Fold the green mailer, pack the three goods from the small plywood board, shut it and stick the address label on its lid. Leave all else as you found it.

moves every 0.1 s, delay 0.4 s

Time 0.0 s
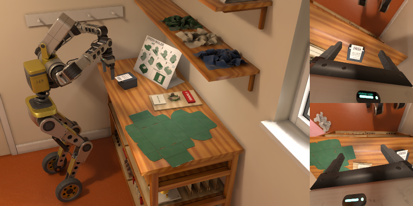C533 R429749716500600500447500585110e389711658 L413758788500600500447500585110e359715835

hold
B500500502
B499500507
B498500513
B497500520
B496500527
R500500501 B496500534
B495500540
L500500501 B494500546
B493499551
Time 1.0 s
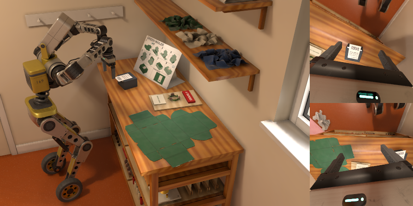C533 R429749720500600500444500583110e392711660 L411758791500600500444500583110e355715836

B492499557
B492500562
R500500501 L499500500 B491500566
L499500501 B491499570
B490499574
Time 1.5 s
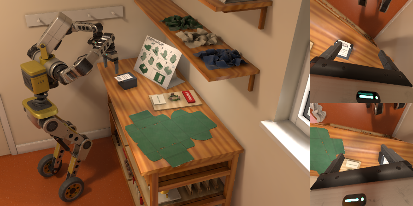C533 R430749736500600500432500573110e403710671 L401758804500600500432500573110e339715839

B490499577
B489499580
B489499582
B489500583
B489500584
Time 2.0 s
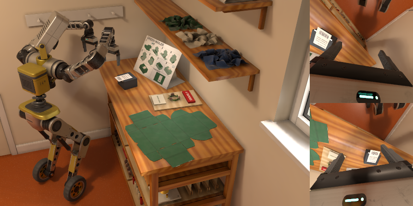C533 R427749762500600500416500554110e417710693 L382758820500600500416500554110e313715838

B489499585
B489499585
B489499584
B489499583
B489499581
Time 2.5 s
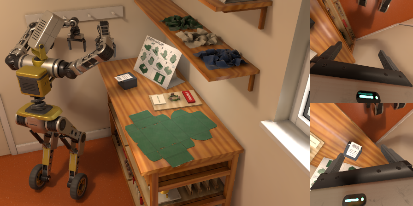C533 R414749792500600500403500525110e426710722 L353758832500600500403500525110e282715829

B489499578
B490499576
B490499573
B491500569
B492500564
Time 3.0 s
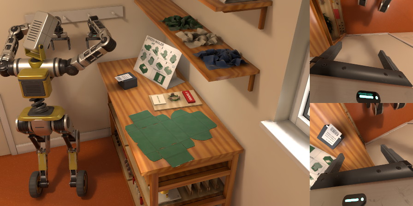C533 R393749816500600500400500494110e426710754 L322758836500600500400500494110e256715810

B492500560
B493499555
B493499549
R501500500 L501500500 B494500543
B495500537
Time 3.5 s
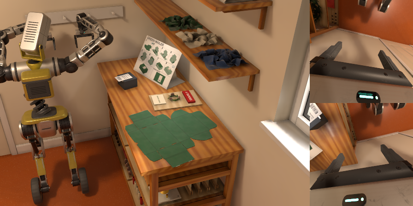C533 R370749830500600500405500467110e418710779 L296758830500600500405500468110e239715788

B496500531
B497500525
B498500518
R501500500 L501500501 B499500511
R501500500 L501500501 B499500504
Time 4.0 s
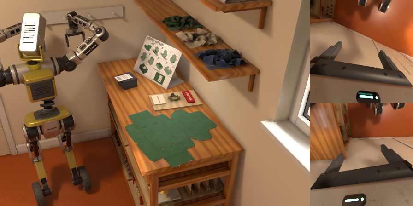C533 R352749836500600500413500451110e409710794 L280758823500600500413500451110e231715771

B495500501
B489500500
B480500500
B472500500
B464500500
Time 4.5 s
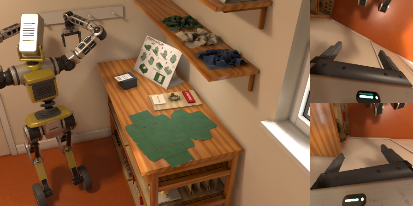C533 R347749838500600500416500446110e406711799 L275758820500600500416500446110e230715766

B457500500
B451500501
B445500501
B440500500
B436500500
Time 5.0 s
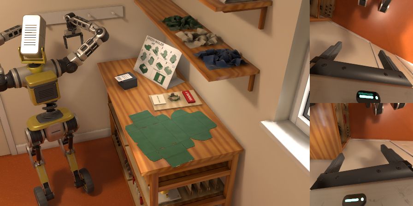C533 R353749828500600500416500446110e412711789 L282758810500600500416500446110e236715756

B433500500
B431500500
B430500501
B429500501
B429500500
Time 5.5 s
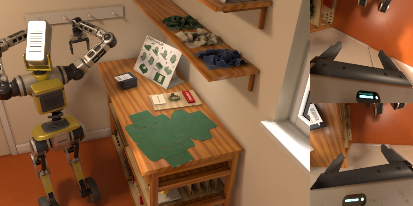C533 R369749802500600500416500446110e428711763 L298758785500600500416500446110e252715730

B431500500
B434500500
B437500501
B441500501
B447500500
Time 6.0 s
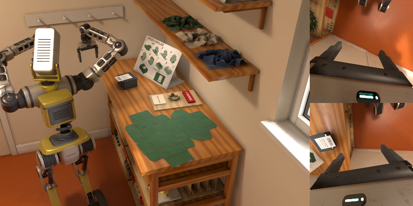C533 R390749770500600500416500446110e449711731 L318758752500600500416500446110e273715697

B453500500
B459500500
B466500500
B474500500
B482500500
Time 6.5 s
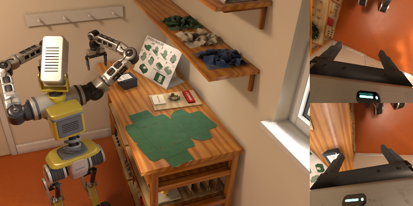C533 R408749741500600500416500446110e467711703 L336758724500600500416500446110e291715669

B490500500
B497500499
B500500495
B501500488
B501500481
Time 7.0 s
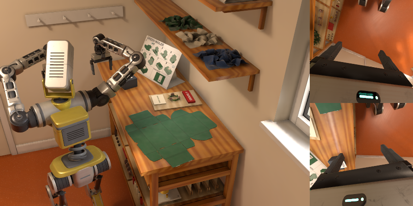C533 R417749727500600500416500446110e476711689 L346758710500600500416500446110e300715655

B501500474
R501500500 B502500467
L501500500 B503500461
B503500455
B503500450
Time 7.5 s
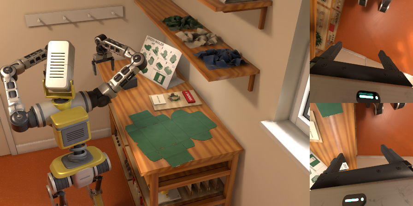C533 R421749726500600500414500448110e479711686 L349758711500600500414500448110e302715657

B503500444
B504499439
B504499434
B505500430
R501500499 B505500427
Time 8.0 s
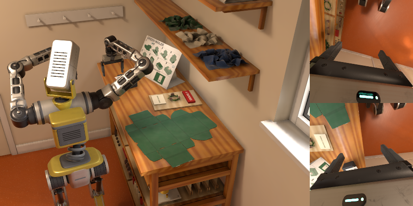C533 R437749720500600500407500462110e488711671 L363758716500600500407500462110e309715671

R500500499 L500500500 B505500424
B505499421
B505499418
B505500416
B505500416
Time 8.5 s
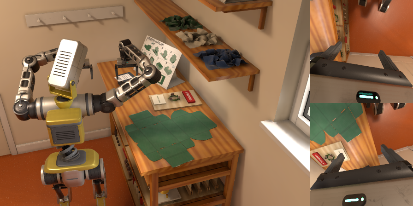C533 R460749705500600500401500487110e498711645 L388758720500600500401500487110e324715690

B506500415
B506499415
B506499416
B505500418
B505500419
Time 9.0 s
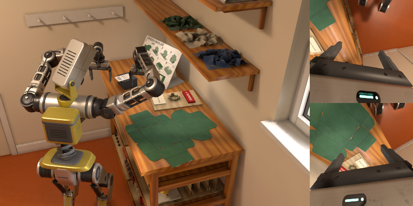C533 R483749680500600500402500518110e500711611 L419758716500600500402500518110e348715707

B505500421
B505499424
B505499427
B505500431
B504500435
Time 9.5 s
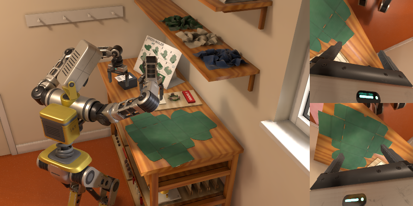C533 R497749648500600501412500547110e492711578 L447758703500600500412500547110e377715716

B503500440
B503500445
B503500451
R500500501 B503500456
B503500462
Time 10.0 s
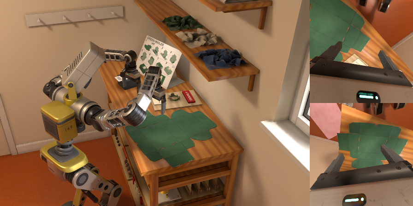C533 R500749619500600501428500569110e477711552 L467758685500600500428500569110e403715716

B502500469
B502500476
R500500501 L499500501 B501500482
B501500488
hold
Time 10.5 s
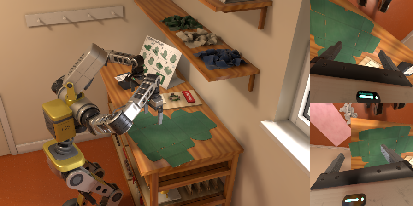C533 R498749599500600501441500581110e463711538 L477758670500600500441500581110e420715712

hold
hold
hold
hold
R500502500 L500502500
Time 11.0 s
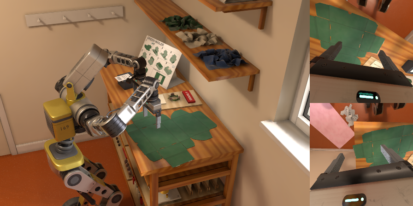C533 R497749593500600500446500584110e458711534 L480758665500600500446500584110e426715711

R500509500e500509500 L500509500e500509500
R500518500e500518500 L500518500e500518500
R500523500e500523500 L500523500e500522500
R500522500e500522500 L500522500e500522500
R500518500e499519501 L500518500e500520499
R500510500e499512501 L500510500e500512499
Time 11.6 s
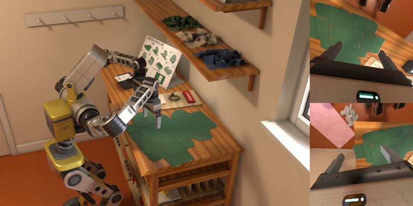C533 R497751593500600500446500584110e458712534 L480760665500600500446500584110e426717711

hold
hold
hold
hold
R500502500501500500472 L499501500500499500480
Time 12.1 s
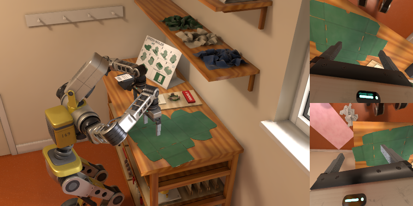C533 R497761593500600500446500584110e458723534 L480770665500600500446500584110e426727711

R499511500505500500500 L495506496500493499500
R499521500510500500500 L490511491500486498500
R499526500512499501500 L488513489499483498500
R498527501513499501472 L488512490499483498479
R504530513513499501500 L484516487499478498500
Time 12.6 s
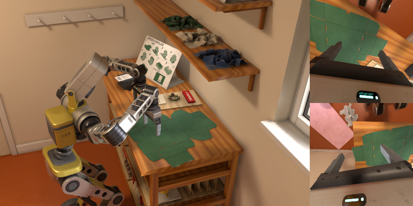C533 R497761593500600501446499584096e458723534 L480770665500600500446500584102e425727711

R514534530512499502482 L478523480499470497480
R517531536509500503500e509485510 L477524481499468496500
R515522533504501503500e507464515 L480520485499473496500
R514515530502501502500e510460522 L483517487499477497500
R515515531501500502487e515465528 L484517486499477498479
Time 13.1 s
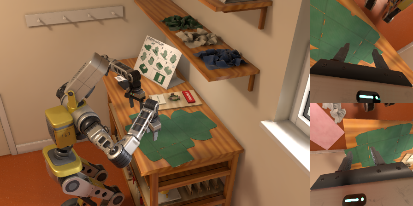C533 R497774595499597523445480581054e464748525 L473777659504600500422503563069e423726713

R518517538500501502500 L480521483499472497500e498487484
R520520546498501502490 L475524479499467496481e497483478
R521523551497501502500 L473527479498464496500e498484472
R520525552497501502494e533492561 L474529479498464496493
R519526553496501502500e534508558 L480534484499471497500
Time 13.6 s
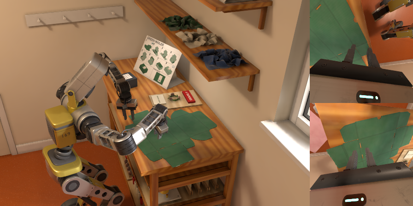C533 R505787613494595531448471580023e470734535 L463788650510599502402510517027e422721711

R517527552496501502495e532519555 L487536489499481498500
R513532543497501502500e524521547 L493526495499491499500
R508534530498500501500 L497513498
R504524517499500500500 L500504500
R501513507 L500501500
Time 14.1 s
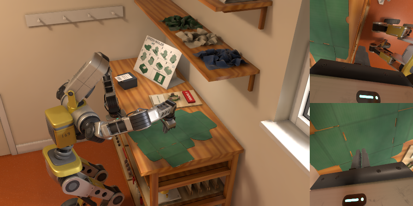C533 R516799638490596525451474583005e487726565 L450804640515599508411517459000e422714695

L500500500
hold
hold
R499510502500501500500 L500507502500501500500
R498520502500502500500 L499513503500502500500
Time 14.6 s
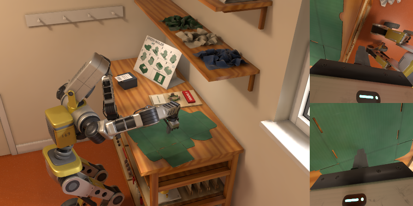C533 R521813652488597521452476585000e494733581 L448811638515599509414517451000e423715690

R498520501 L499511503
R497513501
R486511500
R472511500
R463511498
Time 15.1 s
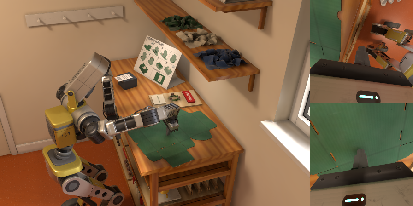C533 R520817652489597521454476585000e495735582 L448814639515599508414517453000e424716690

R501501500500500500510
R502500501500500500505
hold
hold
hold
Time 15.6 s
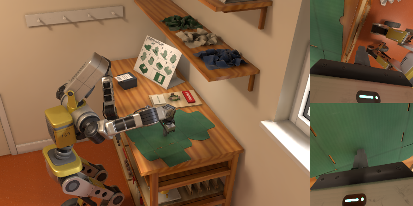C533 R516818653490597522453476585000e494734582 L447815639515599508413517453000e425717690

R500504500500500501500 L500499500
R499506500500500502500 L500498500
R491506499 L500498501500501500500
R483506499
R476506498
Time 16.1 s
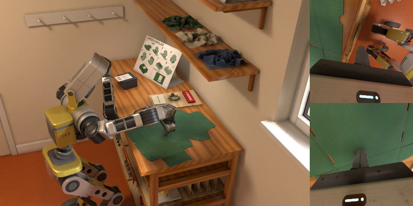C533 R516818653490597522453476585000e494733582 L448815639515599508413517453000e425717690

R475506497
R476507497499500502500
R475507497
R477507498e500500497
R479506497e502505495
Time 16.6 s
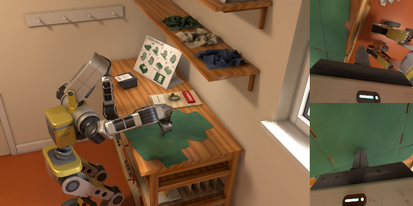C533 R510818653490597522454476585000e493732581 L447814640515599508413517454000e424716691

R484506498e502505496
R489506498
L501500500
hold
hold
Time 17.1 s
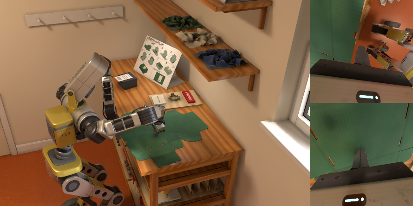C533 R501818652490597522454476585000e492730578 L447814639515599508413517454000e424716691

L500500500
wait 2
R498508499499503502500 L499500506500502500500
R500510500499505502500 L498502511500504499500
R500512500 L500511510501503497500
R500515500 L503520505502501496500
L504520502503500496500
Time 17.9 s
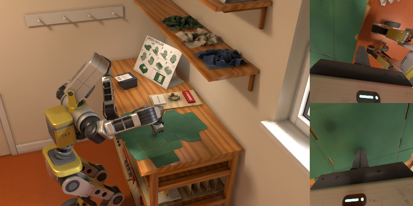C533 R499818652490597522454476585000e492730578 L448814639515599508413517454000e424716691

L504514502e506508493
L506507502e506509504
L507502503e505508509
L506497503500500500500e501503508
L504492502e497498507
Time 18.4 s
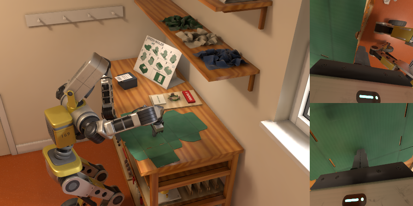C533 R499818652490597522457475587000e492730578 L448820643521597510412523458000e425717688

L504486502e495494508
L506481503
L508478507
L511476511500500499500
R499515499 L515477515498501498500
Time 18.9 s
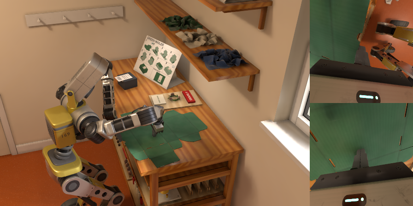C533 R499818652490597522457475587000e492730578 L449821644521597511413524458000e427719691

L519479518496501498500
L524483521496501498500
L527488523496501497500
L527494523495500498500
L525499522494500500500
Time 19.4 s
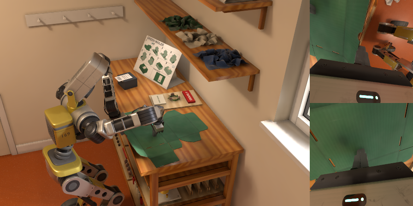C533 R500818652490597523458475587000e492730578 L453810647522597509412524458000e422716699

L525506522494501502500
L525512522493501503500
L523518518493501503500
L519522513494500502500
L514524509496500502500e507517504
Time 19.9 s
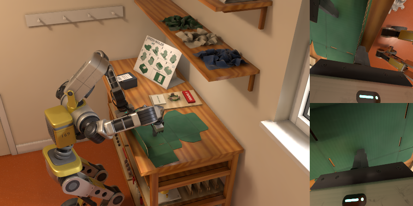C533 R500818653490597523458475587000e492730578 L465804657525597498412522458000e419720714

L509525506499500502500
L507523505
R497515497498500502500
L504519504
hold
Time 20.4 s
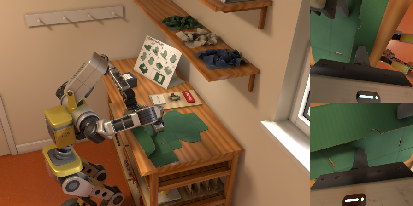C533 R500818653491597523458475587000e492730578 L475810664521597486411513457000e420731723

hold
hold
hold
hold
hold
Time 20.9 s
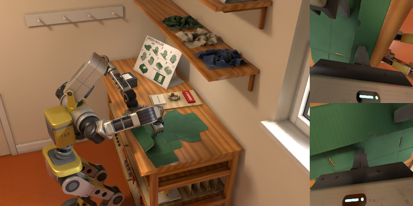C533 R500818653491597524458475587000e492730578 L476812664521597486411513457000e421731722

hold
hold
hold
hold
hold
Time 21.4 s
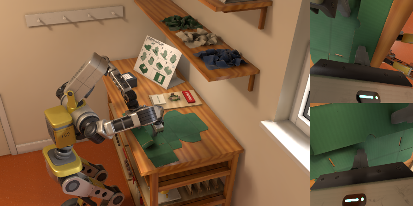C533 R500818653491597524458475587000e492730578 L476813665521597487411514457000e422732722

hold
hold
hold
L497506501499500502500
L486490498497500503500
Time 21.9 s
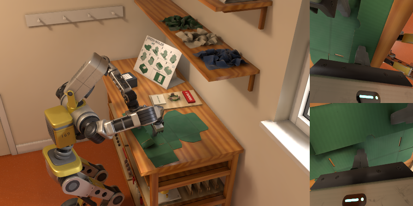C533 R500818653491597524458475587000e492730578 L477814665521597487411514457000e422732722

L472475494494500505500
L461474491493500508500
L453484493494500512500
L448495499494500513500
L449504509495500513500
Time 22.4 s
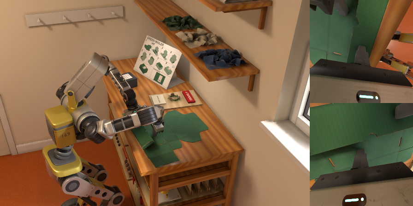C533 R500818653491597523458475587000e492730578 L473810664519597484410511457000e420732724

L457510524496500510500e472509527
L469512533497501506500e468510528
L483508523e478508518
L495504509
hold
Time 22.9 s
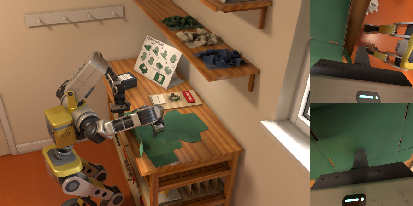C533 R500818653491597523458475587000e492730578 L447805665500596474411489456000e409730734

hold
L501501500500500501500
hold
L502500503
L504500508500503500500
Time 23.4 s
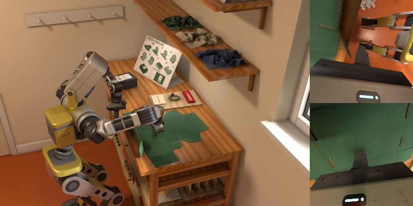C533 R500818653491597523458475587000e492730578 L441808673497596472411485457000e400733742

L509501517500503498500
L514501526499501495500
L518501527499500493510
L521501522499500492507
L524501512499500492512
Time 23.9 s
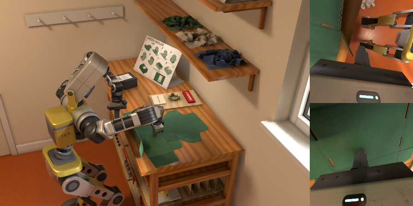C533 R500818653491597523458475587000e492730578 L442808675496596472410485460000e399734743

L524501501499500492500
L523502491498499493535
L522502484496499496500e517501492
L522501480496500498511
L521501476496500498500
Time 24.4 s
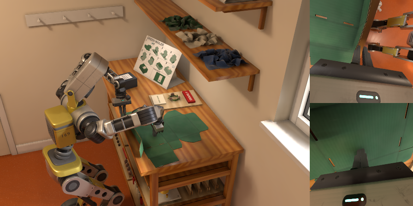C533 R500818653491597523458475587000e492730578 L452808685510595470408496460021e393738747

L518501475496500498500
L513501475497500499500
L509501477498500499489
L505501480
L502501484499500500471
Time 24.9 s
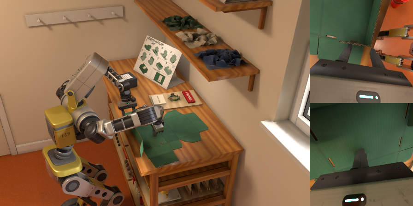C533 R500818653491597523458475587000e492730578 L463808675516592464409500459054e402739743

L499500487
L498500491500500500486
hold
L500501499500501500497
hold
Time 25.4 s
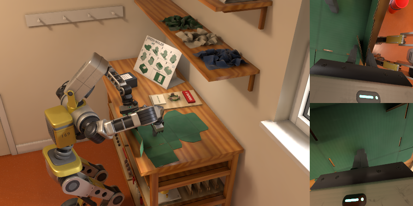C533 R500818653491597523458475587000e492730578 L466809665517591462409500459024e410739738

L499495500499501501516
L498485503e493493502
L497473509
L495465514
L501468522503510499500
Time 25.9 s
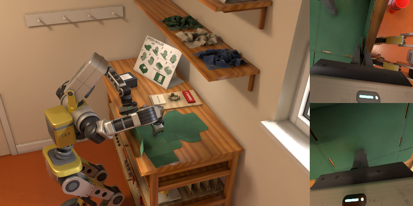C533 R500818653491597523458475587000e492730578 L465808663518591462409501459010e411738737

L513479534508528496500
L524493541511541494509
L530503541512546494500e520514492
L534509538514547493519e525511486
L536513536514547493500e526511483
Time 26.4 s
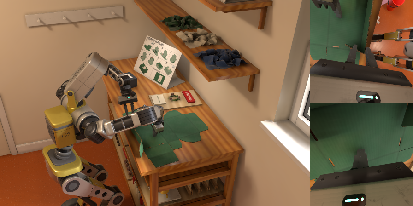C533 R500818653491597523458475587000e492730578 L464793671515592463405503470026e404734740

L536519534513545493505e526513482
L534526531512541494500
L531532526511535495500
L526536519509527495500
L520532513506520496500
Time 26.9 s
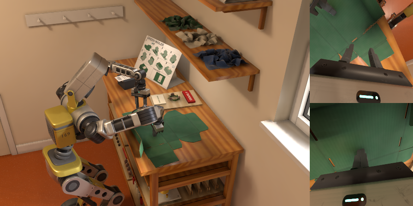C533 R500818653491597523458475587000e492730578 L481795692501598479417513554050e414741736

L514523509504513498500
L509514505503507499500
L504507502
hold
hold
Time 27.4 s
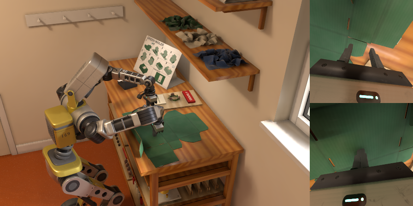C533 R500818653491597523458475587000e492730578 L494811702502600493457507590050e424751728

hold
hold
L502501500
L503502500
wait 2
L501501501
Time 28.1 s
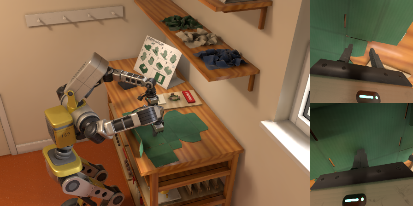C533 R500818653491597523458475587000e492730578 L495813703502600495460506591050e425752727

hold
L502505500
L502514499
L502518498
L502513497
L503506496
L504503494
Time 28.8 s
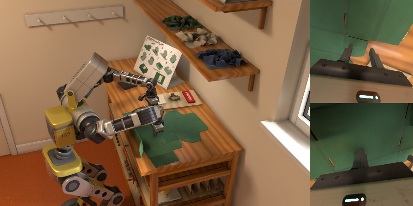C533 R500818653491597523458475587000e492730578 L496814703502600495460506591050e426753726

L504500494
L503497495501500500500
L503491495503500501500
L504485493507500503500
L505482490511501505500
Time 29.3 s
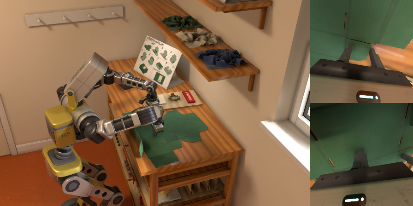C533 R500818653491597523458475587000e492730578 L497819701502600495460505591051e427756725

L507482486512501506500
L506485490
L500490502496501498500
L493498518488500495461
L487504532486500494500
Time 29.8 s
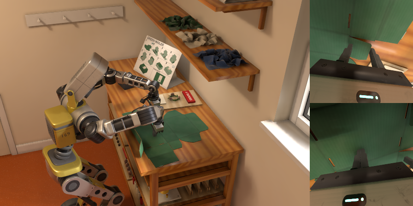C533 R500818653491597523458475587000e492730578 L497812699496599509460490591052e431752718

L488511531488500495461
L492519521493500497500
L497522509496500499500
L500521501497500499500
L503516497496500498500e498506503
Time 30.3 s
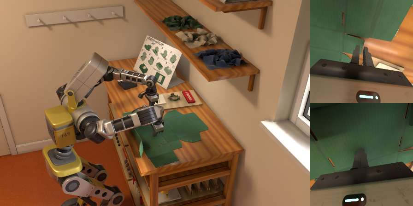C533 R500818653491597523458475587000e492730578 L494809707501600498460502592000e426750725

L503508495495500498500
L504499495493500497500
L504493495492500497500
L503489494491500496500
L504485492489500495500
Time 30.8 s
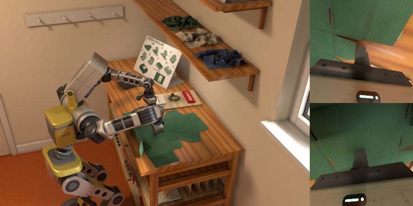C533 R500818653491597523458475587000e492730578 L493819709505599489460512591000e421756733

L506483488489500495500
L508483484491500497500
L511485478494500498500
L514489471
L514493471501500500500
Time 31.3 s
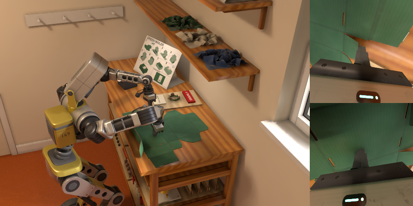C533 R500818653491597523458475587000e492730578 L495813706512595473462530587000e418757736

L512498475505500502500
L511503478507500504500
L511509477508500504500
L511514478508500504500
L509518482507500503500
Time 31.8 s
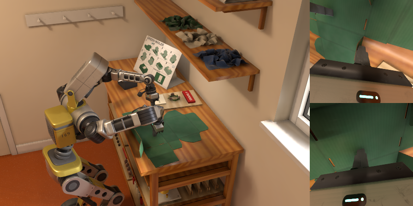C533 R500818653491597523458475587000e492730578 L500806693515594468462535586000e422755732

L507520486506500502500
L505522491504500502500
L504518495502500501500
L502510498
L501492502501500501500
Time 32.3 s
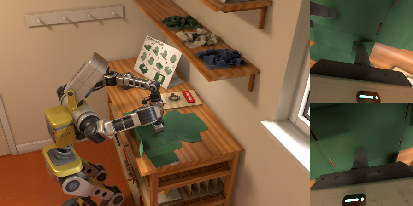C533 R500818653491597523458475587000e492730578 L505812682508598481461520590000e432755717

L499468507502500502500
L495450514504500502500
L488449523507500503500
L480462529507500503521e485471516
L468482534e475480535
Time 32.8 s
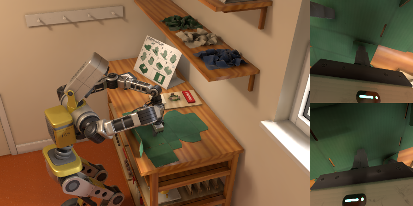C533 R500818653491597523458475587000e492730578 L506814681506599485460516590000e435757713

L459498537501500501540e464491548
L454506539501500501521e459496548
L455513535501500502514e458500542
L457523529e461507536
L461532522500500501505e465512530
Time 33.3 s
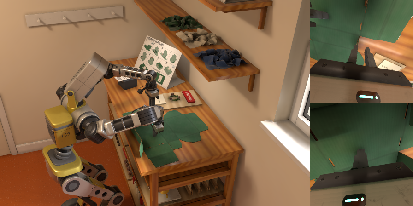C533 R500818653491597524458475587000e492730578 L494794695503600494460506591035e427743721

L465538516e470515524
L474534510e478513516
L485522505
L494510502
L499504501
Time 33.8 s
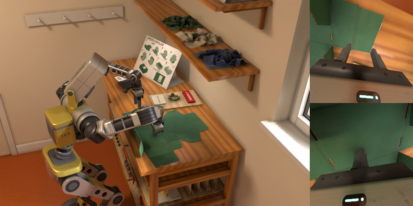C533 R500818653491597523458475587000e492730578 L470805711503600496460505591059e406744743

hold
hold
hold
L502510499
L503518499
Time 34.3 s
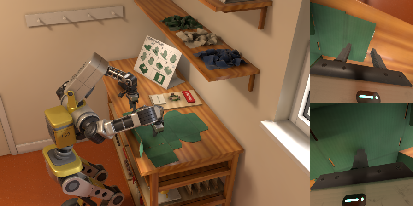C533 R500818653491597523458475587000e492730578 L464813713502600496460505591059e399748747

L503516499
L502509498
L503504495
L504501493
L504498494501501501500
L503494496502501501500
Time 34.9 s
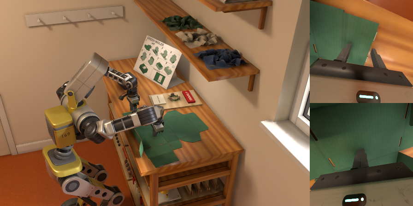C533 R500818653491597523458475587000e492730578 L465818712502600496460505591059e401751747

L504488494505500502500
L505483492507500503500
L506480489509500504500
L508481486510501504500
L509483482510501504500
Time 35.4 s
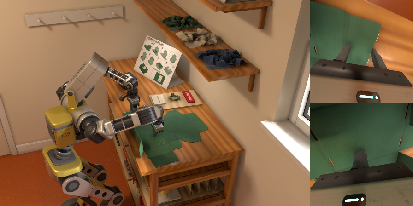C533 R500818653491597523458475587000e492730578 L465818711501600499460501592060e403750746

L510485479509500504500
L511489477509501504500
R498513497 L511491477508501504500
R500503497499502502500 L507485487500500500500e506489488
R502490495499503501500 L505477495490500496463
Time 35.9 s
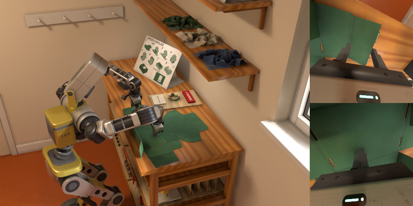C533 R500818653491597523458475587000e492730578 L467807707492598518460481590061e413742737

R502470486499503500500 L512475486485501491500
R500453476 L522480468483501487460
R499448470 L526485459484500487476
R497452469499502501500 L525490457486500488500
R489465469496514504500 L522497456489500490500
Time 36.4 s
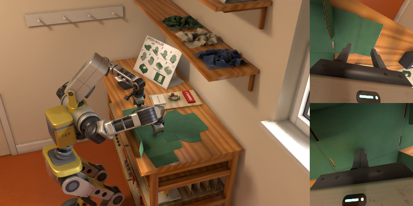C533 R500817651490597523460475588000e492729577 L471798699490597523461475589055e419736728

R480479469494527508500 L519502455492500491500
R473490468492536511500 L517510459494500493500e514503483
R469496468491541512500 L514519465496500494500e514506484
R468498469491543512500 L511530475
R468499469491544512500 L508540484499500499500
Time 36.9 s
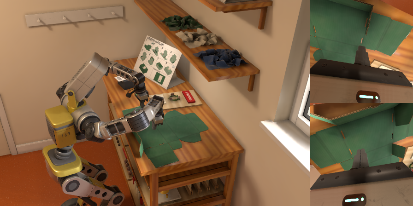C533 R498793637490597522470476592000e482723558 L483791679511599496460508591000e421738726

R470503468490544512500 L505546492
R473507467490543512500 L501545497
R478515469491542512500 L500533500
R484523472492539511500 L500520500
R493534483494524507500 L500514500
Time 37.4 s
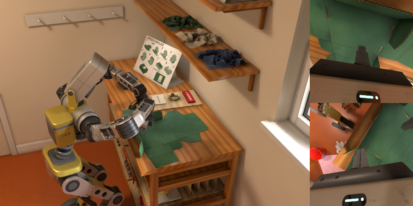C533 R482789620484597517545492589000e470722543 L490803662519598490461517590000e429743718

R500540493 L500514500
R503531498 L500514500
R503517500500500500500e506502503
hold
R502502500
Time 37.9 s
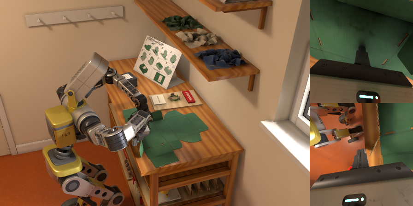C533 R472799606477596517590515540000e460729531 L491818661520598490461517590000e431751718

L500514500
hold
hold
hold
R502500501
R503501501
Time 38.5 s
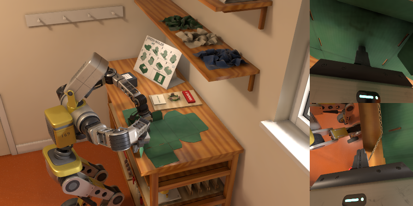C533 R473808605476596516591516539000e464730533 L491818661520597490461518590000e431751718

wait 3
R517501494503500498500
R532501489506500496507
R535500495507500496500
R529501504507500496518
R521502513507500496500
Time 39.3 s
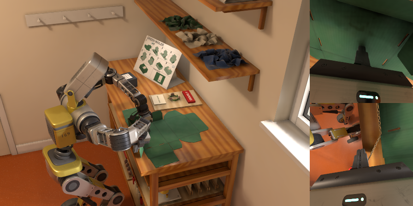C533 R473809605476596516591516539000e464731533 L491818661520597490461518590000e431751718

R514502519507500496521
R506501525505500498500e515512505
R501501528504500500511e518510509
R498501530505500502500e518502513
R496501530505500502503e517492517
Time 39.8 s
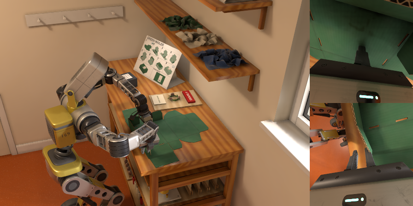C533 R488809605484595528591504541022e463737529 L491818661520597490461517590000e431751718

R493501529504500502500e515486519
R490501525503500501486e511485518
R489501519e508488515
R488501515501500501471e506490512
R489501510e503493508
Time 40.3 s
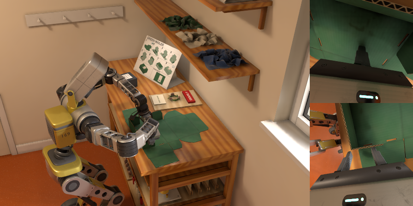C533 R488809620484592537591500541057e472739535 L491818661520597490461517590000e431751718

R491501505500500500486
R495500502500500500500
hold
R500501501500500501497
hold
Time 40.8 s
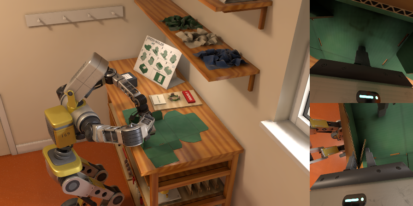C533 R482809629483591539591500540024e477732543 L491818661520597490461518590000e431751718

R500501500500499501495
R500499500500499501516
R500490497
R503479494
R506469489
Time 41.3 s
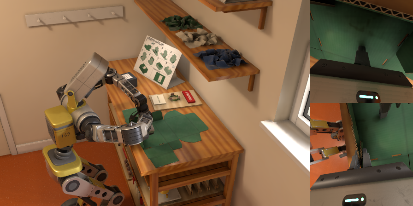C533 R480809630484591539592499540010e477731543 L491818661520598490461517590000e431751718

R511465486500497500500
R527473485498481494500
R544486487497463489509
R551499492496454487500
R551507497496452486511
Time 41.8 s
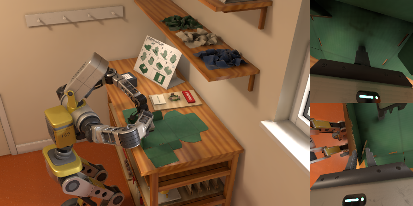C533 R481800627483591539591500541026e473733538 L491818661520597490461518590000e431751718

R551511501496452485500
R551515503497453485504
R547522504497457487500
R543529505497462488500
R535533506498470490500
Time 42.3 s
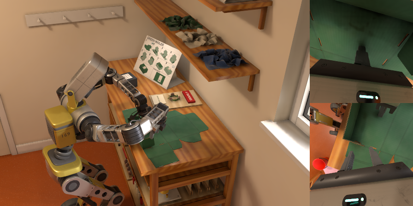C533 R502794622482596523549489587046e479730547 L491818661520597490461517590000e431751718

R527534505499478492500
R519527504499485495500
R512517503499491497500
R506508502500496498500
hold
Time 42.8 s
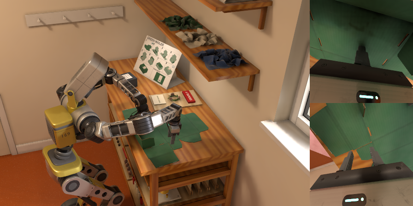C533 R525806624493599507475491596050e489732563 L491818661520597490461518590000e431751718

hold
hold
hold
hold
R501502500
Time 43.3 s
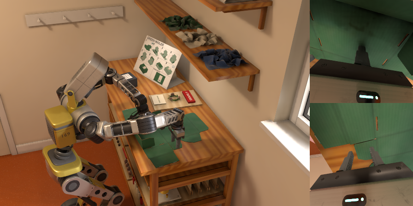C533 R530813625497600506459494591050e492735567 L491818661520597490461518590000e431751718

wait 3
R501511500
R501519501
R500517502
R500509503
R499504505
R498503508
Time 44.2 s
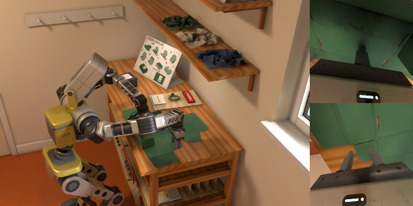C533 R530816625497600506460494591050e492735567 L491818661520597490461518590000e431751718

R498500507500500500500
R499496504498500499500
R498489506494500498500
R497483508491500496500
R495481512489500495500
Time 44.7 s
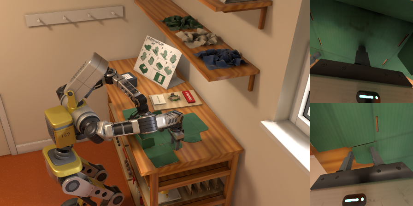C533 R529819627498600505460495591051e493736569 L491818661520597490461517590000e431751718

R495482514490499496500e498489521
R499488504499499500500e501503495
R506495489510500505461e500513468
R513503473514500507500e498518456
R516509468513500506471e496521457
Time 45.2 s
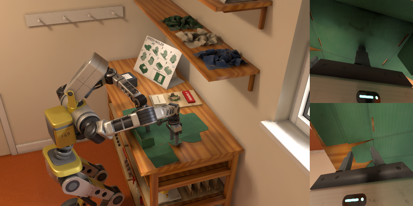C533 R528811629506599488460513591052e492730577 L491818661520598490461517590000e431751718

R512517475509500504500
R507522486505500502500
R503522497503500502500
R500519503503500502500
R499511505505500502500
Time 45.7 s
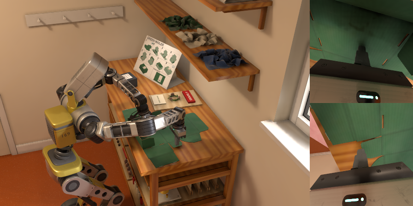C533 R533811619498600504460495591000e491736564 L491818661520597490461518590000e431751718

R499503506506500503500
R499496506507500504500
R499491506508500504500
R498486507510500504500
R496483510512500505500
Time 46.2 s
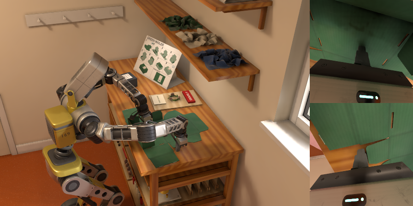C533 R533819618495599513460486591000e492741560 L491818661520597490461518590000e431751718

R494483515510500505500
R492485519507500504500
R490488526
R488491530
R489496527497500499500
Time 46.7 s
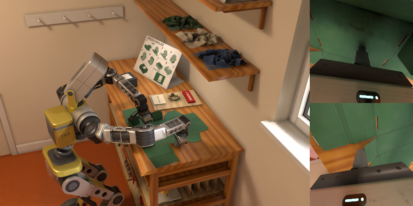C533 R531812623487594530462467586000e490743556 L491818661520597490461517590000e431751718

R491501523494500497500
R492507522492500496500
R491512523491500497500
R492517520492500497500
R494520516494500497500
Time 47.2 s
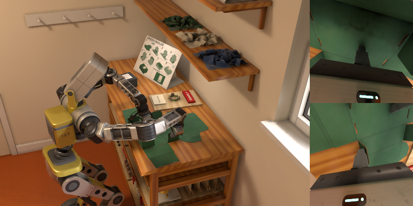C533 R525806636486594531462466586000e492740561 L491818661520597490461517590000e431751718

R496521511496500498500
R498520508497500499500
R500513504
R501502500
R503480496499500500500e497495493
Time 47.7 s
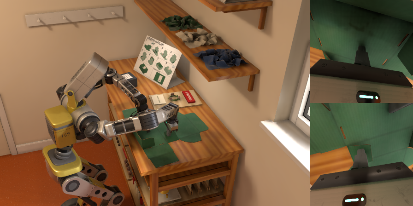C533 R521813646493598518460481590000e494735575 L491818661520597490461518590000e431751718

R506457490496500499500
R510447484494500497500
R513454481493500496517
R516473486497500491500
R519492494501500485529
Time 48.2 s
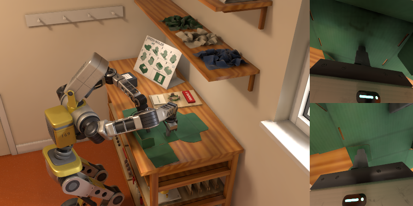C533 R521811646494599514460484590000e494735578 L491818661520597490461518590000e431751718

R519502500502501483500
R517504502502501485503
R512503502502500490500
R507502501501500495500
R503502500501500498500
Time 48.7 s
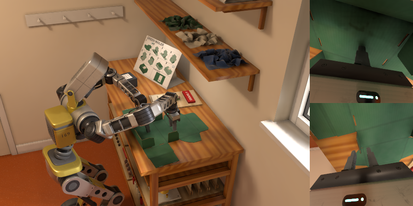C533 R528795640512599509459496591031e489726573 L491818661520597490461517590000e431751718

hold
hold
hold
R503518499
R503534498500500500497
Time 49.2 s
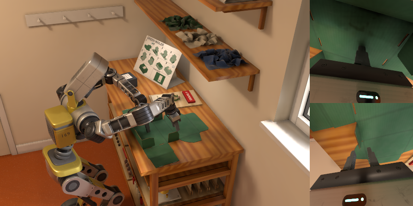C533 R532795640525596512459500591034e488724572 L491818661520597490461518590000e431751718

R502537498
R501529501500500500497
R501518501500500500497
R501508501500500500497
R501502501500500500497
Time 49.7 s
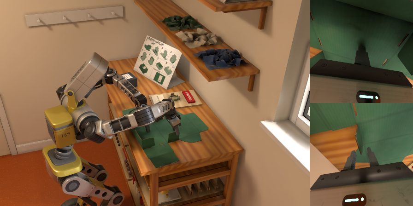C533 R532804640525596512459500591031e489726572 L491818661520597490461517590000e431751718

R501502501500500501497
R501501500500500501497
R501501500500500500497
R501501500500500500497
R501502500500500500497
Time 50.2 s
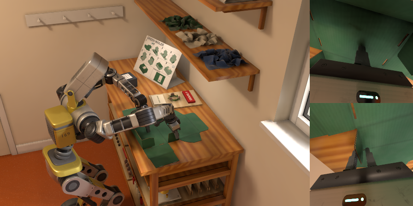C533 R532810640526596512460500591024e491729574 L491818661520597490461518590000e431751718

R502501500500500500497
R502501500500500500497
R501501500500500500497
R501502500500500501497
R501502500500500501497
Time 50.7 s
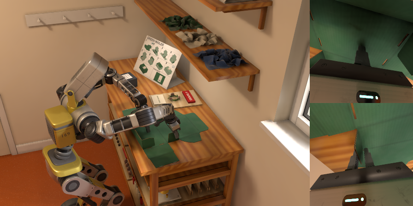C533 R532810640525596512460500591016e491729574 L491818661520597490461518590000e431751718

R501501501500500500497
R501501501500500500497
hold
R502502500500500500497
hold
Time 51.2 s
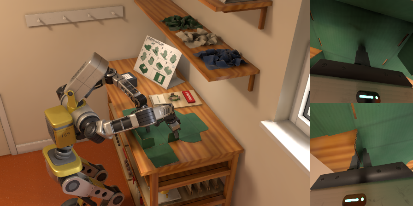C533 R532810640525596512460499591008e491729574 L491818661520597490461518590000e431751718

R502502499499500500500
R500500498
R497497498500500499500
R490493496500500499506
R483489493500500499500e493494485
R478489491500499499506
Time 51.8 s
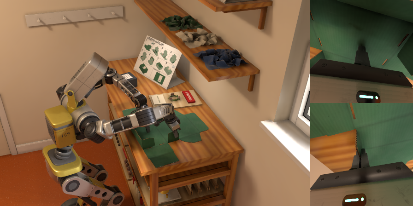C533 R532810641525596512459499591002e491729574 L491818661520597490461518590000e431751718

R476493490501499499500
R473498490501499499500
R471503489501499500500
R472508489501499500500
R475513490
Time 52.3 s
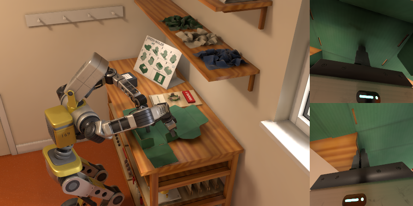C533 R527806638530595513460500592003e488726569 L491818661519598489461518590000e431751718

R479514492500499501500
R484514494
R489512497500499501506
hold
hold
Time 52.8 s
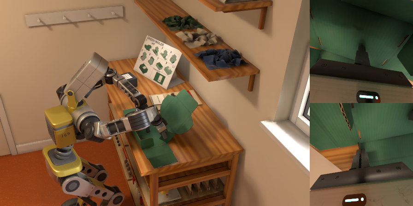C533 R515806632534593515460500592003e484724561 L490818661520597489461518590000e431751718

R498505500
hold
R498505500
hold
hold
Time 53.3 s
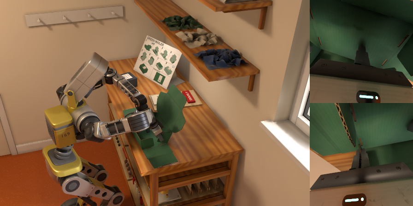C533 R510809631536592516460500592003e483725559 L491818661520597489461518590000e431751718

R495507499
R492510497
R490512497
R491513497
R491513497
R491512498 L501512502
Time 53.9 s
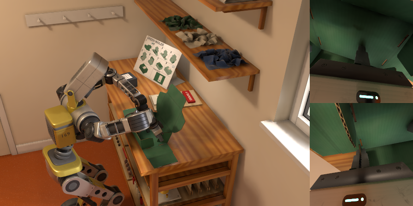C533 R510810631536592516460500592003e483725559 L491818661520597489461518590000e431751718

R493510498 L500502500
L498487498501501500500
L494464500500502500500
L491447506499501501500
L489446512499500502500e485472510
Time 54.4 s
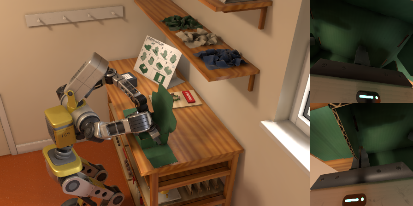C533 R507814629536592516460500592003e484726559 L491818661519597489461518590000e431751718

L487453517499500503500
L484471530497498502500
L481488544496495502500
L479498553495494502500
L478501554495495502500
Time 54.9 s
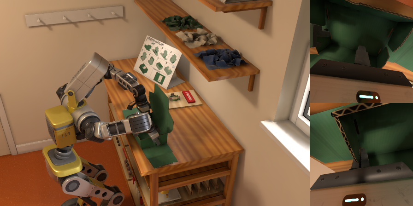C533 R506815629535592516459500591003e484726559 L487799663518598489462517591000e427742721

L478503555495495502500e460509534
L479504555495494502500e459508529
L480508553495493502500
L481514551493492503500
L484522549491491504500
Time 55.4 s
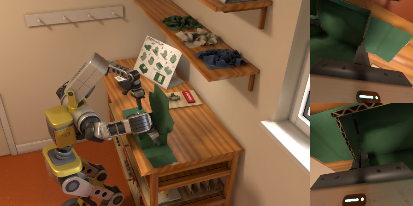C533 R506815629535592516459499591003e484726559 L477791686516597482455523586000e410741739

L487530544490490504500
L492537530491492503500
L496538516493495501500
L499528505496497500500
L501515500498499499500
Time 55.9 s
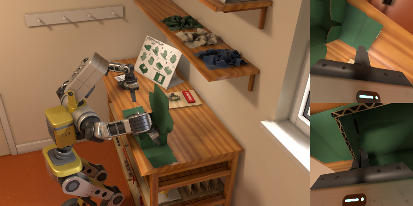C533 R506815629535592516459499591003e484726559 L466797714515595472442531576000e390750752

hold
L501501500500500500500
L500500500
hold
hold
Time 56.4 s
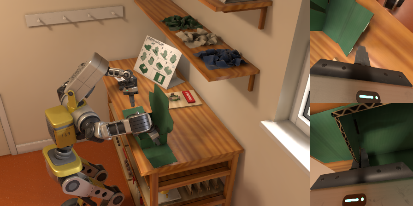C533 R506815629535592516459500591003e484726559 L464812723516591462436538566000e384759755

hold
hold
L499500500
hold
L500500500
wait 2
R500501500 L501508495498500499500e500500500
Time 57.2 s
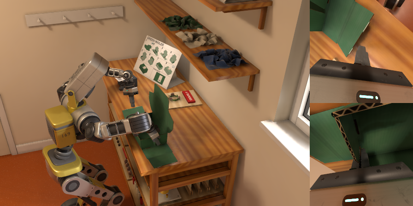C533 R506815629535592516459500591003e484726559 L464813722516591462435538566000e384759755

R501501500 L502514489497500499500
L505505483496499498500
L508494478496499498500
L510493476497500499500
R500501501 L511499475
L510503477504499498500
L510504477508498497500
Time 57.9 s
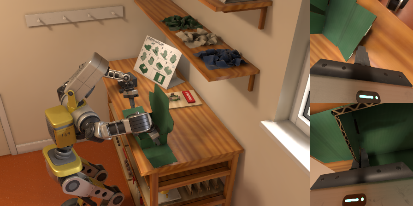C533 R506815629534593516459499591003e484726559 L465816718517590459436542564000e385760754

R498501503501498501506 L509496477510497497500
R498501503501498501506 L508488478511497497510
R500501500500499500506 L507473483512501494507
R500501501501499500506 L506471483513505493522e511473491
R499501502501499500500 L507475482513508493500
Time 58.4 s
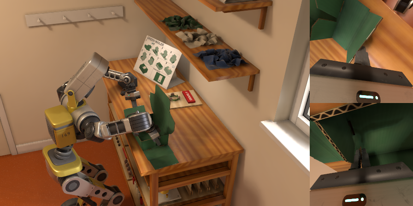C533 R506815628535593514461501592006e484726560 L470812707522590462436543564000e390758753

L508480482512508493537
L509486480512509493500
L511490478512509492517
L514493475512509493500
L516496473511509494506
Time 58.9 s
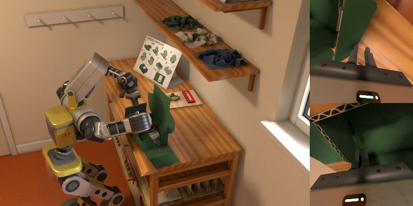C533 R506815629535593514460501592004e484726559 L473801697530594482443533575021e398747748

L514501474509506497500
L511506477506502499500
L506513487504500501500
L502518497504500502489
L500519502505500503500
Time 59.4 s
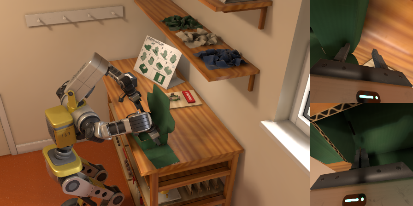C533 R506815629535593515460500592004e484726559 L480796685540591496460521589066e408739739

L499518503506500503486
L499516504506500503500
L498514505507500503486e507498492
L498512505506500503500e506497492
L499511505505500503488
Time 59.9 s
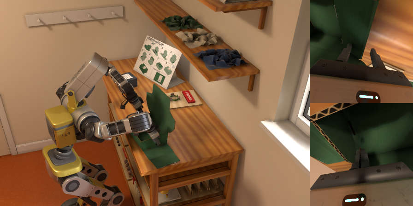C533 R506815629535593515460500592003e484726559 L482802679539592504462512592055e417739732

L498512506
L498515506502499501490
L499519506501499502490
L499524505
L499527504
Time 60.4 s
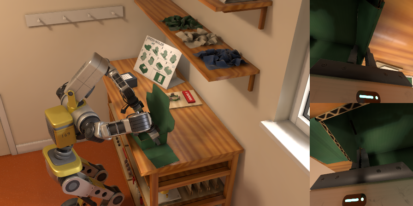C533 R506815629534593516459500591003e484726559 L482807679536592513462502592021e420739728

L498527503
L498524503
L498521502500501503505
L499519502500501502504
L499518502
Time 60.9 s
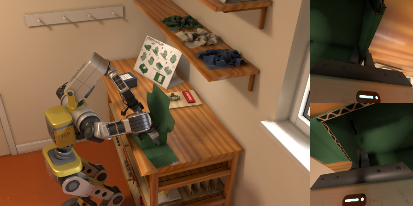C533 R505815629534593516459500591003e484726559 L482811680536592515460501592014e421741728

L499520502
L499521502
L499522502
L500523502
L500523502
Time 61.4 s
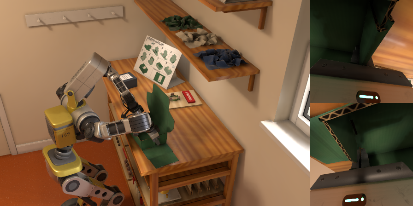C533 R505815629534593516459500591003e484726559 L482816681536592515460500592012e422743728

R502501500 L500523502
hold
hold
hold
L501522502
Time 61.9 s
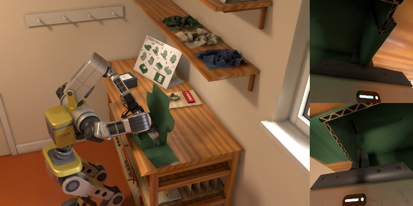C533 R505815629534593516459500591003e484726559 L481817681534593515460499592011e423744728

L501515502
L501504502
L501497502
L502496502
L502500501
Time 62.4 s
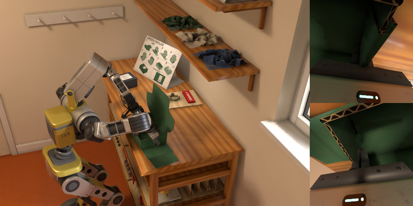C533 R505815629534593516459500591003e484726559 L481817681533593515460499592010e423744728

L501507501
L500512501
L500515501
L500517501
L499519501
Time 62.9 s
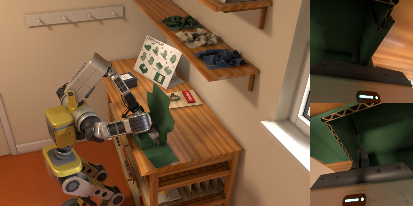C533 R506815629534593516459500591003e484726559 L481816681533593515460499592010e422743728

L499520501
L499521501
L500522501
L500522501
L500523501
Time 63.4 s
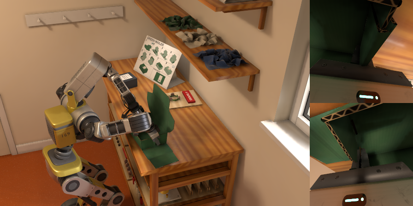C533 R505815629534593515459500591003e484726559 L482817681533593515460499592010e423744728

hold
hold
L500522502
hold
hold
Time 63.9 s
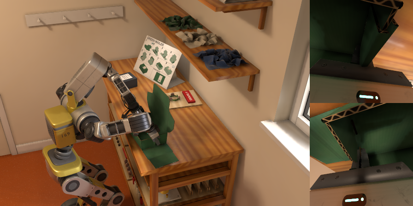C533 R505815629534593516459500591003e484726559 L481817681533593515460500592010e423744728

hold
L500509502
L500498502
L501495501
L501496501
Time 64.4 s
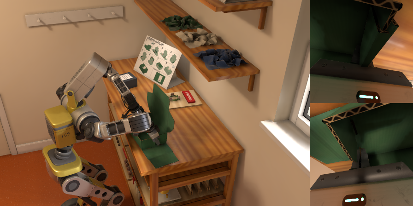C533 R505815629534593516459500591003e484726559 L481817681533593515460500592010e423744728

L500504501
L500510501
L500513501
L499516501
L499518501
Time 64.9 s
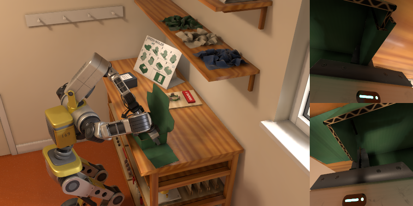C533 R506815629535592516459500591003e484726559 L481816681533593515460499592010e422743728

L499519501
L499521501
L499522501
L499522501
L499523501
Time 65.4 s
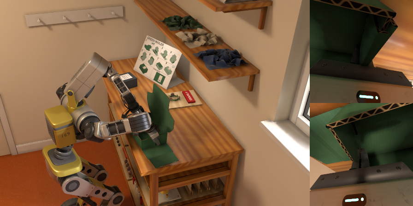C533 R505815629534593515459500591003e484726559 L482817681534593515460500592010e422744728

hold
hold
hold
hold
R502501500500500500521 L500514502501501498506
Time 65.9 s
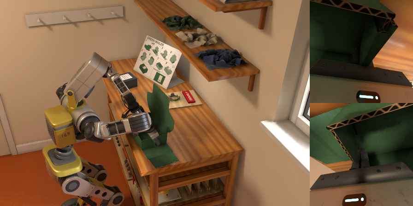C533 R505815629534593516459500591003e484726559 L481817681533593514460500592010e423745728

R502497500500500500525 L500507502
R502479500 L500505501
R501459500500501500504
R501455495500501502500e483493480
R502462487499500504511e485502476 L500505502
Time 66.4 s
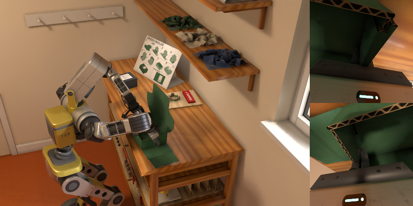C533 R506815629534593516459500591017e484726559 L481817681532594514460500592010e423745728

R504476474497500509500e488512472
R506489463496500513508e491521471
R507503459496500515500e494527473
R508513460496500514505e497528478
R509525463496501512500e500529484
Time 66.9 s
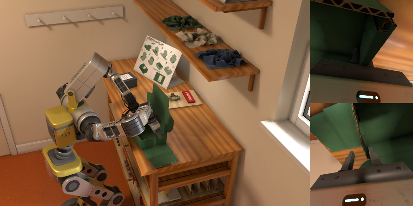C533 R507795625531594515460499591043e477724550 L481817681532594513461500592010e422744728

R510534466496501509503
R510537470497500508500
R509533475497500507500
R506524483
R504513490499500502500
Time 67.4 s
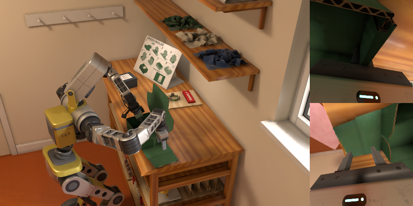C533 R511801604507599509461495592059e474738537 L481817681532594513461500592010e422744728

R501505496
R500502499
hold
hold
hold
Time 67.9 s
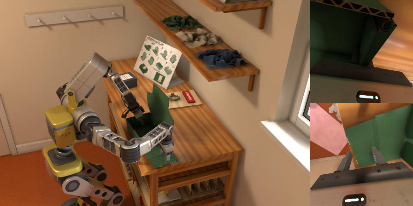C533 R514814594498600506461494592059e474747533 L481817681532594513461500592010e422744728

hold
R500499501
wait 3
R503501500500498500500
R506502500500497500500
R504509501500497500500
R501516502
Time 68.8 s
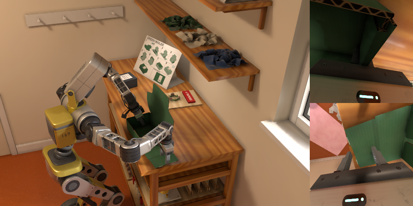C533 R514814594498600506461494592059e474747533 L481817681532594513461500592010e422744728

R499515502
R499508503
R498503505
R496502507
R496499507499500500500
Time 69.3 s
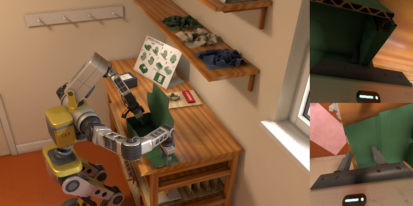C533 R515818595498600505458494590059e475746535 L481817681532594514461500592010e422744728

R498495504497500499500
R498488505495500498500
R497483507493500497500
R495480510491500496500
R494480513491500496500
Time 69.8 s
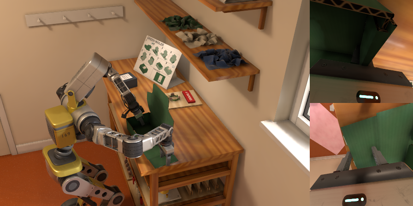C533 R514818596499600502458497591061e477743537 L481817681532594514461500592010e422744728

R492482516490500496500
R491485519490500495500
R490488522490500495500
R490490522492500496500
R494484513501500501500
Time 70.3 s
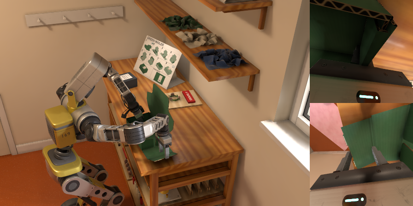C533 R513809600507599486458516589061e479732546 L481817681532594514460500592010e422744728

R500478499510501505473
R509484481517504507500
R515497468519508508460
R517505463520510509475
R517508465520511509481e486564455
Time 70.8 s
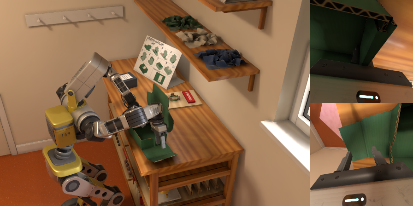C533 R509800608511596475460527587059e480720560 L481817681532594514461500592010e422744728

R515516473519511510500e490562470
R514525481517512511500e495554484
R513529488515512511500
R511529493513510510500
R507520497509507506500
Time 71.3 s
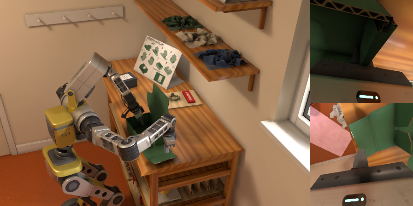C533 R517800591495599511473488596000e472744533 L481817681533594514461500592010e422744729

R504510498504504503500
R502504499
hold
hold
R501500500500500500500
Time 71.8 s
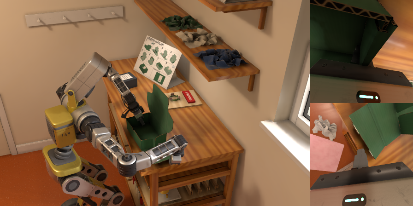C533 R522812586483592537494462592000e470762528 L481817681533594514461500592010e422744729

hold
hold
R495508506502500501500
R491514511504500502500
R489506517504500502500
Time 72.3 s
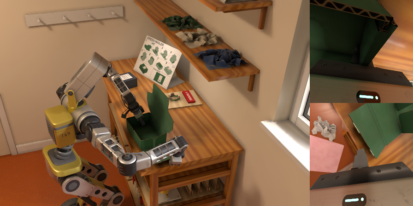C533 R522813586483591537495462592000e471761528 L481817681533594514461500592010e422744728

R489494521504500502500
R489493524
R489500524501500500500
R489504524499501496500
R488507523497503493500
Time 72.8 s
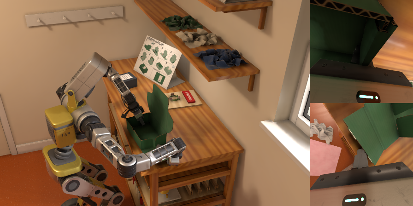C533 R519815591481589541496457590000e470763528 L481817681533594514461500592010e422744729

R490496520496504491500
R493478517496503490510
R493472516497499488507
R491472518497494486514
R491477518497492486500
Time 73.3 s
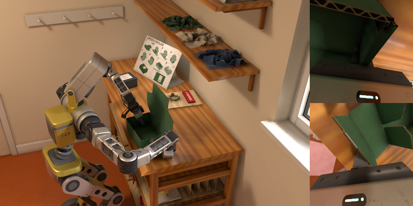C533 R513814603488591540495459591000e471759529 L481817681533593514461500592010e422744729

R490482519497491486525
R490488520497491486500
R492491523498491487517
R491493527498491487500
R491495529498491487506
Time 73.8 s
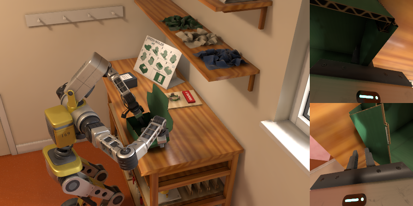C533 R509800612508594534480468593035e471753529 L481817681533593514461500592010e422744729

R489500528498494492500
R490507523497497497500
R495513513496499498500
R499517504496500498489
R501518499495500498500
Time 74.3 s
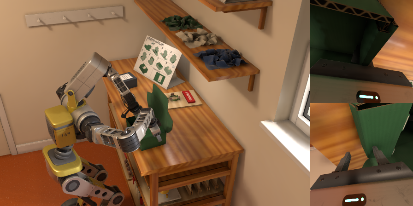C533 R504796625526591533459480589067e473735537 L481817681533593514461500592010e422744729

R502518497494500498485
R502515497494500497500
R502513496493500497487
R502512496494500498500
R503510497495500498488
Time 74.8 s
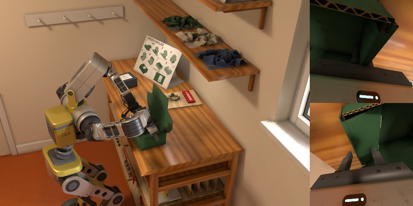C533 R502803630530592526458489590043e477724549 L481817681533593514461500592010e422744729

R502510497
R503512496499500500491
R503515496
R501518498
R501519499
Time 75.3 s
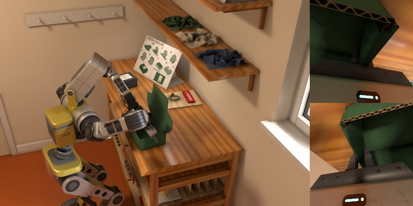C533 R502809629534593517457499590018e480721557 L481817681533593514461500592010e422744729

R501516499
R501515499499500500500
R500516499
R500515499
R500516500
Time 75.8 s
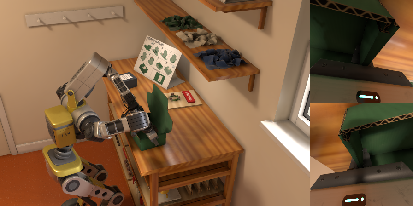C533 R503814628534592517458499591011e482723558 L481817681533593514461500592010e422744728

R501517499
R501518499
R501519499
R501520500
R502521499
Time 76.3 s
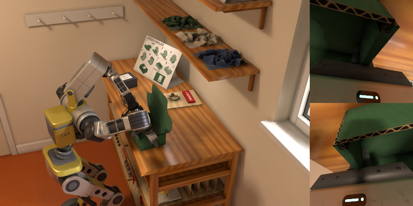C533 R503817628534593516458500591010e484724561 L481817681533593514461500592010e422744728

R502522500
hold
R502502501500500500500 L502502501500500500500
hold
R504502502 L502502501500500500500
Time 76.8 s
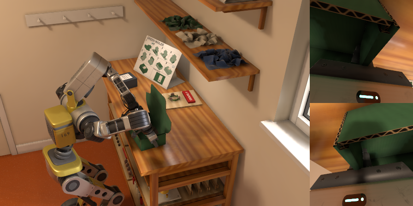C533 R502817628532593515458500591010e484724561 L481817681533593514461500592009e422744728

hold
hold
R502497499502499497497 L501498500500499498500
R503492499503500495500 L503495501501499497500
R507492500502502495500 L512495504501501498500
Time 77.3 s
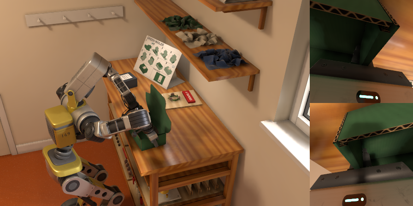C533 R503817628531594514458500591010e484723562 L481817681532594514460500592009e422744728

R511496503501504498500 L521498508500504499500
R515499504501506500500 L529501510500507500500
R517499504501508500500 L534501511501509500500
R518499505501509499500e507506506 L536501511501509500500
R518499506501508500500e509511503 L536501511501509500500
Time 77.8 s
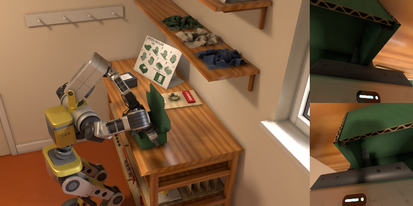C533 R505815628536592515461500592009e483723560 L485815681535592514462501592009e422743728

R516499505501507500500e507508503 L532501509500508500500
R512499504501506500519 L526500507500506500519
R507499503 L515500505501503500500
R503498501
hold
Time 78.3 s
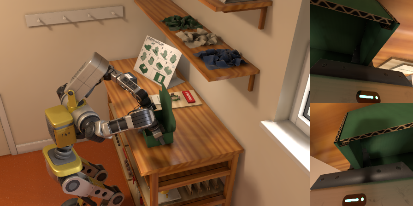C533 R514815630537592509477500597009e486724565 L503815686537593508478501597009e426748725

R500496500500500500506 L500496500500500499505
R500477500 L500477500
R500457500500500500505 L500457500500500500505
R499450500 L499450500
R499456500 L499455500
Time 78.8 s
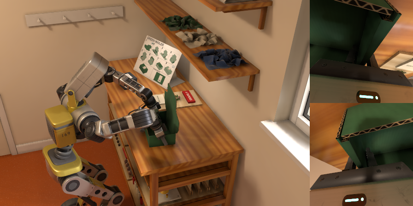C533 R516814631538592508480500598034e487725566 L508815688537593507482500598033e428751723

R500470500 L500470500
R500485500 L500485499
R500495500 L500495499
L500499500
hold
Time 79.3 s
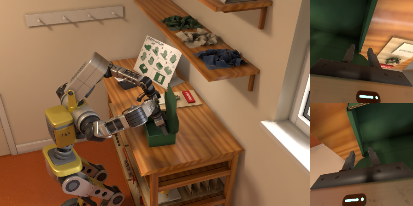C533 R516793631538592508480499598039e480719561 L508793688538592507482500598038e426741722

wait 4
R500501499
hold
hold
hold
L482492512497486499500
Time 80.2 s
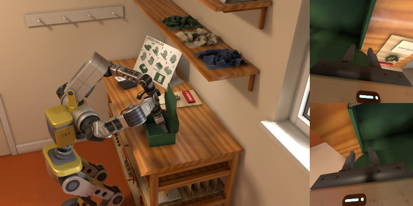C533 R516790631538592508480500598039e479718560 L508791688537593507482500598038e426740722

L463483524495472498500
L455478530494467497500
L455480529493467497500e464479524
L455480529493466498500
L454479529493466498500
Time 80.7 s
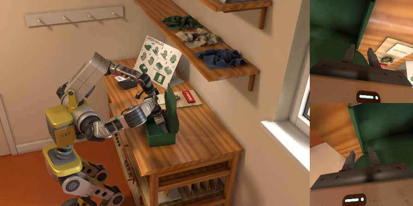C533 R516791630538592508480500598039e479718560 L503789691537592510468503595038e424738724

L454480529494467498500
L454480528494467498500
L454480528493466498500
L454480528493466498500
L454480528494466498500e460494509
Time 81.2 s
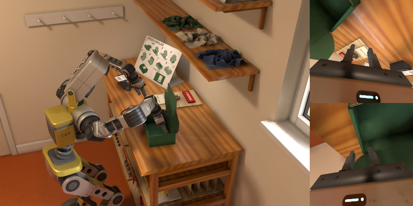C533 R516791630538592508480500598039e479718560 L479778707533592520420516558038e404728737

L457481526494469498500e462495506
L472488516496480499500
hold
hold
hold
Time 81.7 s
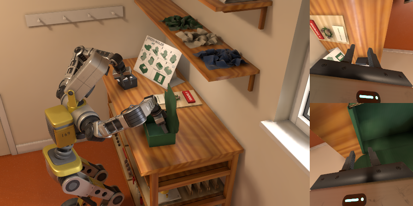C533 R516791631538592508480500598039e479718560 L454767722523594527403524499038e383725745

hold
B500500497
B500500492
B500500485
B500500479
B501500473
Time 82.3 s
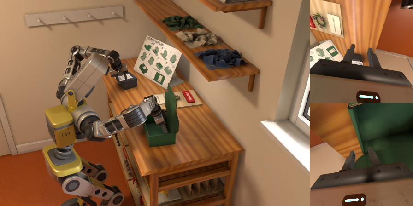C533 R516791631538592508480500598039e479718560 L450765724520594527404524487038e377724746

B501500468
B501500463
R500500499 B501500457
B501500452
B501500447
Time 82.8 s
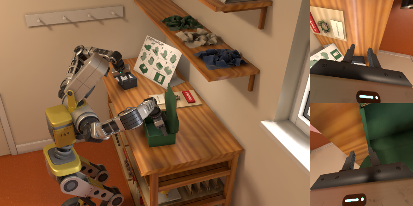C533 R516791622538592505487500599039e474718554 L456765720522594526403524493038e384724746

B501500442
B501500438
L501500499 B501500434
B501500430
R500500499 B501500427
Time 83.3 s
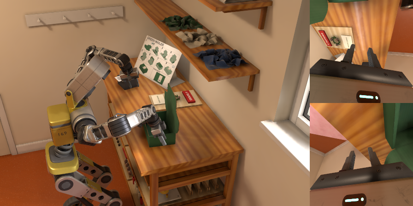C533 R513791601539592499503500600039e461718540 L471765708526594522403524509038e404724745

B502500424
R500500500500501500500 B502500421
R500500500 B502500419
B501499417
B501499416
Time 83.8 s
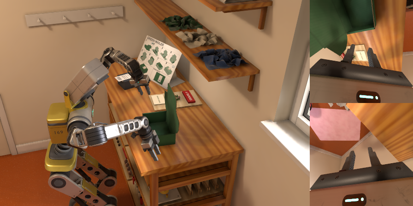C533 R503791570537592489528500596039e437718524 L488765684530594514409524534038e434724736

B502500415
B502500415
B502500414
B501500414
B501500415
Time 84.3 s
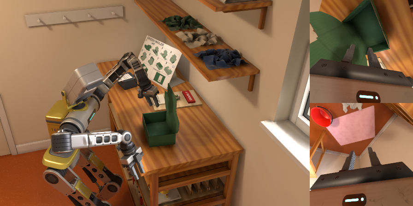C533 R480791537532592478557499582039e403718514 L501765650533594504423524560038e465724717

B501500417
B502500418
B502500420
B502500423
B501500426
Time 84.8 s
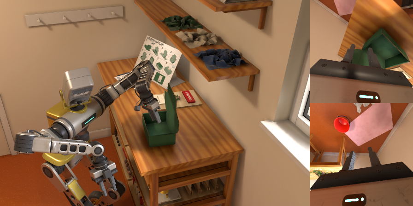C533 R447791512524592469580499560039e367718515 L503765613533594494447524581038e490724687

B501500428
B501500431
B501500436
B501500440
B501500445
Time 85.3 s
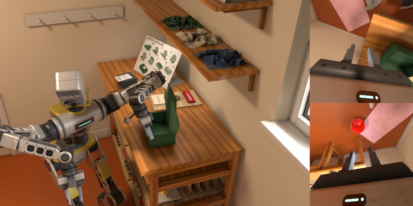C533 R411791500514592464594499533039e335718526 L494765579530594484473524593038e504724654

R501500500 B501500449
B501500454
B501500460
L501500501 B501500466
B501500471
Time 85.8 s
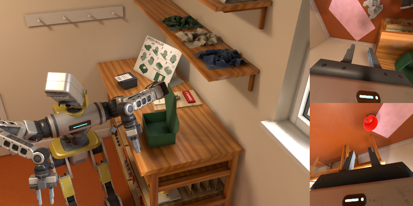C533 R380791498505592462599499510039e313718541 L480765555525594478496524597038e507724626

B501500476
R501500500500499500500 B500500482
B500500488
hold
B496500499
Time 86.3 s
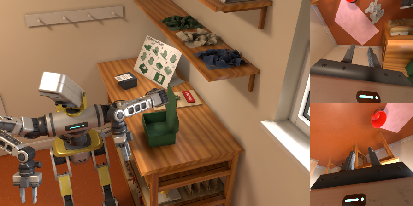C533 R362791500499592461600499496039e301718553 L469765543522594474510524597038e506724609

B487500500
L500499502 B474500500
B462500499
B452500499
B445500499
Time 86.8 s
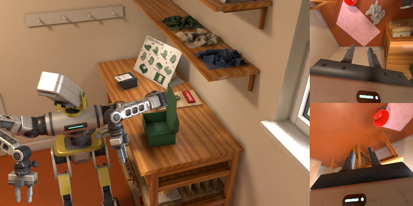C533 R357791501498592462600499493039e298718557 L465766540520594473513524596038e505724605

B440500499
B436500499
B435500499
B437500499
B441500500
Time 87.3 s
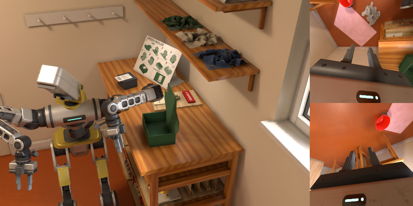C533 R351791522498592462600499492039e292718577 L459765560520594473514524596038e499724625

B447500500
B455500499
B466500499
B477500500
B489500500
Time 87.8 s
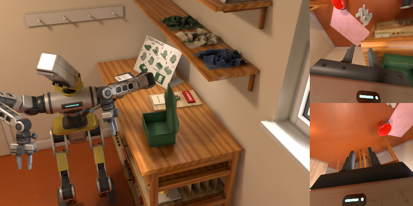C533 R340791555497592461600499492039e282718610 L449765593520594473514524596038e489724658

B497500506
B501500520
R501500499 B501500538
L501500501 B500500552
R502500500 B499500562
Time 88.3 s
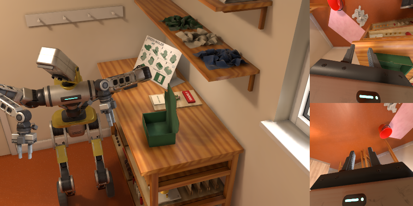C533 R336790571497592461600499492039e277718626 L444765609520594473514525596038e484724673

B499500566
B500500564
B500500556
L500500500 B500500544
R499500500 B500500528
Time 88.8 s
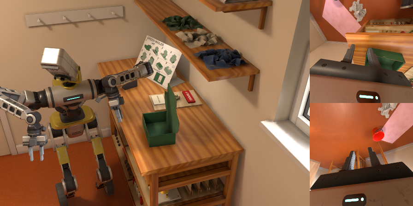C533 R355791567503592461600499507039e289718613 L457765621524594476500524597038e487725691

B500500512
R498500500 L499500498
hold
hold
hold
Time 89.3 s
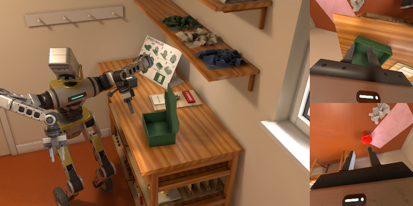C533 R380791567510592463597500525039e307718599 L469765639528594481481525595038e486725713

hold
L501501504500499500503
L506505525499496502500
L512508548498492504505
L515510560497489505500
L515511560498488505506
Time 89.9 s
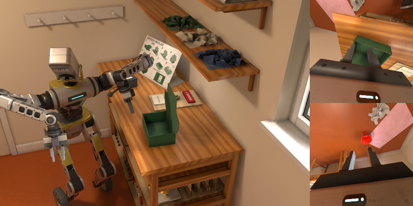C533 R380791567510592463597499526039e306718599 L469765639528594481481524595038e486724713

L515511560498488506500
L517511560498487506500
L519511560499486506500
L518510556500487505505
L514507541500490504500
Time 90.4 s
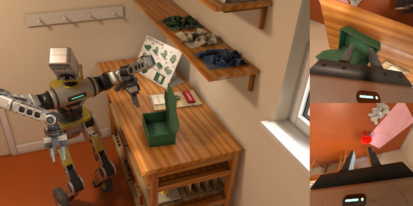C533 R380791567511592463597499526039e306718599 L475770662525595482465526590044e490737736

L510505526500493503500
L508503518501495502500
Re500500500 L507503517501495502500e490506513
L507503517500495502500e488504516
L507504518500495502500e487504516
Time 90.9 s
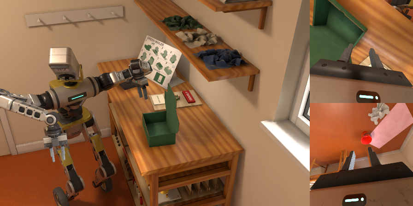C533 R380791567511592463597499526039e306718599 L484775691519597483444525579049e483760760

L510504522500493502503e485505517
L518507535500488503500e475508525
L526510548500484505500e465505532
L531512553500481506500e462496531
L535512550500480506505e466483525
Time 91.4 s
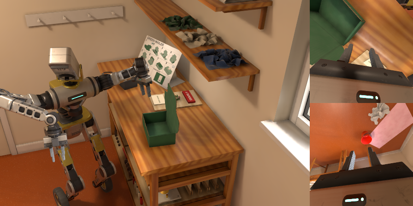C533 R380791567511592463597499526039e306718599 L488777701516597485436522573049e478765768

L539513547501479506500e473474516
L542515544501479505503e482468509
L546516539502478504500e496472500
L549517534502478503503
L552520530502479502500
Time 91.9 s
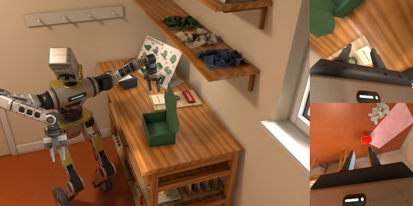C533 R380790567511592463597499526039e306718599 L502782724511599489415515551057e461764782

L554522527502479502503
L554523523502480501500
L554523520503481500500
L552523517503483500500
L545521513502486500500
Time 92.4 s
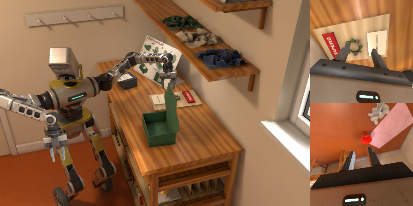C533 R380791567511592463597499526039e306718599 L527791745506600495401507514063e462753781

L529515507501491499500
L513507502501496499503
L505502499
L502501498
hold
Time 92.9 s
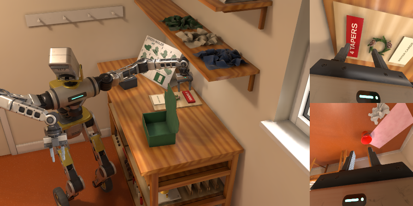C533 R380791567511592463597499526039e306718599 L554802757504600500402504481066e481759764

hold
hold
hold
L504513500500499500500
L507525501
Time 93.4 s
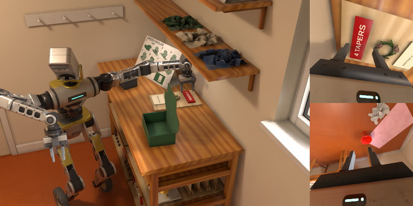C533 R380791567511592463597499526039e306718599 L557804757505600501403505477069e484760760

L506527501500499500500
L502520501
L500512500
L500506500
hold
L500501500
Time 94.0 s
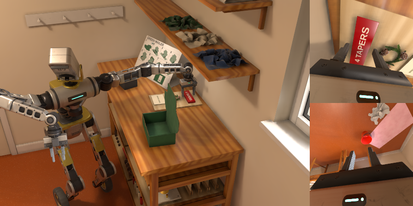C533 R380791567510592463597499526039e306718599 L560813757505600501403505476069e485762759

L500500500500500500477
hold
hold
hold
hold
L500500500500500500494
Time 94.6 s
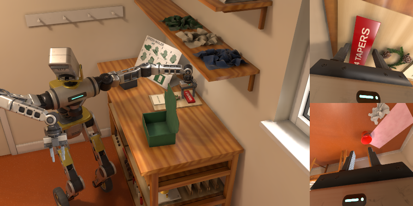C533 R380791567511592463597499526039e306718599 L560816757505600501403505476069e485762759

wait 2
L496477499
L490456498
L475457497499501500500
L460472495499501501500e471483536
L449480492498501503500e462485538
L443482487497501503500e462489534
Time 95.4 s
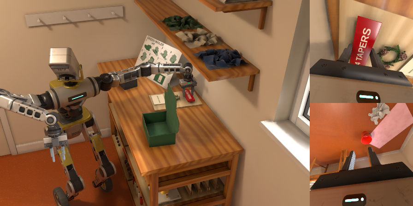C533 R380791567510592463597500526039e306718599 L559809757505600501403505476052e484761759

L441482482498501503500
L441483478498501503500
L444484474498501503500e468486517
L446484470498501503500e474487512
L449486464498501503500e480482506
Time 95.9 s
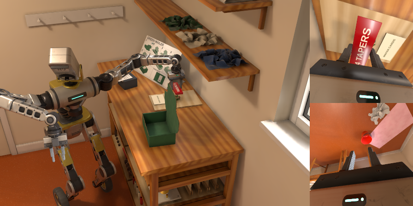C533 R380790567510592463597499526039e306718599 L535795752504600499403504478052e468754776

L453487459498501502500e489486502
L457490454499501502500e502492497
L463492449499501502500e516498492
L469495445e530502484
L476497442e543508475
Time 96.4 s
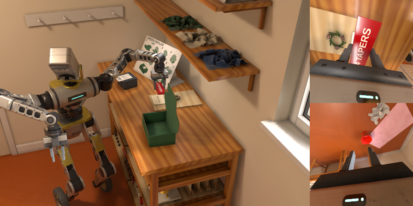C533 R380791567510592463597500526039e306718599 L506786737501600497402500480052e453747785

L484500443
L491502447
L496504452500501501500
L501505457500500501500e544545446
Re500498500 L504506461e531530452
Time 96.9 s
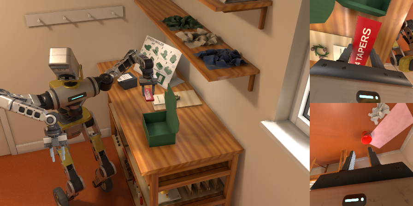C533 R380791567510592463597499526039e306718599 L489783708499600496402499481052e464746778

L505505463500500500500e521513460
Re500499501 L511507457501500499500e518504457
Re500501501 L518512450502500499500e516499453
L523514448e513494454
Re499501500 L526514452501500498500e508491460
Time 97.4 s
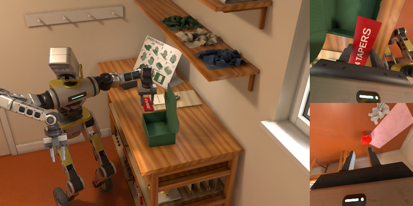C533 R380791567510592463597499526039e307717599 L489785685498600497402497481052e488763753

L521511467e503492471
L512506483500500499500
L505502494
hold
hold
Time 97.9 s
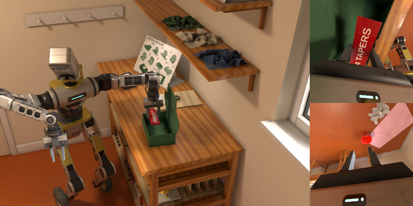C533 R380791567511592463597499526039e306718600 L499791659500600501402500480052e496762728

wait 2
L503515501
L507531502
L507537502
L505536501
L503536501
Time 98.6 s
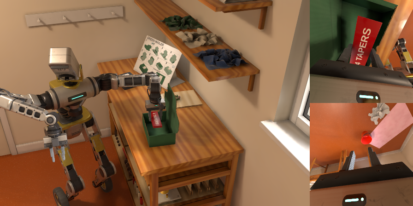C533 R380791567510592463597499526039e306718600 L501792657500600500402500480052e496762725

L502535501
L502524500
L501511500
hold
hold
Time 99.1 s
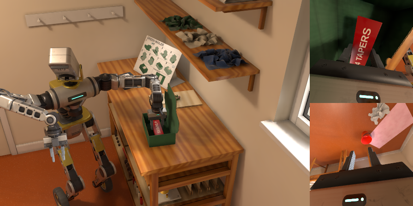C533 R380791567511592463597499526039e306718600 L504811658500600500402500480052e495767728

hold
L500501500500500500517
hold
hold
hold
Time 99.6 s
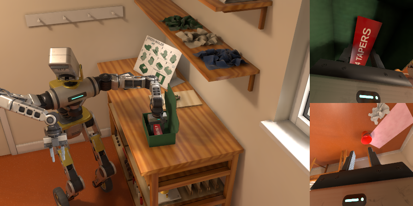C533 R380791567511592463597499526039e306718600 L505817658500600500402500480052e495769729

L499484499
L499457499
L495440501
L488440503e502480495
L479453516500500500506e498481510
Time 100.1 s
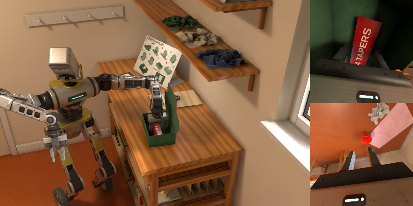C533 R380791567510592463597499526039e306718600 L504817658500600500402500480069e495769729

L472472538e494487534
L471487555500500500509
L475493562
L481497564500500501505
L486501566
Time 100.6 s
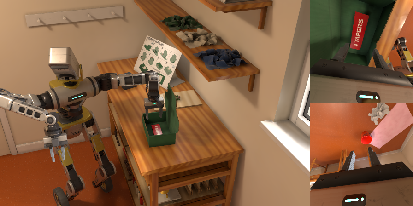C533 R380791567510592463597499526039e307717599 L498790662501600499402501481075e496761728

L492505567500500501505
L498508567
L505512566500500501504e437492555
L512515565501500501500e433479546
L519517563501500500505e442478530
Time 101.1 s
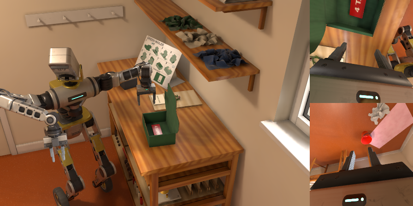C533 R380791567511592463597499526039e306718600 L487788696501600499402501481089e484760760

L526520559e458490518
L532523553501500499503
L535525546
L529520533502500500500
L517511517
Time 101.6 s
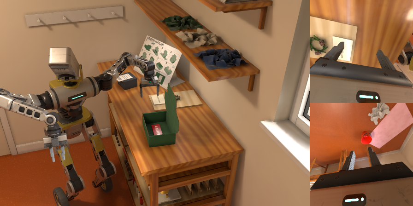C533 R380791567511592463597499526039e306717599 L493795731500600498402499481098e452755787

L507504505
L503501501
L501501500
hold
hold
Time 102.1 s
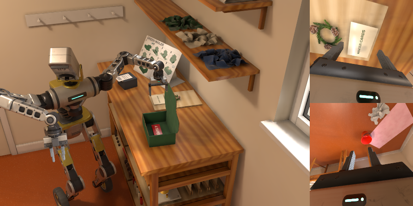C533 R380791567511592463597499526039e307717599 L506805749500600500402500481101e446754789

L501512500
L501523500e501505500
L501524500e500506501
L500519499
L500513500
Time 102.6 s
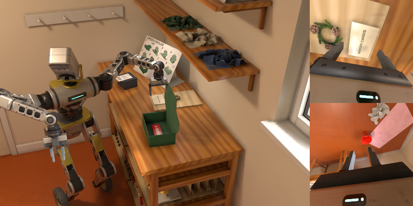C533 R380791567511592463597499526039e307717599 L507805749500600500402500481101e447754789

L500507500
hold
L500501500
L500500500500500500479
L500500500
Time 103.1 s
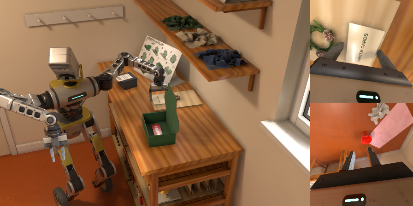C533 R380791567511592463597499526039e307717599 L507816749500600500402500481101e447755789

hold
hold
hold
L500500500500500500495
hold
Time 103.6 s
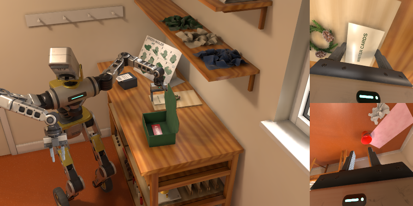C533 R380791567510592463597499526039e307717599 L507816749500600500402500481084e447755789

hold
L498476499
L495454495e498495500
L485453482499499499500e497498501
L475464468499498498500e498499501
L472471458499498498500e507497497
L475475452499498499500e517492493
L479478448499499499500e528488486
L483481446
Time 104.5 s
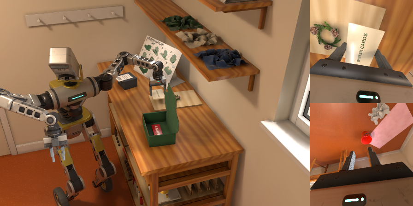C533 R380791567510592463597499526039e307718599 L504802745501600499402501480083e446754789

L487485443e552507471
L491488441e560517460
L496491441
L500494442
L503498447
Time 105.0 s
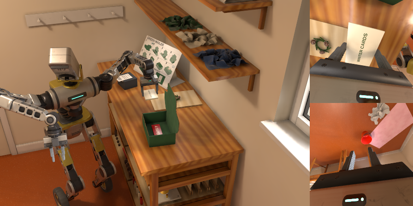C533 R380791567511592463597499526039e307717600 L492788720504600499403504478083e458751783

Re499500500 L505501454e528511450
L508504456500501501500e520503457
Re500500500 L513507452500501501500e516499456
Re499501500 L517514449501501502500e513496456
L521517451500502501500e508496461
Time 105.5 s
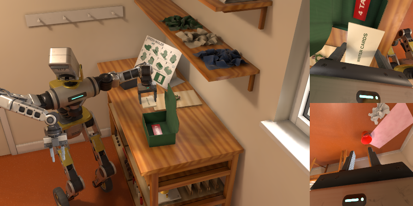C533 R380791567510592463597500526039e307718600 L490784689504600499403503477083e487762754

L521517460500502501500e505498467
L514512477e502498481
L507506490e500496495
hold
hold
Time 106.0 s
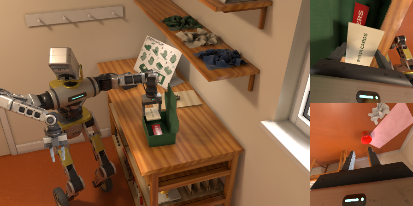C533 R380791567511592463597499526039e306718599 L497789663501600500402501479083e495761730

hold
hold
L504520501
L508540502
L508549502
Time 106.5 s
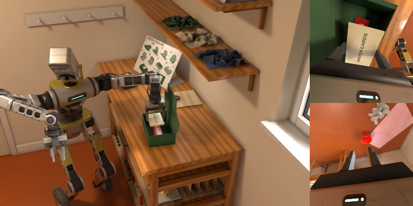C533 R380791567510592463597499526039e306718600 L501792657500600500402500480083e496760725

L506545501
L503529501
L501513501
L500504500
hold
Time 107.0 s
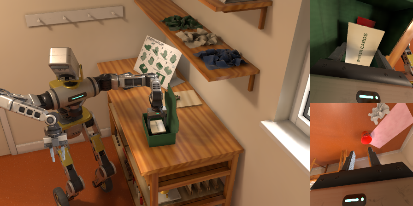C533 R380791567511592463597499526039e306718600 L504809658500600500402500480083e496764728

hold
hold
L500499500500500500518
hold
hold
hold
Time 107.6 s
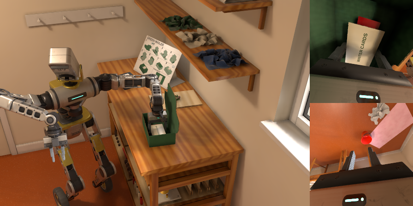C533 R380791567511592463597499526039e306718600 L505815658500600500402500480083e495767729

L499485500
L499457499
L492442504
L481447512499500500500
L473462527
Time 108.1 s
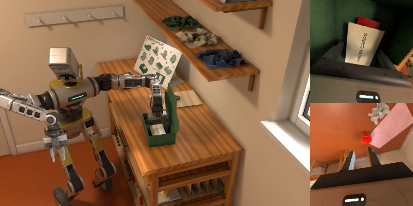C533 R380791567510592463597499526039e306718600 L505814658500600500402500480101e495767729

L469477545499499500500
L471487557498499500503
L476492564498499500500
L485494566498499500500
L495495567
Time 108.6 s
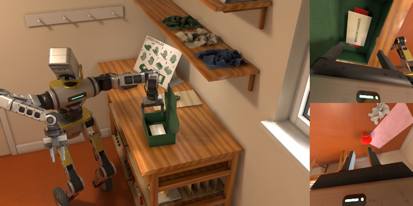C533 R380791567510592463597499526039e306718599 L496789666501600498402500480101e495761732

L507497567499500501500
L518500565499500501500
L528504562499499500503e450489539
L537507557500499500500e456477529
L544509553e469468515
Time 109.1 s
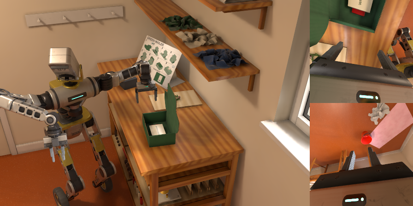C533 R380791567511592463597499526039e306718599 L488785700502600494402501478104e480760765

L549512549e486475504
L551517545502499500500e502489497
L552522542503499500500e515502492
L550528538504500500500
L545533535505500500500
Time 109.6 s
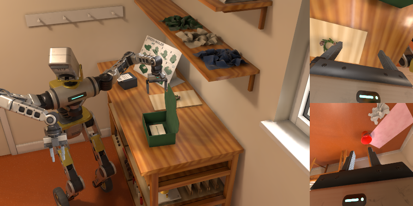C533 R380791567511592463597499526039e306718599 L506788731501600493403499478107e457752784

L532530526505500500500
L517519514
L506508505
hold
hold
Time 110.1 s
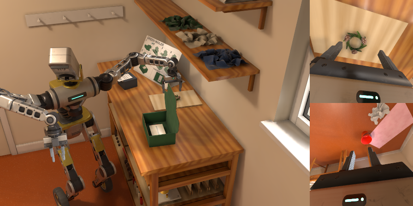C533 R380791567511592463597499526039e306718599 L532801752500600498403499477107e464751779

hold
L502512500
L503524501
L502525500
L500519500
L500512499
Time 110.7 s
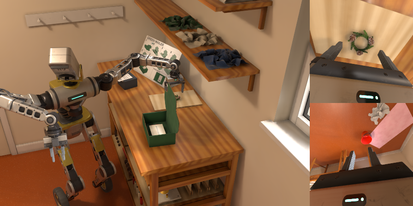C533 R380791567511592463597499526039e306718599 L534805754500600500403500477107e466752778

L500507499
L500503500
hold
hold
L500500500500500500494
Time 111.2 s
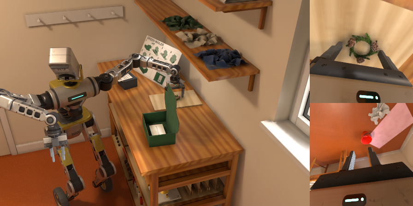C533 R380791567511592463597499526039e306718599 L535815754500600500403500477107e467753777

hold
L500500500500500500494
hold
L500500500500500500494
hold
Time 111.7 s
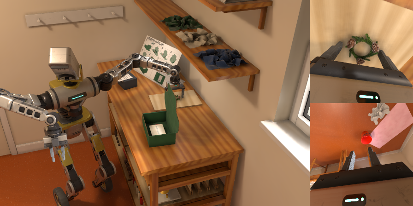C533 R380791567511592463597499526039e306718599 L535816754500600500403500477103e467753777

L500500500500500500494
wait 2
L498475497
L493453493e493496504
L478453482499502498500e485496510
L465465471498503497500e478496514
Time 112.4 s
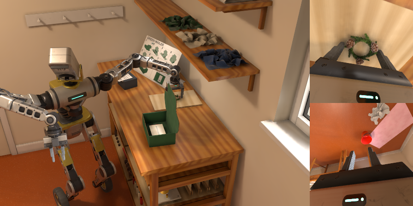C533 R380791567511592463597499526039e306718599 L535816754500600500403500477098e467753777

L457472465497503497500e478496513
L454474463497503498500e480497511
L453475462497503498500e486498507
L454477461498503499500e493500504
L456479458498502499500
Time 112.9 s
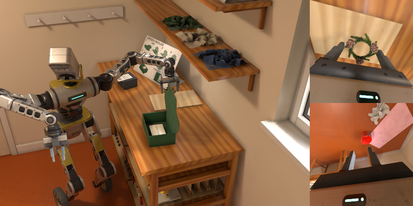C533 R380791567510592463597499526039e307718599 L524797745504600498402504480098e461751781

L458482455e510495494
L462486450499501501500e522490485
L469491446e540502474
L480498445500500502500e555517461
L489502446501500502500e561529447
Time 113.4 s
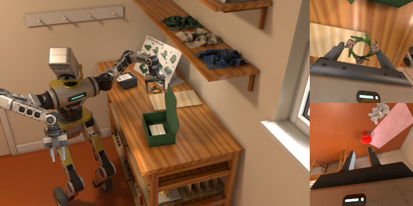C533 R380791567510592463597499526039e306718599 L500784724508599494402507484098e455750784

L496504454501499502500e551533445
L501506466e533527457
Re501500500 L504506474501499501500e520515468
L504505476e515507473
L505504476e512503475
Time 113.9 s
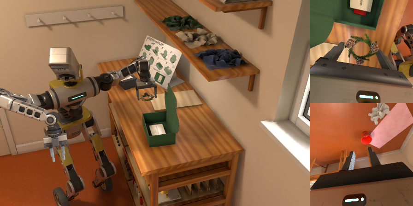C533 R380791567510592463597499526039e307717599 L488781696506600495401505485098e478754767

Re500498500 L509509468501499502500e513504469
Re499503500 L517514454501499503500e515502458
Re498504500 L522518448502499502500e513498454
Re498502500 L524518450502498502500e509493457
L519513463e504492469
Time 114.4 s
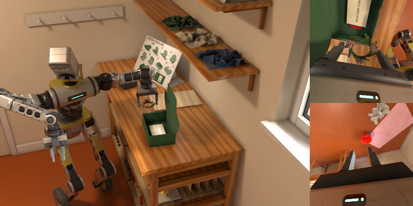C533 R380790567511592463597499526039e307717599 L490784681504600497402504483098e490763748

L511507480
L504502493
hold
hold
L501503501
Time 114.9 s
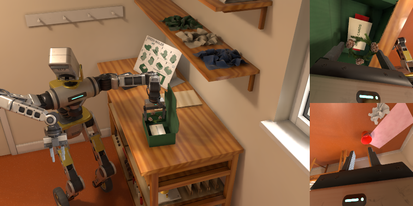C533 R380791567510592463597499526039e306718599 L501792658500600500402500480098e496761726

L504518501
L507534501
L508542502
L506540502
L503527501
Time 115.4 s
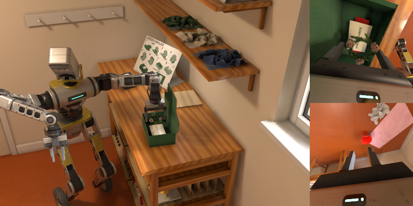C533 R380791567511592463597499526039e306718599 L502794657500600499402500480098e496761725

L501512500
L500503500
hold
hold
hold
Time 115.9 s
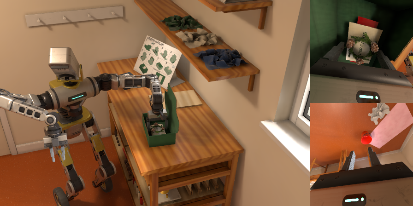C533 R380791567510592463597499526039e306718599 L504812658500600500402500480098e495767729

L500500500500500500512
hold
hold
hold
L500488500
L499468499
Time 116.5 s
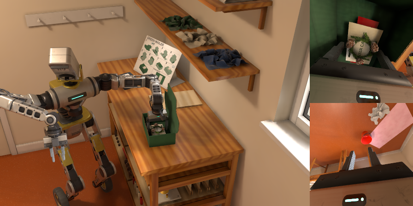C533 R380791567511592463597499526039e306718599 L504812658500600500402500480110e495767729

L497456499
L493457499
Re501500500 L492468499e501487492
L494481498e500488496
L497491499
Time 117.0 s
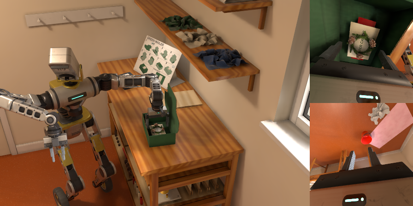C533 R380791567510592463597499526039e306718599 L504803657500600499402500481110e496766728

hold
hold
hold
L494481487498505501500e500488489
L487461475495510502500e499473480
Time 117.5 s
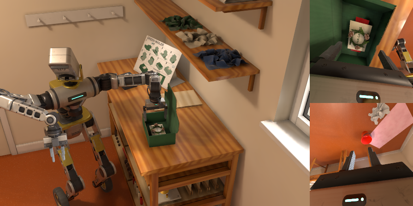C533 R380791567510592463597499526039e306718599 L501791657500600500402500480110e496760725

L484452470493512501500e497466478
L485454471493513501500e494465479
L486454471493513502500e492468477
L485454471493512502500e490469477
L485454471493512501500e488470475
L485454471493512501500e484468476
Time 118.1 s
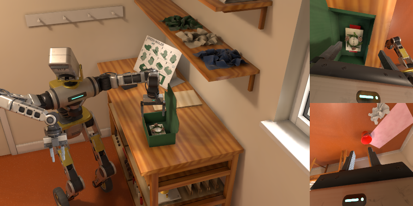C533 R380791567511592463597499526039e306718599 L497778648498600494400498492110e495751719

L485454470493513501500e482472472
L485454471493513501500e479472470
L484454471494512502500e473471469
L486456473494511501500e470474468
L491473483496507501500
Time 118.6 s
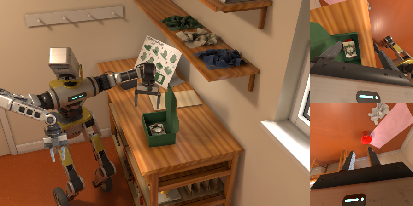C533 R380791567510592463597499526039e306718599 L489753633492598482401495516110e489733706

L497492494498502500500
L502500500499500500500
hold
hold
B500500499
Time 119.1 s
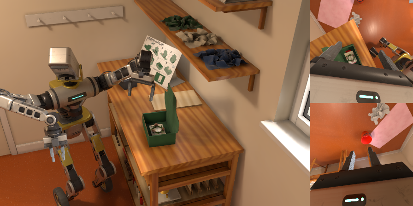C533 R380791567511592463597499526039e306718599 L481730619485596475407496537110e476720690

L500501500 B500500490
B500500475
R499500500 L499500499 B500500458
R498500500 L498500498 B500500445
B500500437
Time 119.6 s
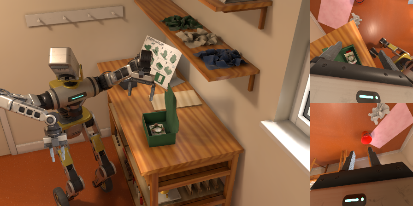C533 R379791567510592463597499525039e306718599 L482730619485595474407496537110e476720690

B500500435
R500500500 B500500439
B500500448
B500500462
R501500500 B500500479
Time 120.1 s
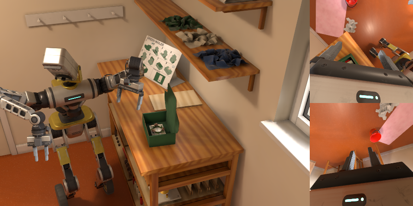C533 R355791567503592461600499507039e291718611 L465731599481595477416496554110e474720672

L502500501 B503500494
R502500499 B511500501
B522500501
B534500500
B545500499
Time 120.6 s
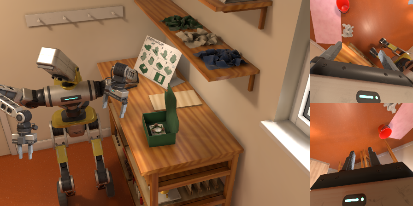C533 R336791571498592461600499493039e278718626 L449730586478595480424496565110e468720655

B553500499
B559500499
B563500500
R500500500 B566500500
B565500499
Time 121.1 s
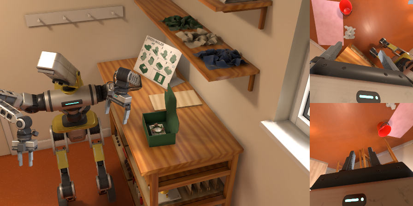C533 R342790555498592461600499493039e282718612 L455730571478595480424496565110e472720642

B563500499
B558500500
B551500500
B542500499
B533500499
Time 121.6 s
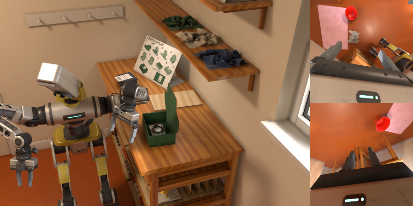C533 R351791521498592461600499492039e292718580 L465731537478595480424496565110e482720609

B522500500
B510500500
B501500503
B498500509
B498500516
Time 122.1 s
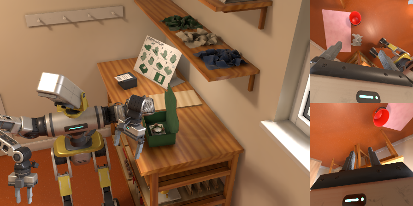C533 R358791498498592462600499492039e299718555 L471731514477595480425496566110e490720584

B498500523
L501500500 B498500530
B497500537
R501500500 L501500501 B497500543
B496500549
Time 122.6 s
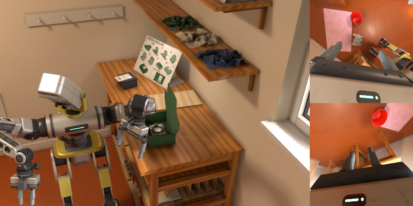C533 R362791497499592461600499496039e302718551 L475731516478595479422496563110e491720585

R501500500 B496499555
B495499561
B494500566
B494500570
L501500501 B494500573
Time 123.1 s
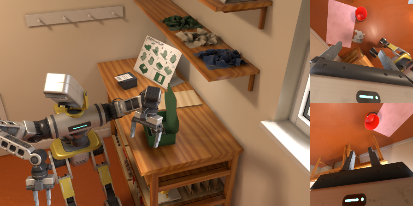C533 R382791496505592462599499512039e313718540 L491730533482595476413496550110e495720602

R500500500 B493499576
B493499579
B493499582
B493500584
B492500584
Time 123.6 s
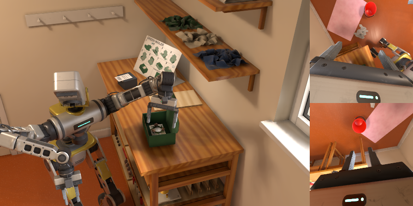C533 R414791500515592464593500537039e335718526 L509730564488595472404496526110e496720631

B492500584
R500500500 B493499584
L500500500 B493499583
B493499582
B493500579
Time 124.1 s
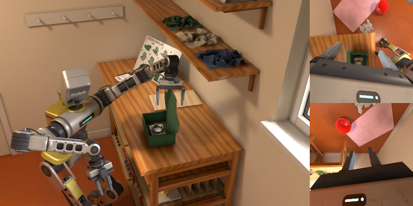C533 R449791517525592470577500564039e366718517 L520731607498595470400496495110e487721666

B493500576
B494500573
B494499569
B494499565
B495500560
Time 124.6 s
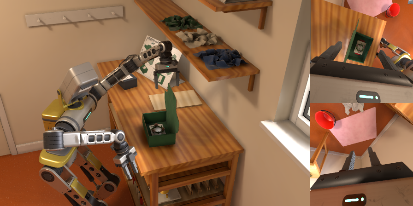C533 R477791543533592479554500584039e398717518 L517730651507595471407496465110e467721697

B496500554
B496500548
R500500499 L500500499 B496500542
B497500535
R500500499 L501500499 B497500529
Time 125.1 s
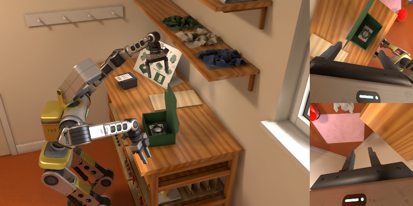C533 R493791570537592488532500595039e424717526 L505730684514595473418496443110e445721717

B498500522
L500500499 B499500515
R499500499 L500500499 B500500507
hold
hold
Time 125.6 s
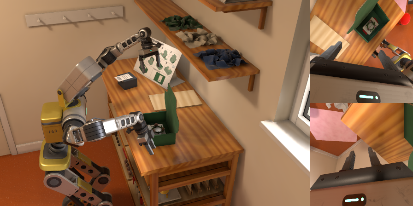C533 R499791586538592493518500598039e437718533 L495730700517595475427496432110e430720725

hold
hold
R492496497507500499497 L513522503497511496481
R483492494515500497500 L525544506493522491463
R482487490521502496496 L530554509491525489500
R485484486523506496493 L528551508491525489483
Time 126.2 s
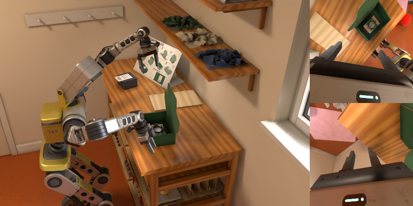C533 R499791588538592494517499599039e439718534 L494730702518595476428496431110e427720727

R490484485524508497500 L525545506493522491500
R495485486524509498500 L522539506494519492500
R499484487525509499496 L517530504495515493500
R503483489529508500500e494587499 L510518503497509495500
R508483492532506502496e497571508 L504507501499504498500
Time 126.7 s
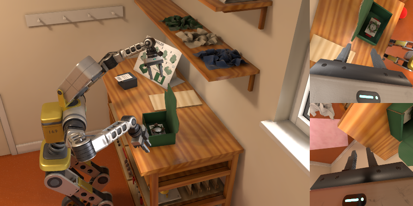C533 R492785583544588518519471594029e425735515 L505751705520589459408501460056e431735734

R512485498533503505500e498546509 L501502500500501500497
R517485508530497506497e504520506 L500501500500500500497
R520487516526493508500
R520487519522491508496
R518489518515492507500
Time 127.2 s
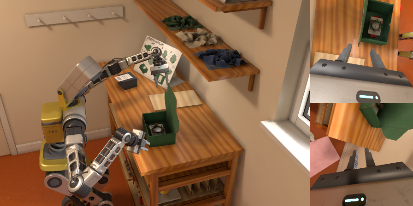C533 R492776577550569553531429563021e419778509 L513764707517583448402509481056e436744732

R515491515509493505500
R513492515506494505500e532512517
R513493517505493505500e535521523
R515492519504493505497e538519528
R521487528503492508500e550515542
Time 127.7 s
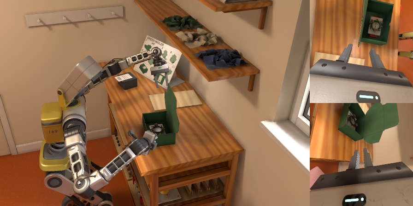C533 R502769585534543584537412531014e425777511 L513764707517583448402509481053e436744732

R527482538501492511497e559503554
R531478547496494514500
R534476552491499517500
R536473552488507519500
R537473550485516520493
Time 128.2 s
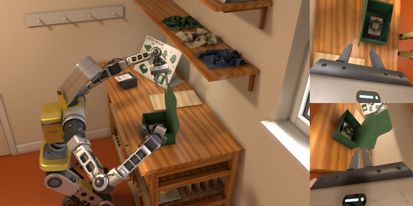C533 R510764595517538591543414528011e446785526 L513764707517584448402509481053e436744732

R535474544485525520500
R532475538485533520500
R524482525490528514500
R512491510496514505500
R505500499499505501500
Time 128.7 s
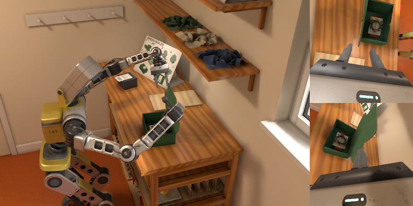C533 R529751623505556583569438537000e471764558 L513764707517584448402509481053e436744732

hold
hold
R498501512 L501506497
R494502530 L503516490500500500496
R492503544 L505521488
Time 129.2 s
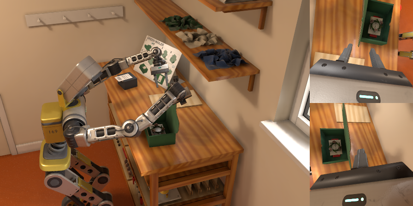C533 R538744634518570569590460517000e473746574 L513764707517583448402509481053e436744732

R491504546 L504519489500500500497
R491503545 L503514491
R491503545 L502510493
R493502534 L501506496
R496501515 L501503499
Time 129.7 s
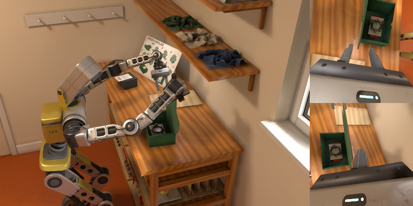C533 R536744645519570569590460517000e473747579 L514770704517583448402509481049e436747733

hold
L500500500500500500460
L500500500500500500460
L500499500500500500463
hold
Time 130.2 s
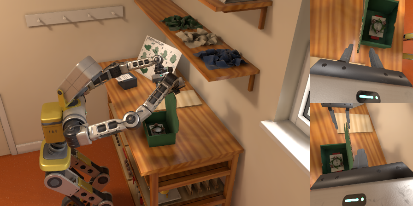C533 R532746664519570569590460517000e472745589 L515775701517584448402509482048e436749734

hold
L500501500
L500504500
R489500501 L500505500
R472501502 L500505500
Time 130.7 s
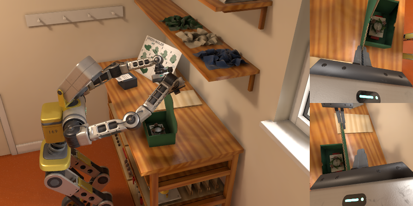C533 R532746663519570569590460517000e472746589 L515775701517584448402509482002e436749733

R464504501e505522476
R466506498e504520481
R472511496
R476518496
R481525496
R488533497
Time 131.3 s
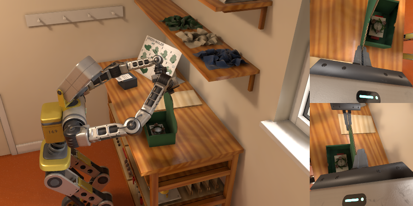C533 R522746664519570569590459517000e474751582 L515775701518583448402509482002e436749734

R496536499
R502534500
R504526501
R504514501
hold
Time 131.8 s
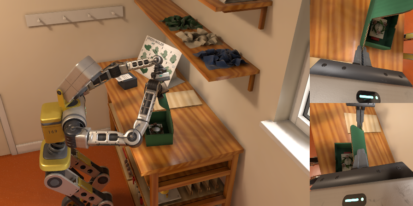C533 R510754662520569570590458516000e475762573 L515775701518583447402510482002e436750734

R502504501
hold
hold
hold
hold
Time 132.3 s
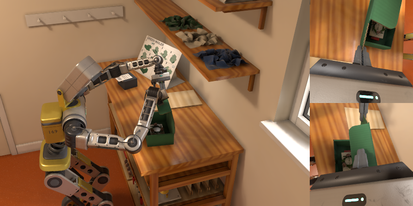C533 R510763662519569569590459516000e474767571 L515775701518583448402509482002e436750734

R504497490498500502510
R507487471496500506509
R510478456495501508507
R511475451494502509500
R513481453494501509509
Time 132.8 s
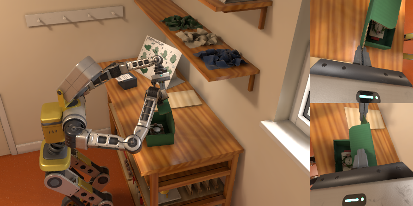C533 R510763661519570569590459517000e474767571 L515775701518583448402510482002e436750734

R516492455495501508500
R521505457495501508510
R525516459495500508500
R527523462496500507509
R526523465496501506500
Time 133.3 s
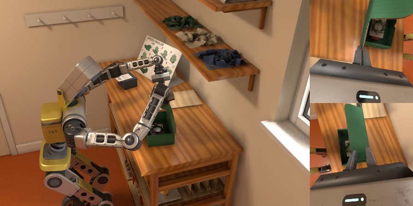C533 R515753638509578562595475518026e473758565 L515775700518583448402509482002e436750734

R520518472497501505500
R512511484498500503500
R506505493
hold
hold
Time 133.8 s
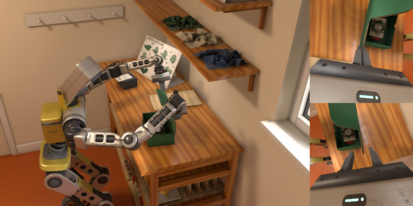C533 R528762617498583556598489519045e473755562 L515775701518583448402509482002e436750734

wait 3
R501501501
hold
R501500501
hold
hold
R499511507499501500496
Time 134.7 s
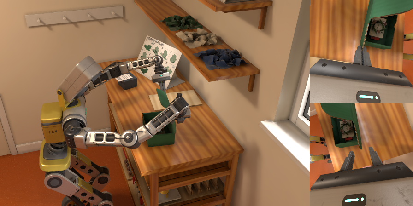C533 R530764615497583555598491519045e473754564 L515775701518583447402509482002e436750734

R497520513500502500493
R497522514
R497518511
R498514509
R499509506500501500462
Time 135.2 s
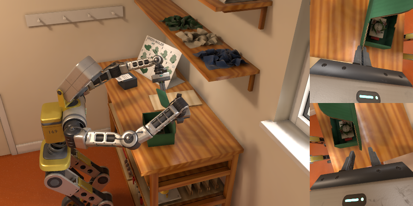C533 R530767617498584555598491518038e473755564 L515775701518583447402509482002e436750734

R500505503
hold
R501501501
hold
R501502501 L501503501500501501500
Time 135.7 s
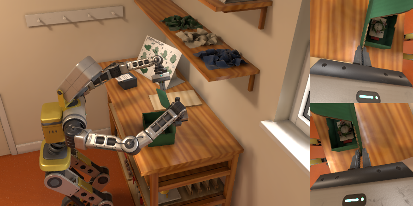C533 R529774622499583555598491516002e473762562 L515775701518583447402509482002e436750734

R500503501500502500500 L501501502500500501500
R495503501500513501500 L497501500499489501500
R490504501501524502500e492519476 L491502498498476501500
R486504502502532502500 L487502495498468501500e467497533
R485504505502538502500 L487502492497463502500e468489526
R484504507502541503500 L487501489497459503500
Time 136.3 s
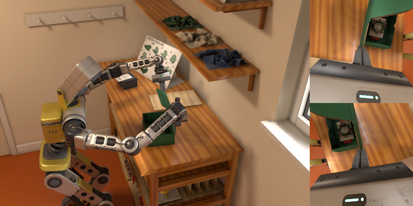C533 R528774622500583556599492513002e473762562 L515775701518583448402509480002e437749733

R485503510501542503500 L488501486497458503500
R486503512501542503500 L490501484497459503500
R488503514501541503500 L493501483497459502500
R490503516501542502500 L496501481498459502500
R491503517502541501500 L497502481498459500500
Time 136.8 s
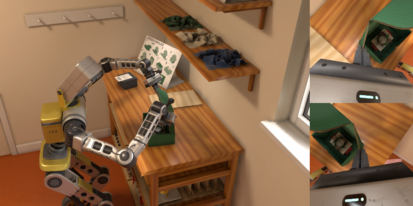C533 R521775624533581548586496449002e468770549 L508775697547582466435505424002e421747747

R491505515503537496500e509485529 L495504482497463495500e514489483
R489509512504530490500e505479516 L492507484498470489500e513485479
R486514505505518483500e500485499 L488513489500482482500
R483519499505507477500e497497488 L484518494502493477500
R482523497505502473500e496499487 L482522497504499473500
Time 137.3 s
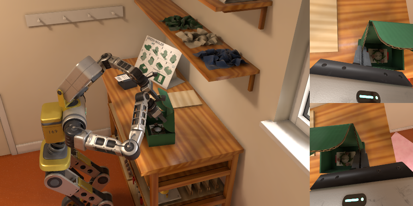C533 R514775632557580516527500404002e472766559 L505776687559581505506502400002e425735740

R483524497504501474500e498495495 L483523498504499474500
R488521497503501478500e501494502 L488520498503499478500
R491518498503501482500e503484511 L491517498502500482500
R494514499502500486500e502465521 L494514498502501486500e513503487
R496511498500499490522e499454528 L495511498502502490500e511475470
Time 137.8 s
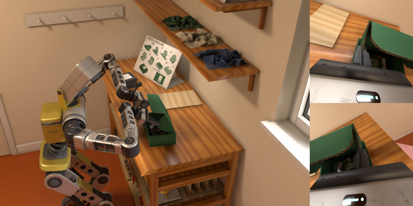C533 R506784634587549508506506400002e472761558 L497784683584549521527496404002e428735737

R499506498499500494500e498464522 L497506500501501494500e508468468
R500501498e498483510 Le503482483
R495498499498500508500e496490496
R488497499497500517500e494487487
R484496497496500523500
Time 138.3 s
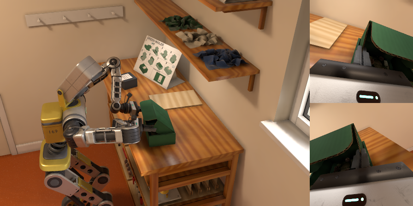C533 R502791633597521511509508401019e472748566 L494792682595522522524493403002e436737729

R483497496496500526500
R489496484496500527500
R499494469495500525500
R508487463495492521500e469493442
R513478466495481518500e462498439
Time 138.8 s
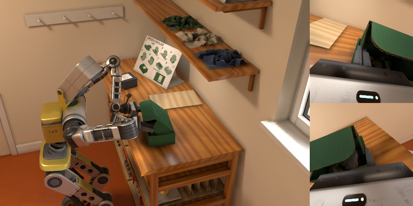C533 R497790631589545509507505400024e470740564 L493792682595521522524493403002e437732724

R513473476496472515517e466505451
R507471498495464514500
R501469518494459514527
R498469526493456513500
R497471526494456513513
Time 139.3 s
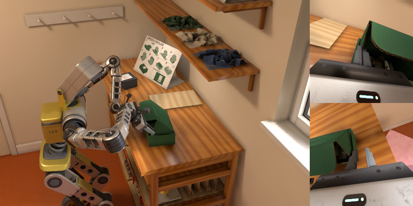C533 R499782616562577516524501403024e456736538 L493792682595521522524493403002e436732724

R497476529494459513500
R498483536494462512507
R499494546495467510500
R500502551496472509506
R501504550497475507500
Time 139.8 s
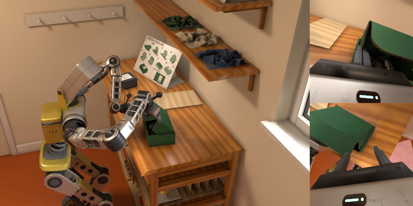C533 R499766625518590539584507446072e457735539 L493792682595521522524493403002e436732724

R502505546497477506503
R499511541497481506500
R496518535498485505500
R496517522499491502500
R498511509
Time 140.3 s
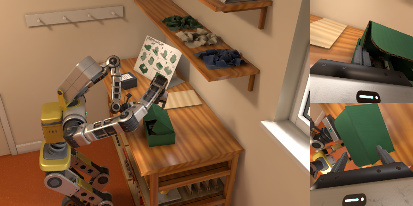C533 R499764650480593530598521498088e469734573 L493792682595521522524493403002e437732724

R500504502
hold
hold
hold
R498508503500499500500
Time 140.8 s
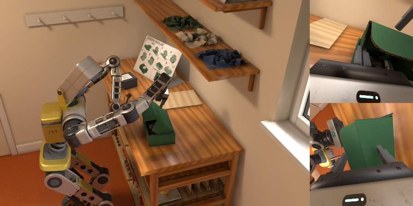C533 R497771663470593523595527516088e469739597 L493792682595521522524493403002e436732724

R495516506
R495518505
R496513503 L500501500500500500522
R498507502 L500500501
R499503501 L499498501499499501500
L493497500498499509500
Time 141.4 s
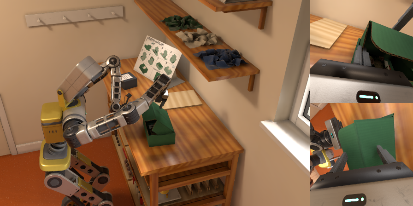C533 R496774664470593523595527517088e470740596 L493792682595521522524493403002e436732724

L487496498497499518500
L484496498496500524500e475476514
L483496501495500527500e470477517
L485495517495500526500e462485527
L489494532495500523500e457494535
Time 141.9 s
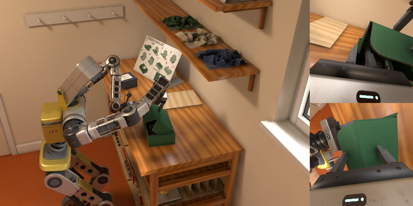C533 R495778665470593523595527517088e470742595 L492791683594527523525493403024e435731726

L496496538497500514500e463508535
L504500534497501504540e474523533
L521509522492505495540
L534515509488509490540
L524521502491507492521e500532514
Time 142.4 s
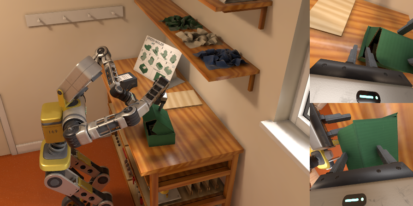C533 R495778665470593523595527517088e471742595 L484788689572566519528498404024e417722738

L508523500e504527508
L501521499
R500501500500500499497 L500518500
R500506500502500491500e501493482 L500515500
R500510500503500482490 L499515500
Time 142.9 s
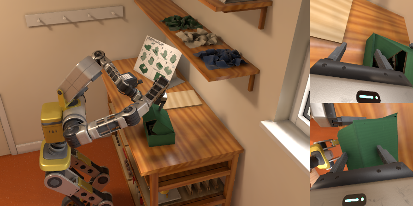C533 R495778665470593523595527517088e470742595 L494794699577564503518483403085e409737752

R501511500504500480500 L499514500
R504510500504500481491 L499514500
R506509501503500483500
R507507501502500484490
R506506501502500486500
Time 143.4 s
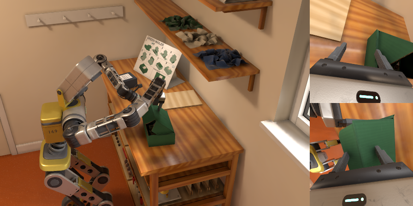C533 R495780665483595525598513517077e471739588 L495800699579561502517481403085e411744753

R506505501502500488490
R506505501502500490500
R505506501502500491494
R504507500501500492500
R501509500501500492500
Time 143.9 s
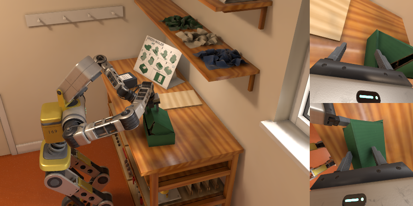C533 R496783665513594530597481517059e470736579 L495800699580560501517479404085e411745754

R499511500501500492500
R498512499501500492503
R497513499501500493500
R498512499501500495497
R499508499
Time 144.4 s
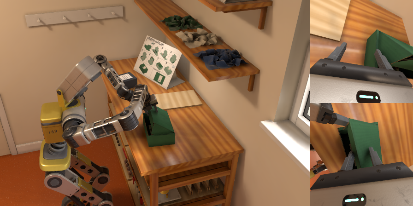C533 R497785665529590534592464517045e469734576 L495800699580560501517479404085e411745754

R501505500499501500500
R501503500499501501490
R501503500499500501490
R500503500500500501507
hold
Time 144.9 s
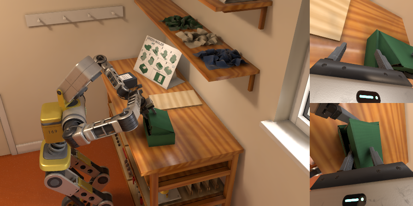C533 R495790665539585536587453516048e469734574 L495800699580560501517479404085e410745754

hold
hold
hold
R494502498498500506521
R487504497498500510537
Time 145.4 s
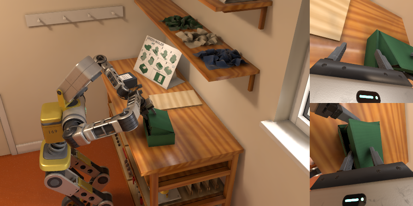C533 R494790665539585536587453516049e469734574 L495800699580560501517479404085e410745754

R487508498499500508500
R489511499
R491517499500500499500e500500501
R493522499500500497500
R496522499
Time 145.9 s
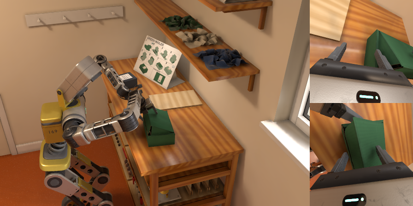C533 R492791664533588534590460516086e469735574 L495800699580561501517479404085e410745754

R498520500
R499515500
R500511500
hold
hold
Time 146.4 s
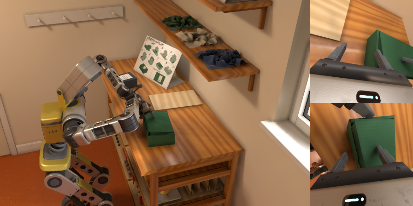C533 R488799664534588534590459516086e470736574 L495800699580561501517479404085e410745754

hold
R501476498501500502495 L499487501
R504454493503499505476 L497465505504500504496e489477498
R515452481508498511500 L490460519507502502500e474481505
R527466470513497517485 L481476535509503503492e460499515
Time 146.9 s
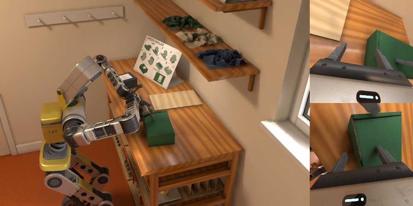C533 R487803663534588534590459516086e471738574 L495800699580561501517479404085e410745754

R539480467515496519500 L476489547511504503500e450520521
R545486468515496519485 L472494552513505503495
R544489469514496519500 L469497554514506503500
R538490471514496518500 L468498553515507503495
R524494481510498511500 L467497553517507503500
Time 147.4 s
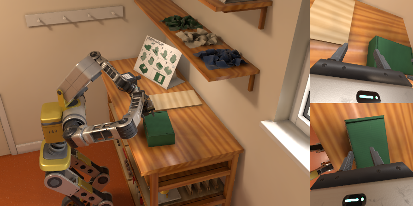C533 R493786656519587545595472515047e468738560 L490788707577564504515488402077e399740757

R511497492504499505500 L465496552519507504494
R503499498 L463497551521508504500
R501500500500500500497 L462497551522509504493
R500501500500500500497 L460498550524509505500
L458498548526510506493
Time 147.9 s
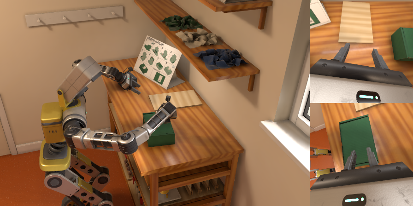C533 R514780640489575566598499517032e469752554 L474785735575565512504515401067e370759763

L457498547528510506500e464531475
L456498546529511505493e465529471
L455499544529511506500e467525469
L455501543529511506494e470520468
L458501541528511506500e474517469
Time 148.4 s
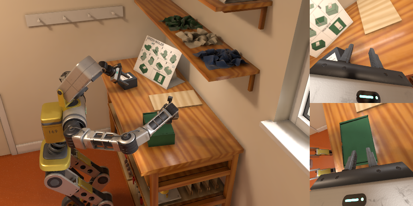C533 R515779640488574566598500518029e470752555 L453783762573563527484553417047e348780755

L462502537525510505500e480513473
L475501524517506503500e488508483
L488501511509503502500e496503493
R501500500
L500500501
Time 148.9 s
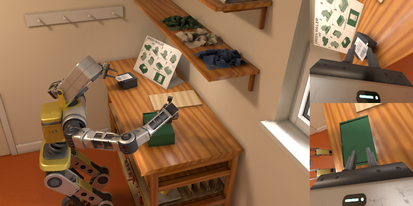C533 R515779640488574566598500518029e470752555 L429783785574552542465584459034e331792738

hold
hold
L500500500
hold
R499500500
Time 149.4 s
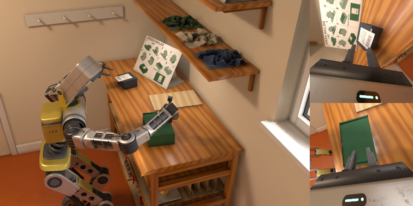C533 R515779640488574566598500518029e470752555 L422783792576547546460588476034e328795733

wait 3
L504516503503500495500
L510531506505500491500e495516482
R500500500 L516533510505500492500e496506491
L520526512504500494500e500493505
L519517512e504493511
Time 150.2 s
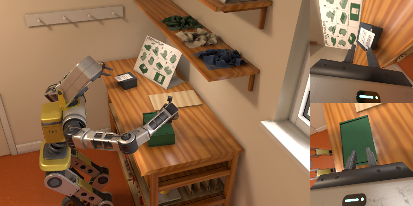C533 R514779640488574566598500518029e470752555 L422784792576546546461589477034e328795734

L514510509
L509504505
L505502503
hold
hold
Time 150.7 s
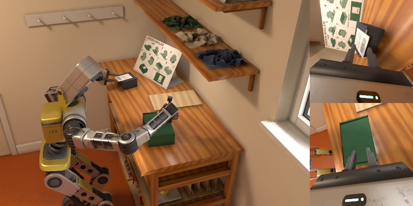C533 R515779640488574566598500518029e470752555 L431798798581534548471594483034e328796732

L500500500500500500466
hold
hold
hold
L500499500
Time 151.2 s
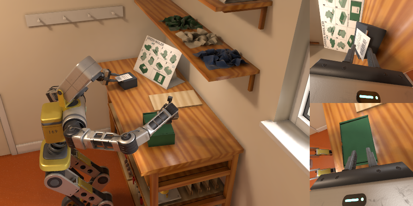C533 R515779640488574566598500518029e470752555 L433798799580534549470594483032e330796734

L501493500498500503500
L501485500496500507500
L503478502494500511500
L504473503492500513500e516474528
L506467503491500514500e522473530
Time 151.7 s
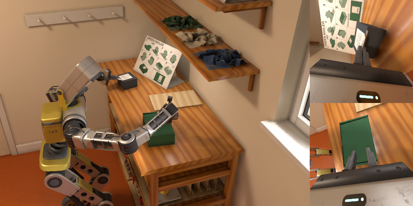C533 R515779640488574566598500518029e470752555 L433798799580535548470594482000e330796734

L505462503492500513500e526471529
L501461500494500510500e522476522
L497465498497500506500e516484514
L497478498e509492507
L499492499
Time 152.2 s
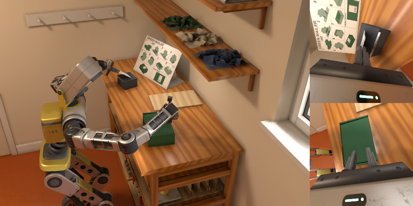C533 R514779640488574566598500518029e470752555 L435784800570557542451582470000e336784746

hold
hold
hold
L514492476500502500500
L528483451500504500500
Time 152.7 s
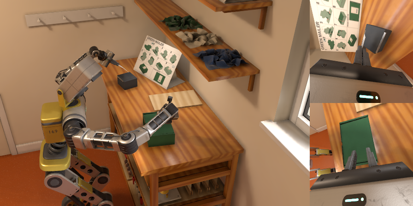C533 R514779640488574566598500518029e470752555 L434771799566564540445577467000e344777753

L533480440500505500500e521486512
L532483440500505500500e526486513
L532485440500505500500
L533487439499505500500
L532489439499505500500
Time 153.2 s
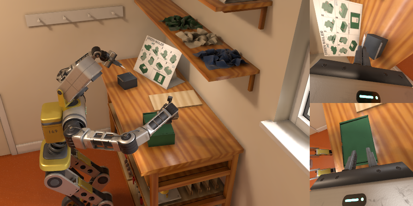C533 R515779640488574566598500518029e470752555 L442767786567564537444577469000e346774755

L532491438500505500500
L531493438500505500500
L531495438500506500500
L531498438500506500500e551467495
L531501437499505500500e553467490
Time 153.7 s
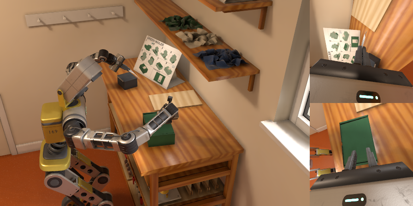C533 R515779640488574566598500518029e470752555 L459760753570564531441577474000e362763762

L530502437500505500500e555469484
L530506437500505500500e556473478
L530509437500505499500e555477472
L529511438500505499500
L529513438499505500500
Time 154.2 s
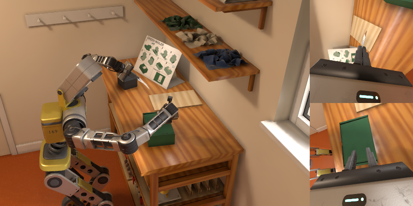C533 R514779640488574566598500518029e470752555 L476758719572564524439576480000e390746761

L529515438499505500500
L529517439500505500500
L528520441500505500500e540500453
L524527449500504500500e532505458
L519532461500503499500
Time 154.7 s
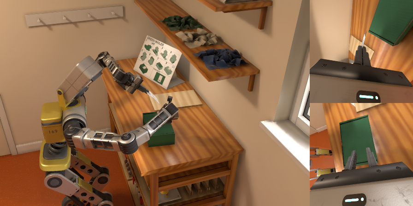C533 R514779640488574566598500518029e470752555 L492764685574565518437576485000e420734744

L511527479
L503517493
L495512499
R499501502 L489514499
R497507512500501500500 L487516499
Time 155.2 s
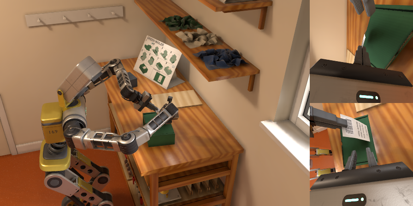C533 R515779640488574566598500518029e470752555 L504778658575564514436576489000e440736721

R494514524 L488517499
R494519532 L490519499
R494522535 L491521499
R494523533 L493518499
R495522529 L495514499
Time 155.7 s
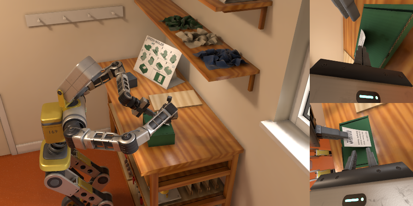C533 R514781643488574566598500517029e470753555 L500786657576564513437577489000e442740720

R497519518 L498508500
R499516507e501502504 L499503500
R500513501e500501500
R500510500e500504499
R500507500
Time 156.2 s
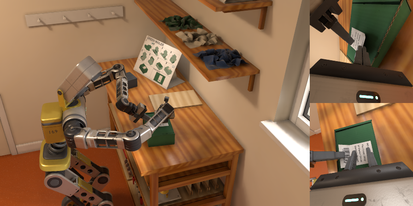C533 R510793660488574566598500517029e473757566 L496795657576564513437577489000e444744719

hold
hold
L499497499500500500510
L498495499500500500509
R501506500499501500503 L490492498
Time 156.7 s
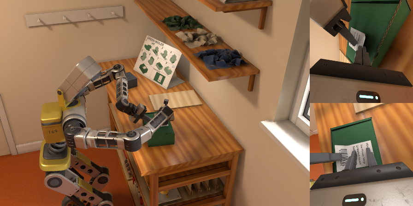C533 R510797661489574567599500517029e474759566 L496795657576564513437577489000e444745719

R501504500499501500503 L483485497
R499495499 L478481497
R496485499 L475477496500500501522
R486478497 L473466495499500506500
R478482496 L475461496498500510500
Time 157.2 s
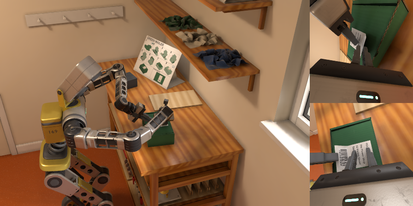C533 R510797661489573567599499517031e474759566 L493792656576564513437577489008e444744719

R478496496 L485474497499500508500
R483509497 L496491499
R491516498
R497517499
R499515500
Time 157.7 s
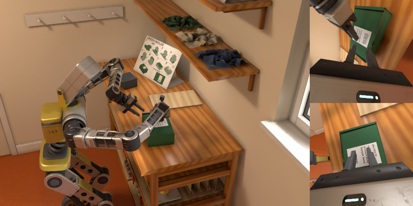C533 R504790660489574566599500516031e472755562 L480776654570571511430571488030e440735720

R500513500
R500507500
R500506500
hold
hold
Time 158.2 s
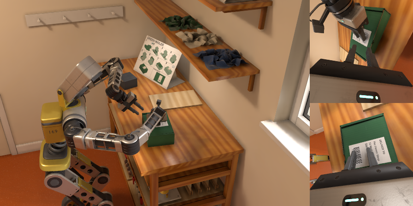C533 R500797659489574566599500516031e472758559 L480776654569572512429570488030e440733719

hold
hold
L501500501
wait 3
R501487492 L501494500500500500517
R501469482499500501523 L501488500500500500534
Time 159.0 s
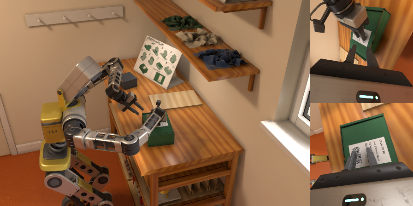C533 R500797659490573567599499516031e472758559 L480776654569572512429570488030e440733720

R497459474 L500485500
R493462470499499500532 L500485500500500500519
R491465467 L500486500
R490466466500500501523e485485474 L500486500500500500518
R490465466 L500486500
R492468469 L500486500
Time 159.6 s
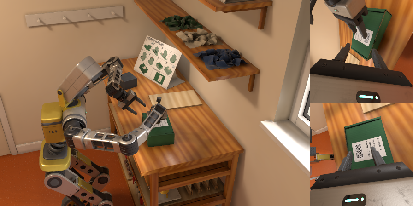C533 R500787652489574567599500516054e470754554 L480771654569572512429570488064e439732720

R495481481 L500492500
R498494493
hold
L500500500
R500500500
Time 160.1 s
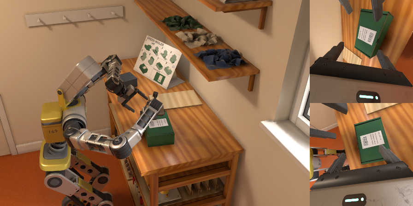C533 R495768635489574566599500516100e462747540 L480764654569572512429570488099e437728720

hold
hold
hold
L499500500
hold
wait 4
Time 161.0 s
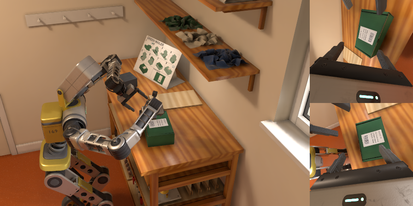C533 R494767633488574566599500517100e461747539 L480763654569572512429570488099e437728719

hold
hold
hold
hold
hold
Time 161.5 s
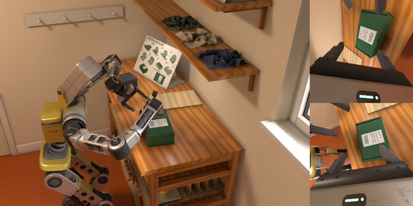C533 R494767633488574566599500517100e461747539 L480763654569572512429570488099e437728719

hold
hold
hold
hold
hold
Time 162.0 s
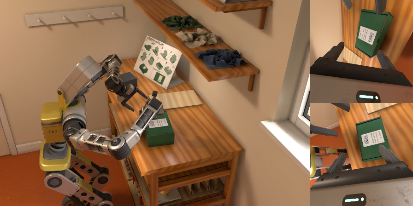C533 R494767633488574566599500517100e461747539 L480763654569572512429570488099e437728719

done
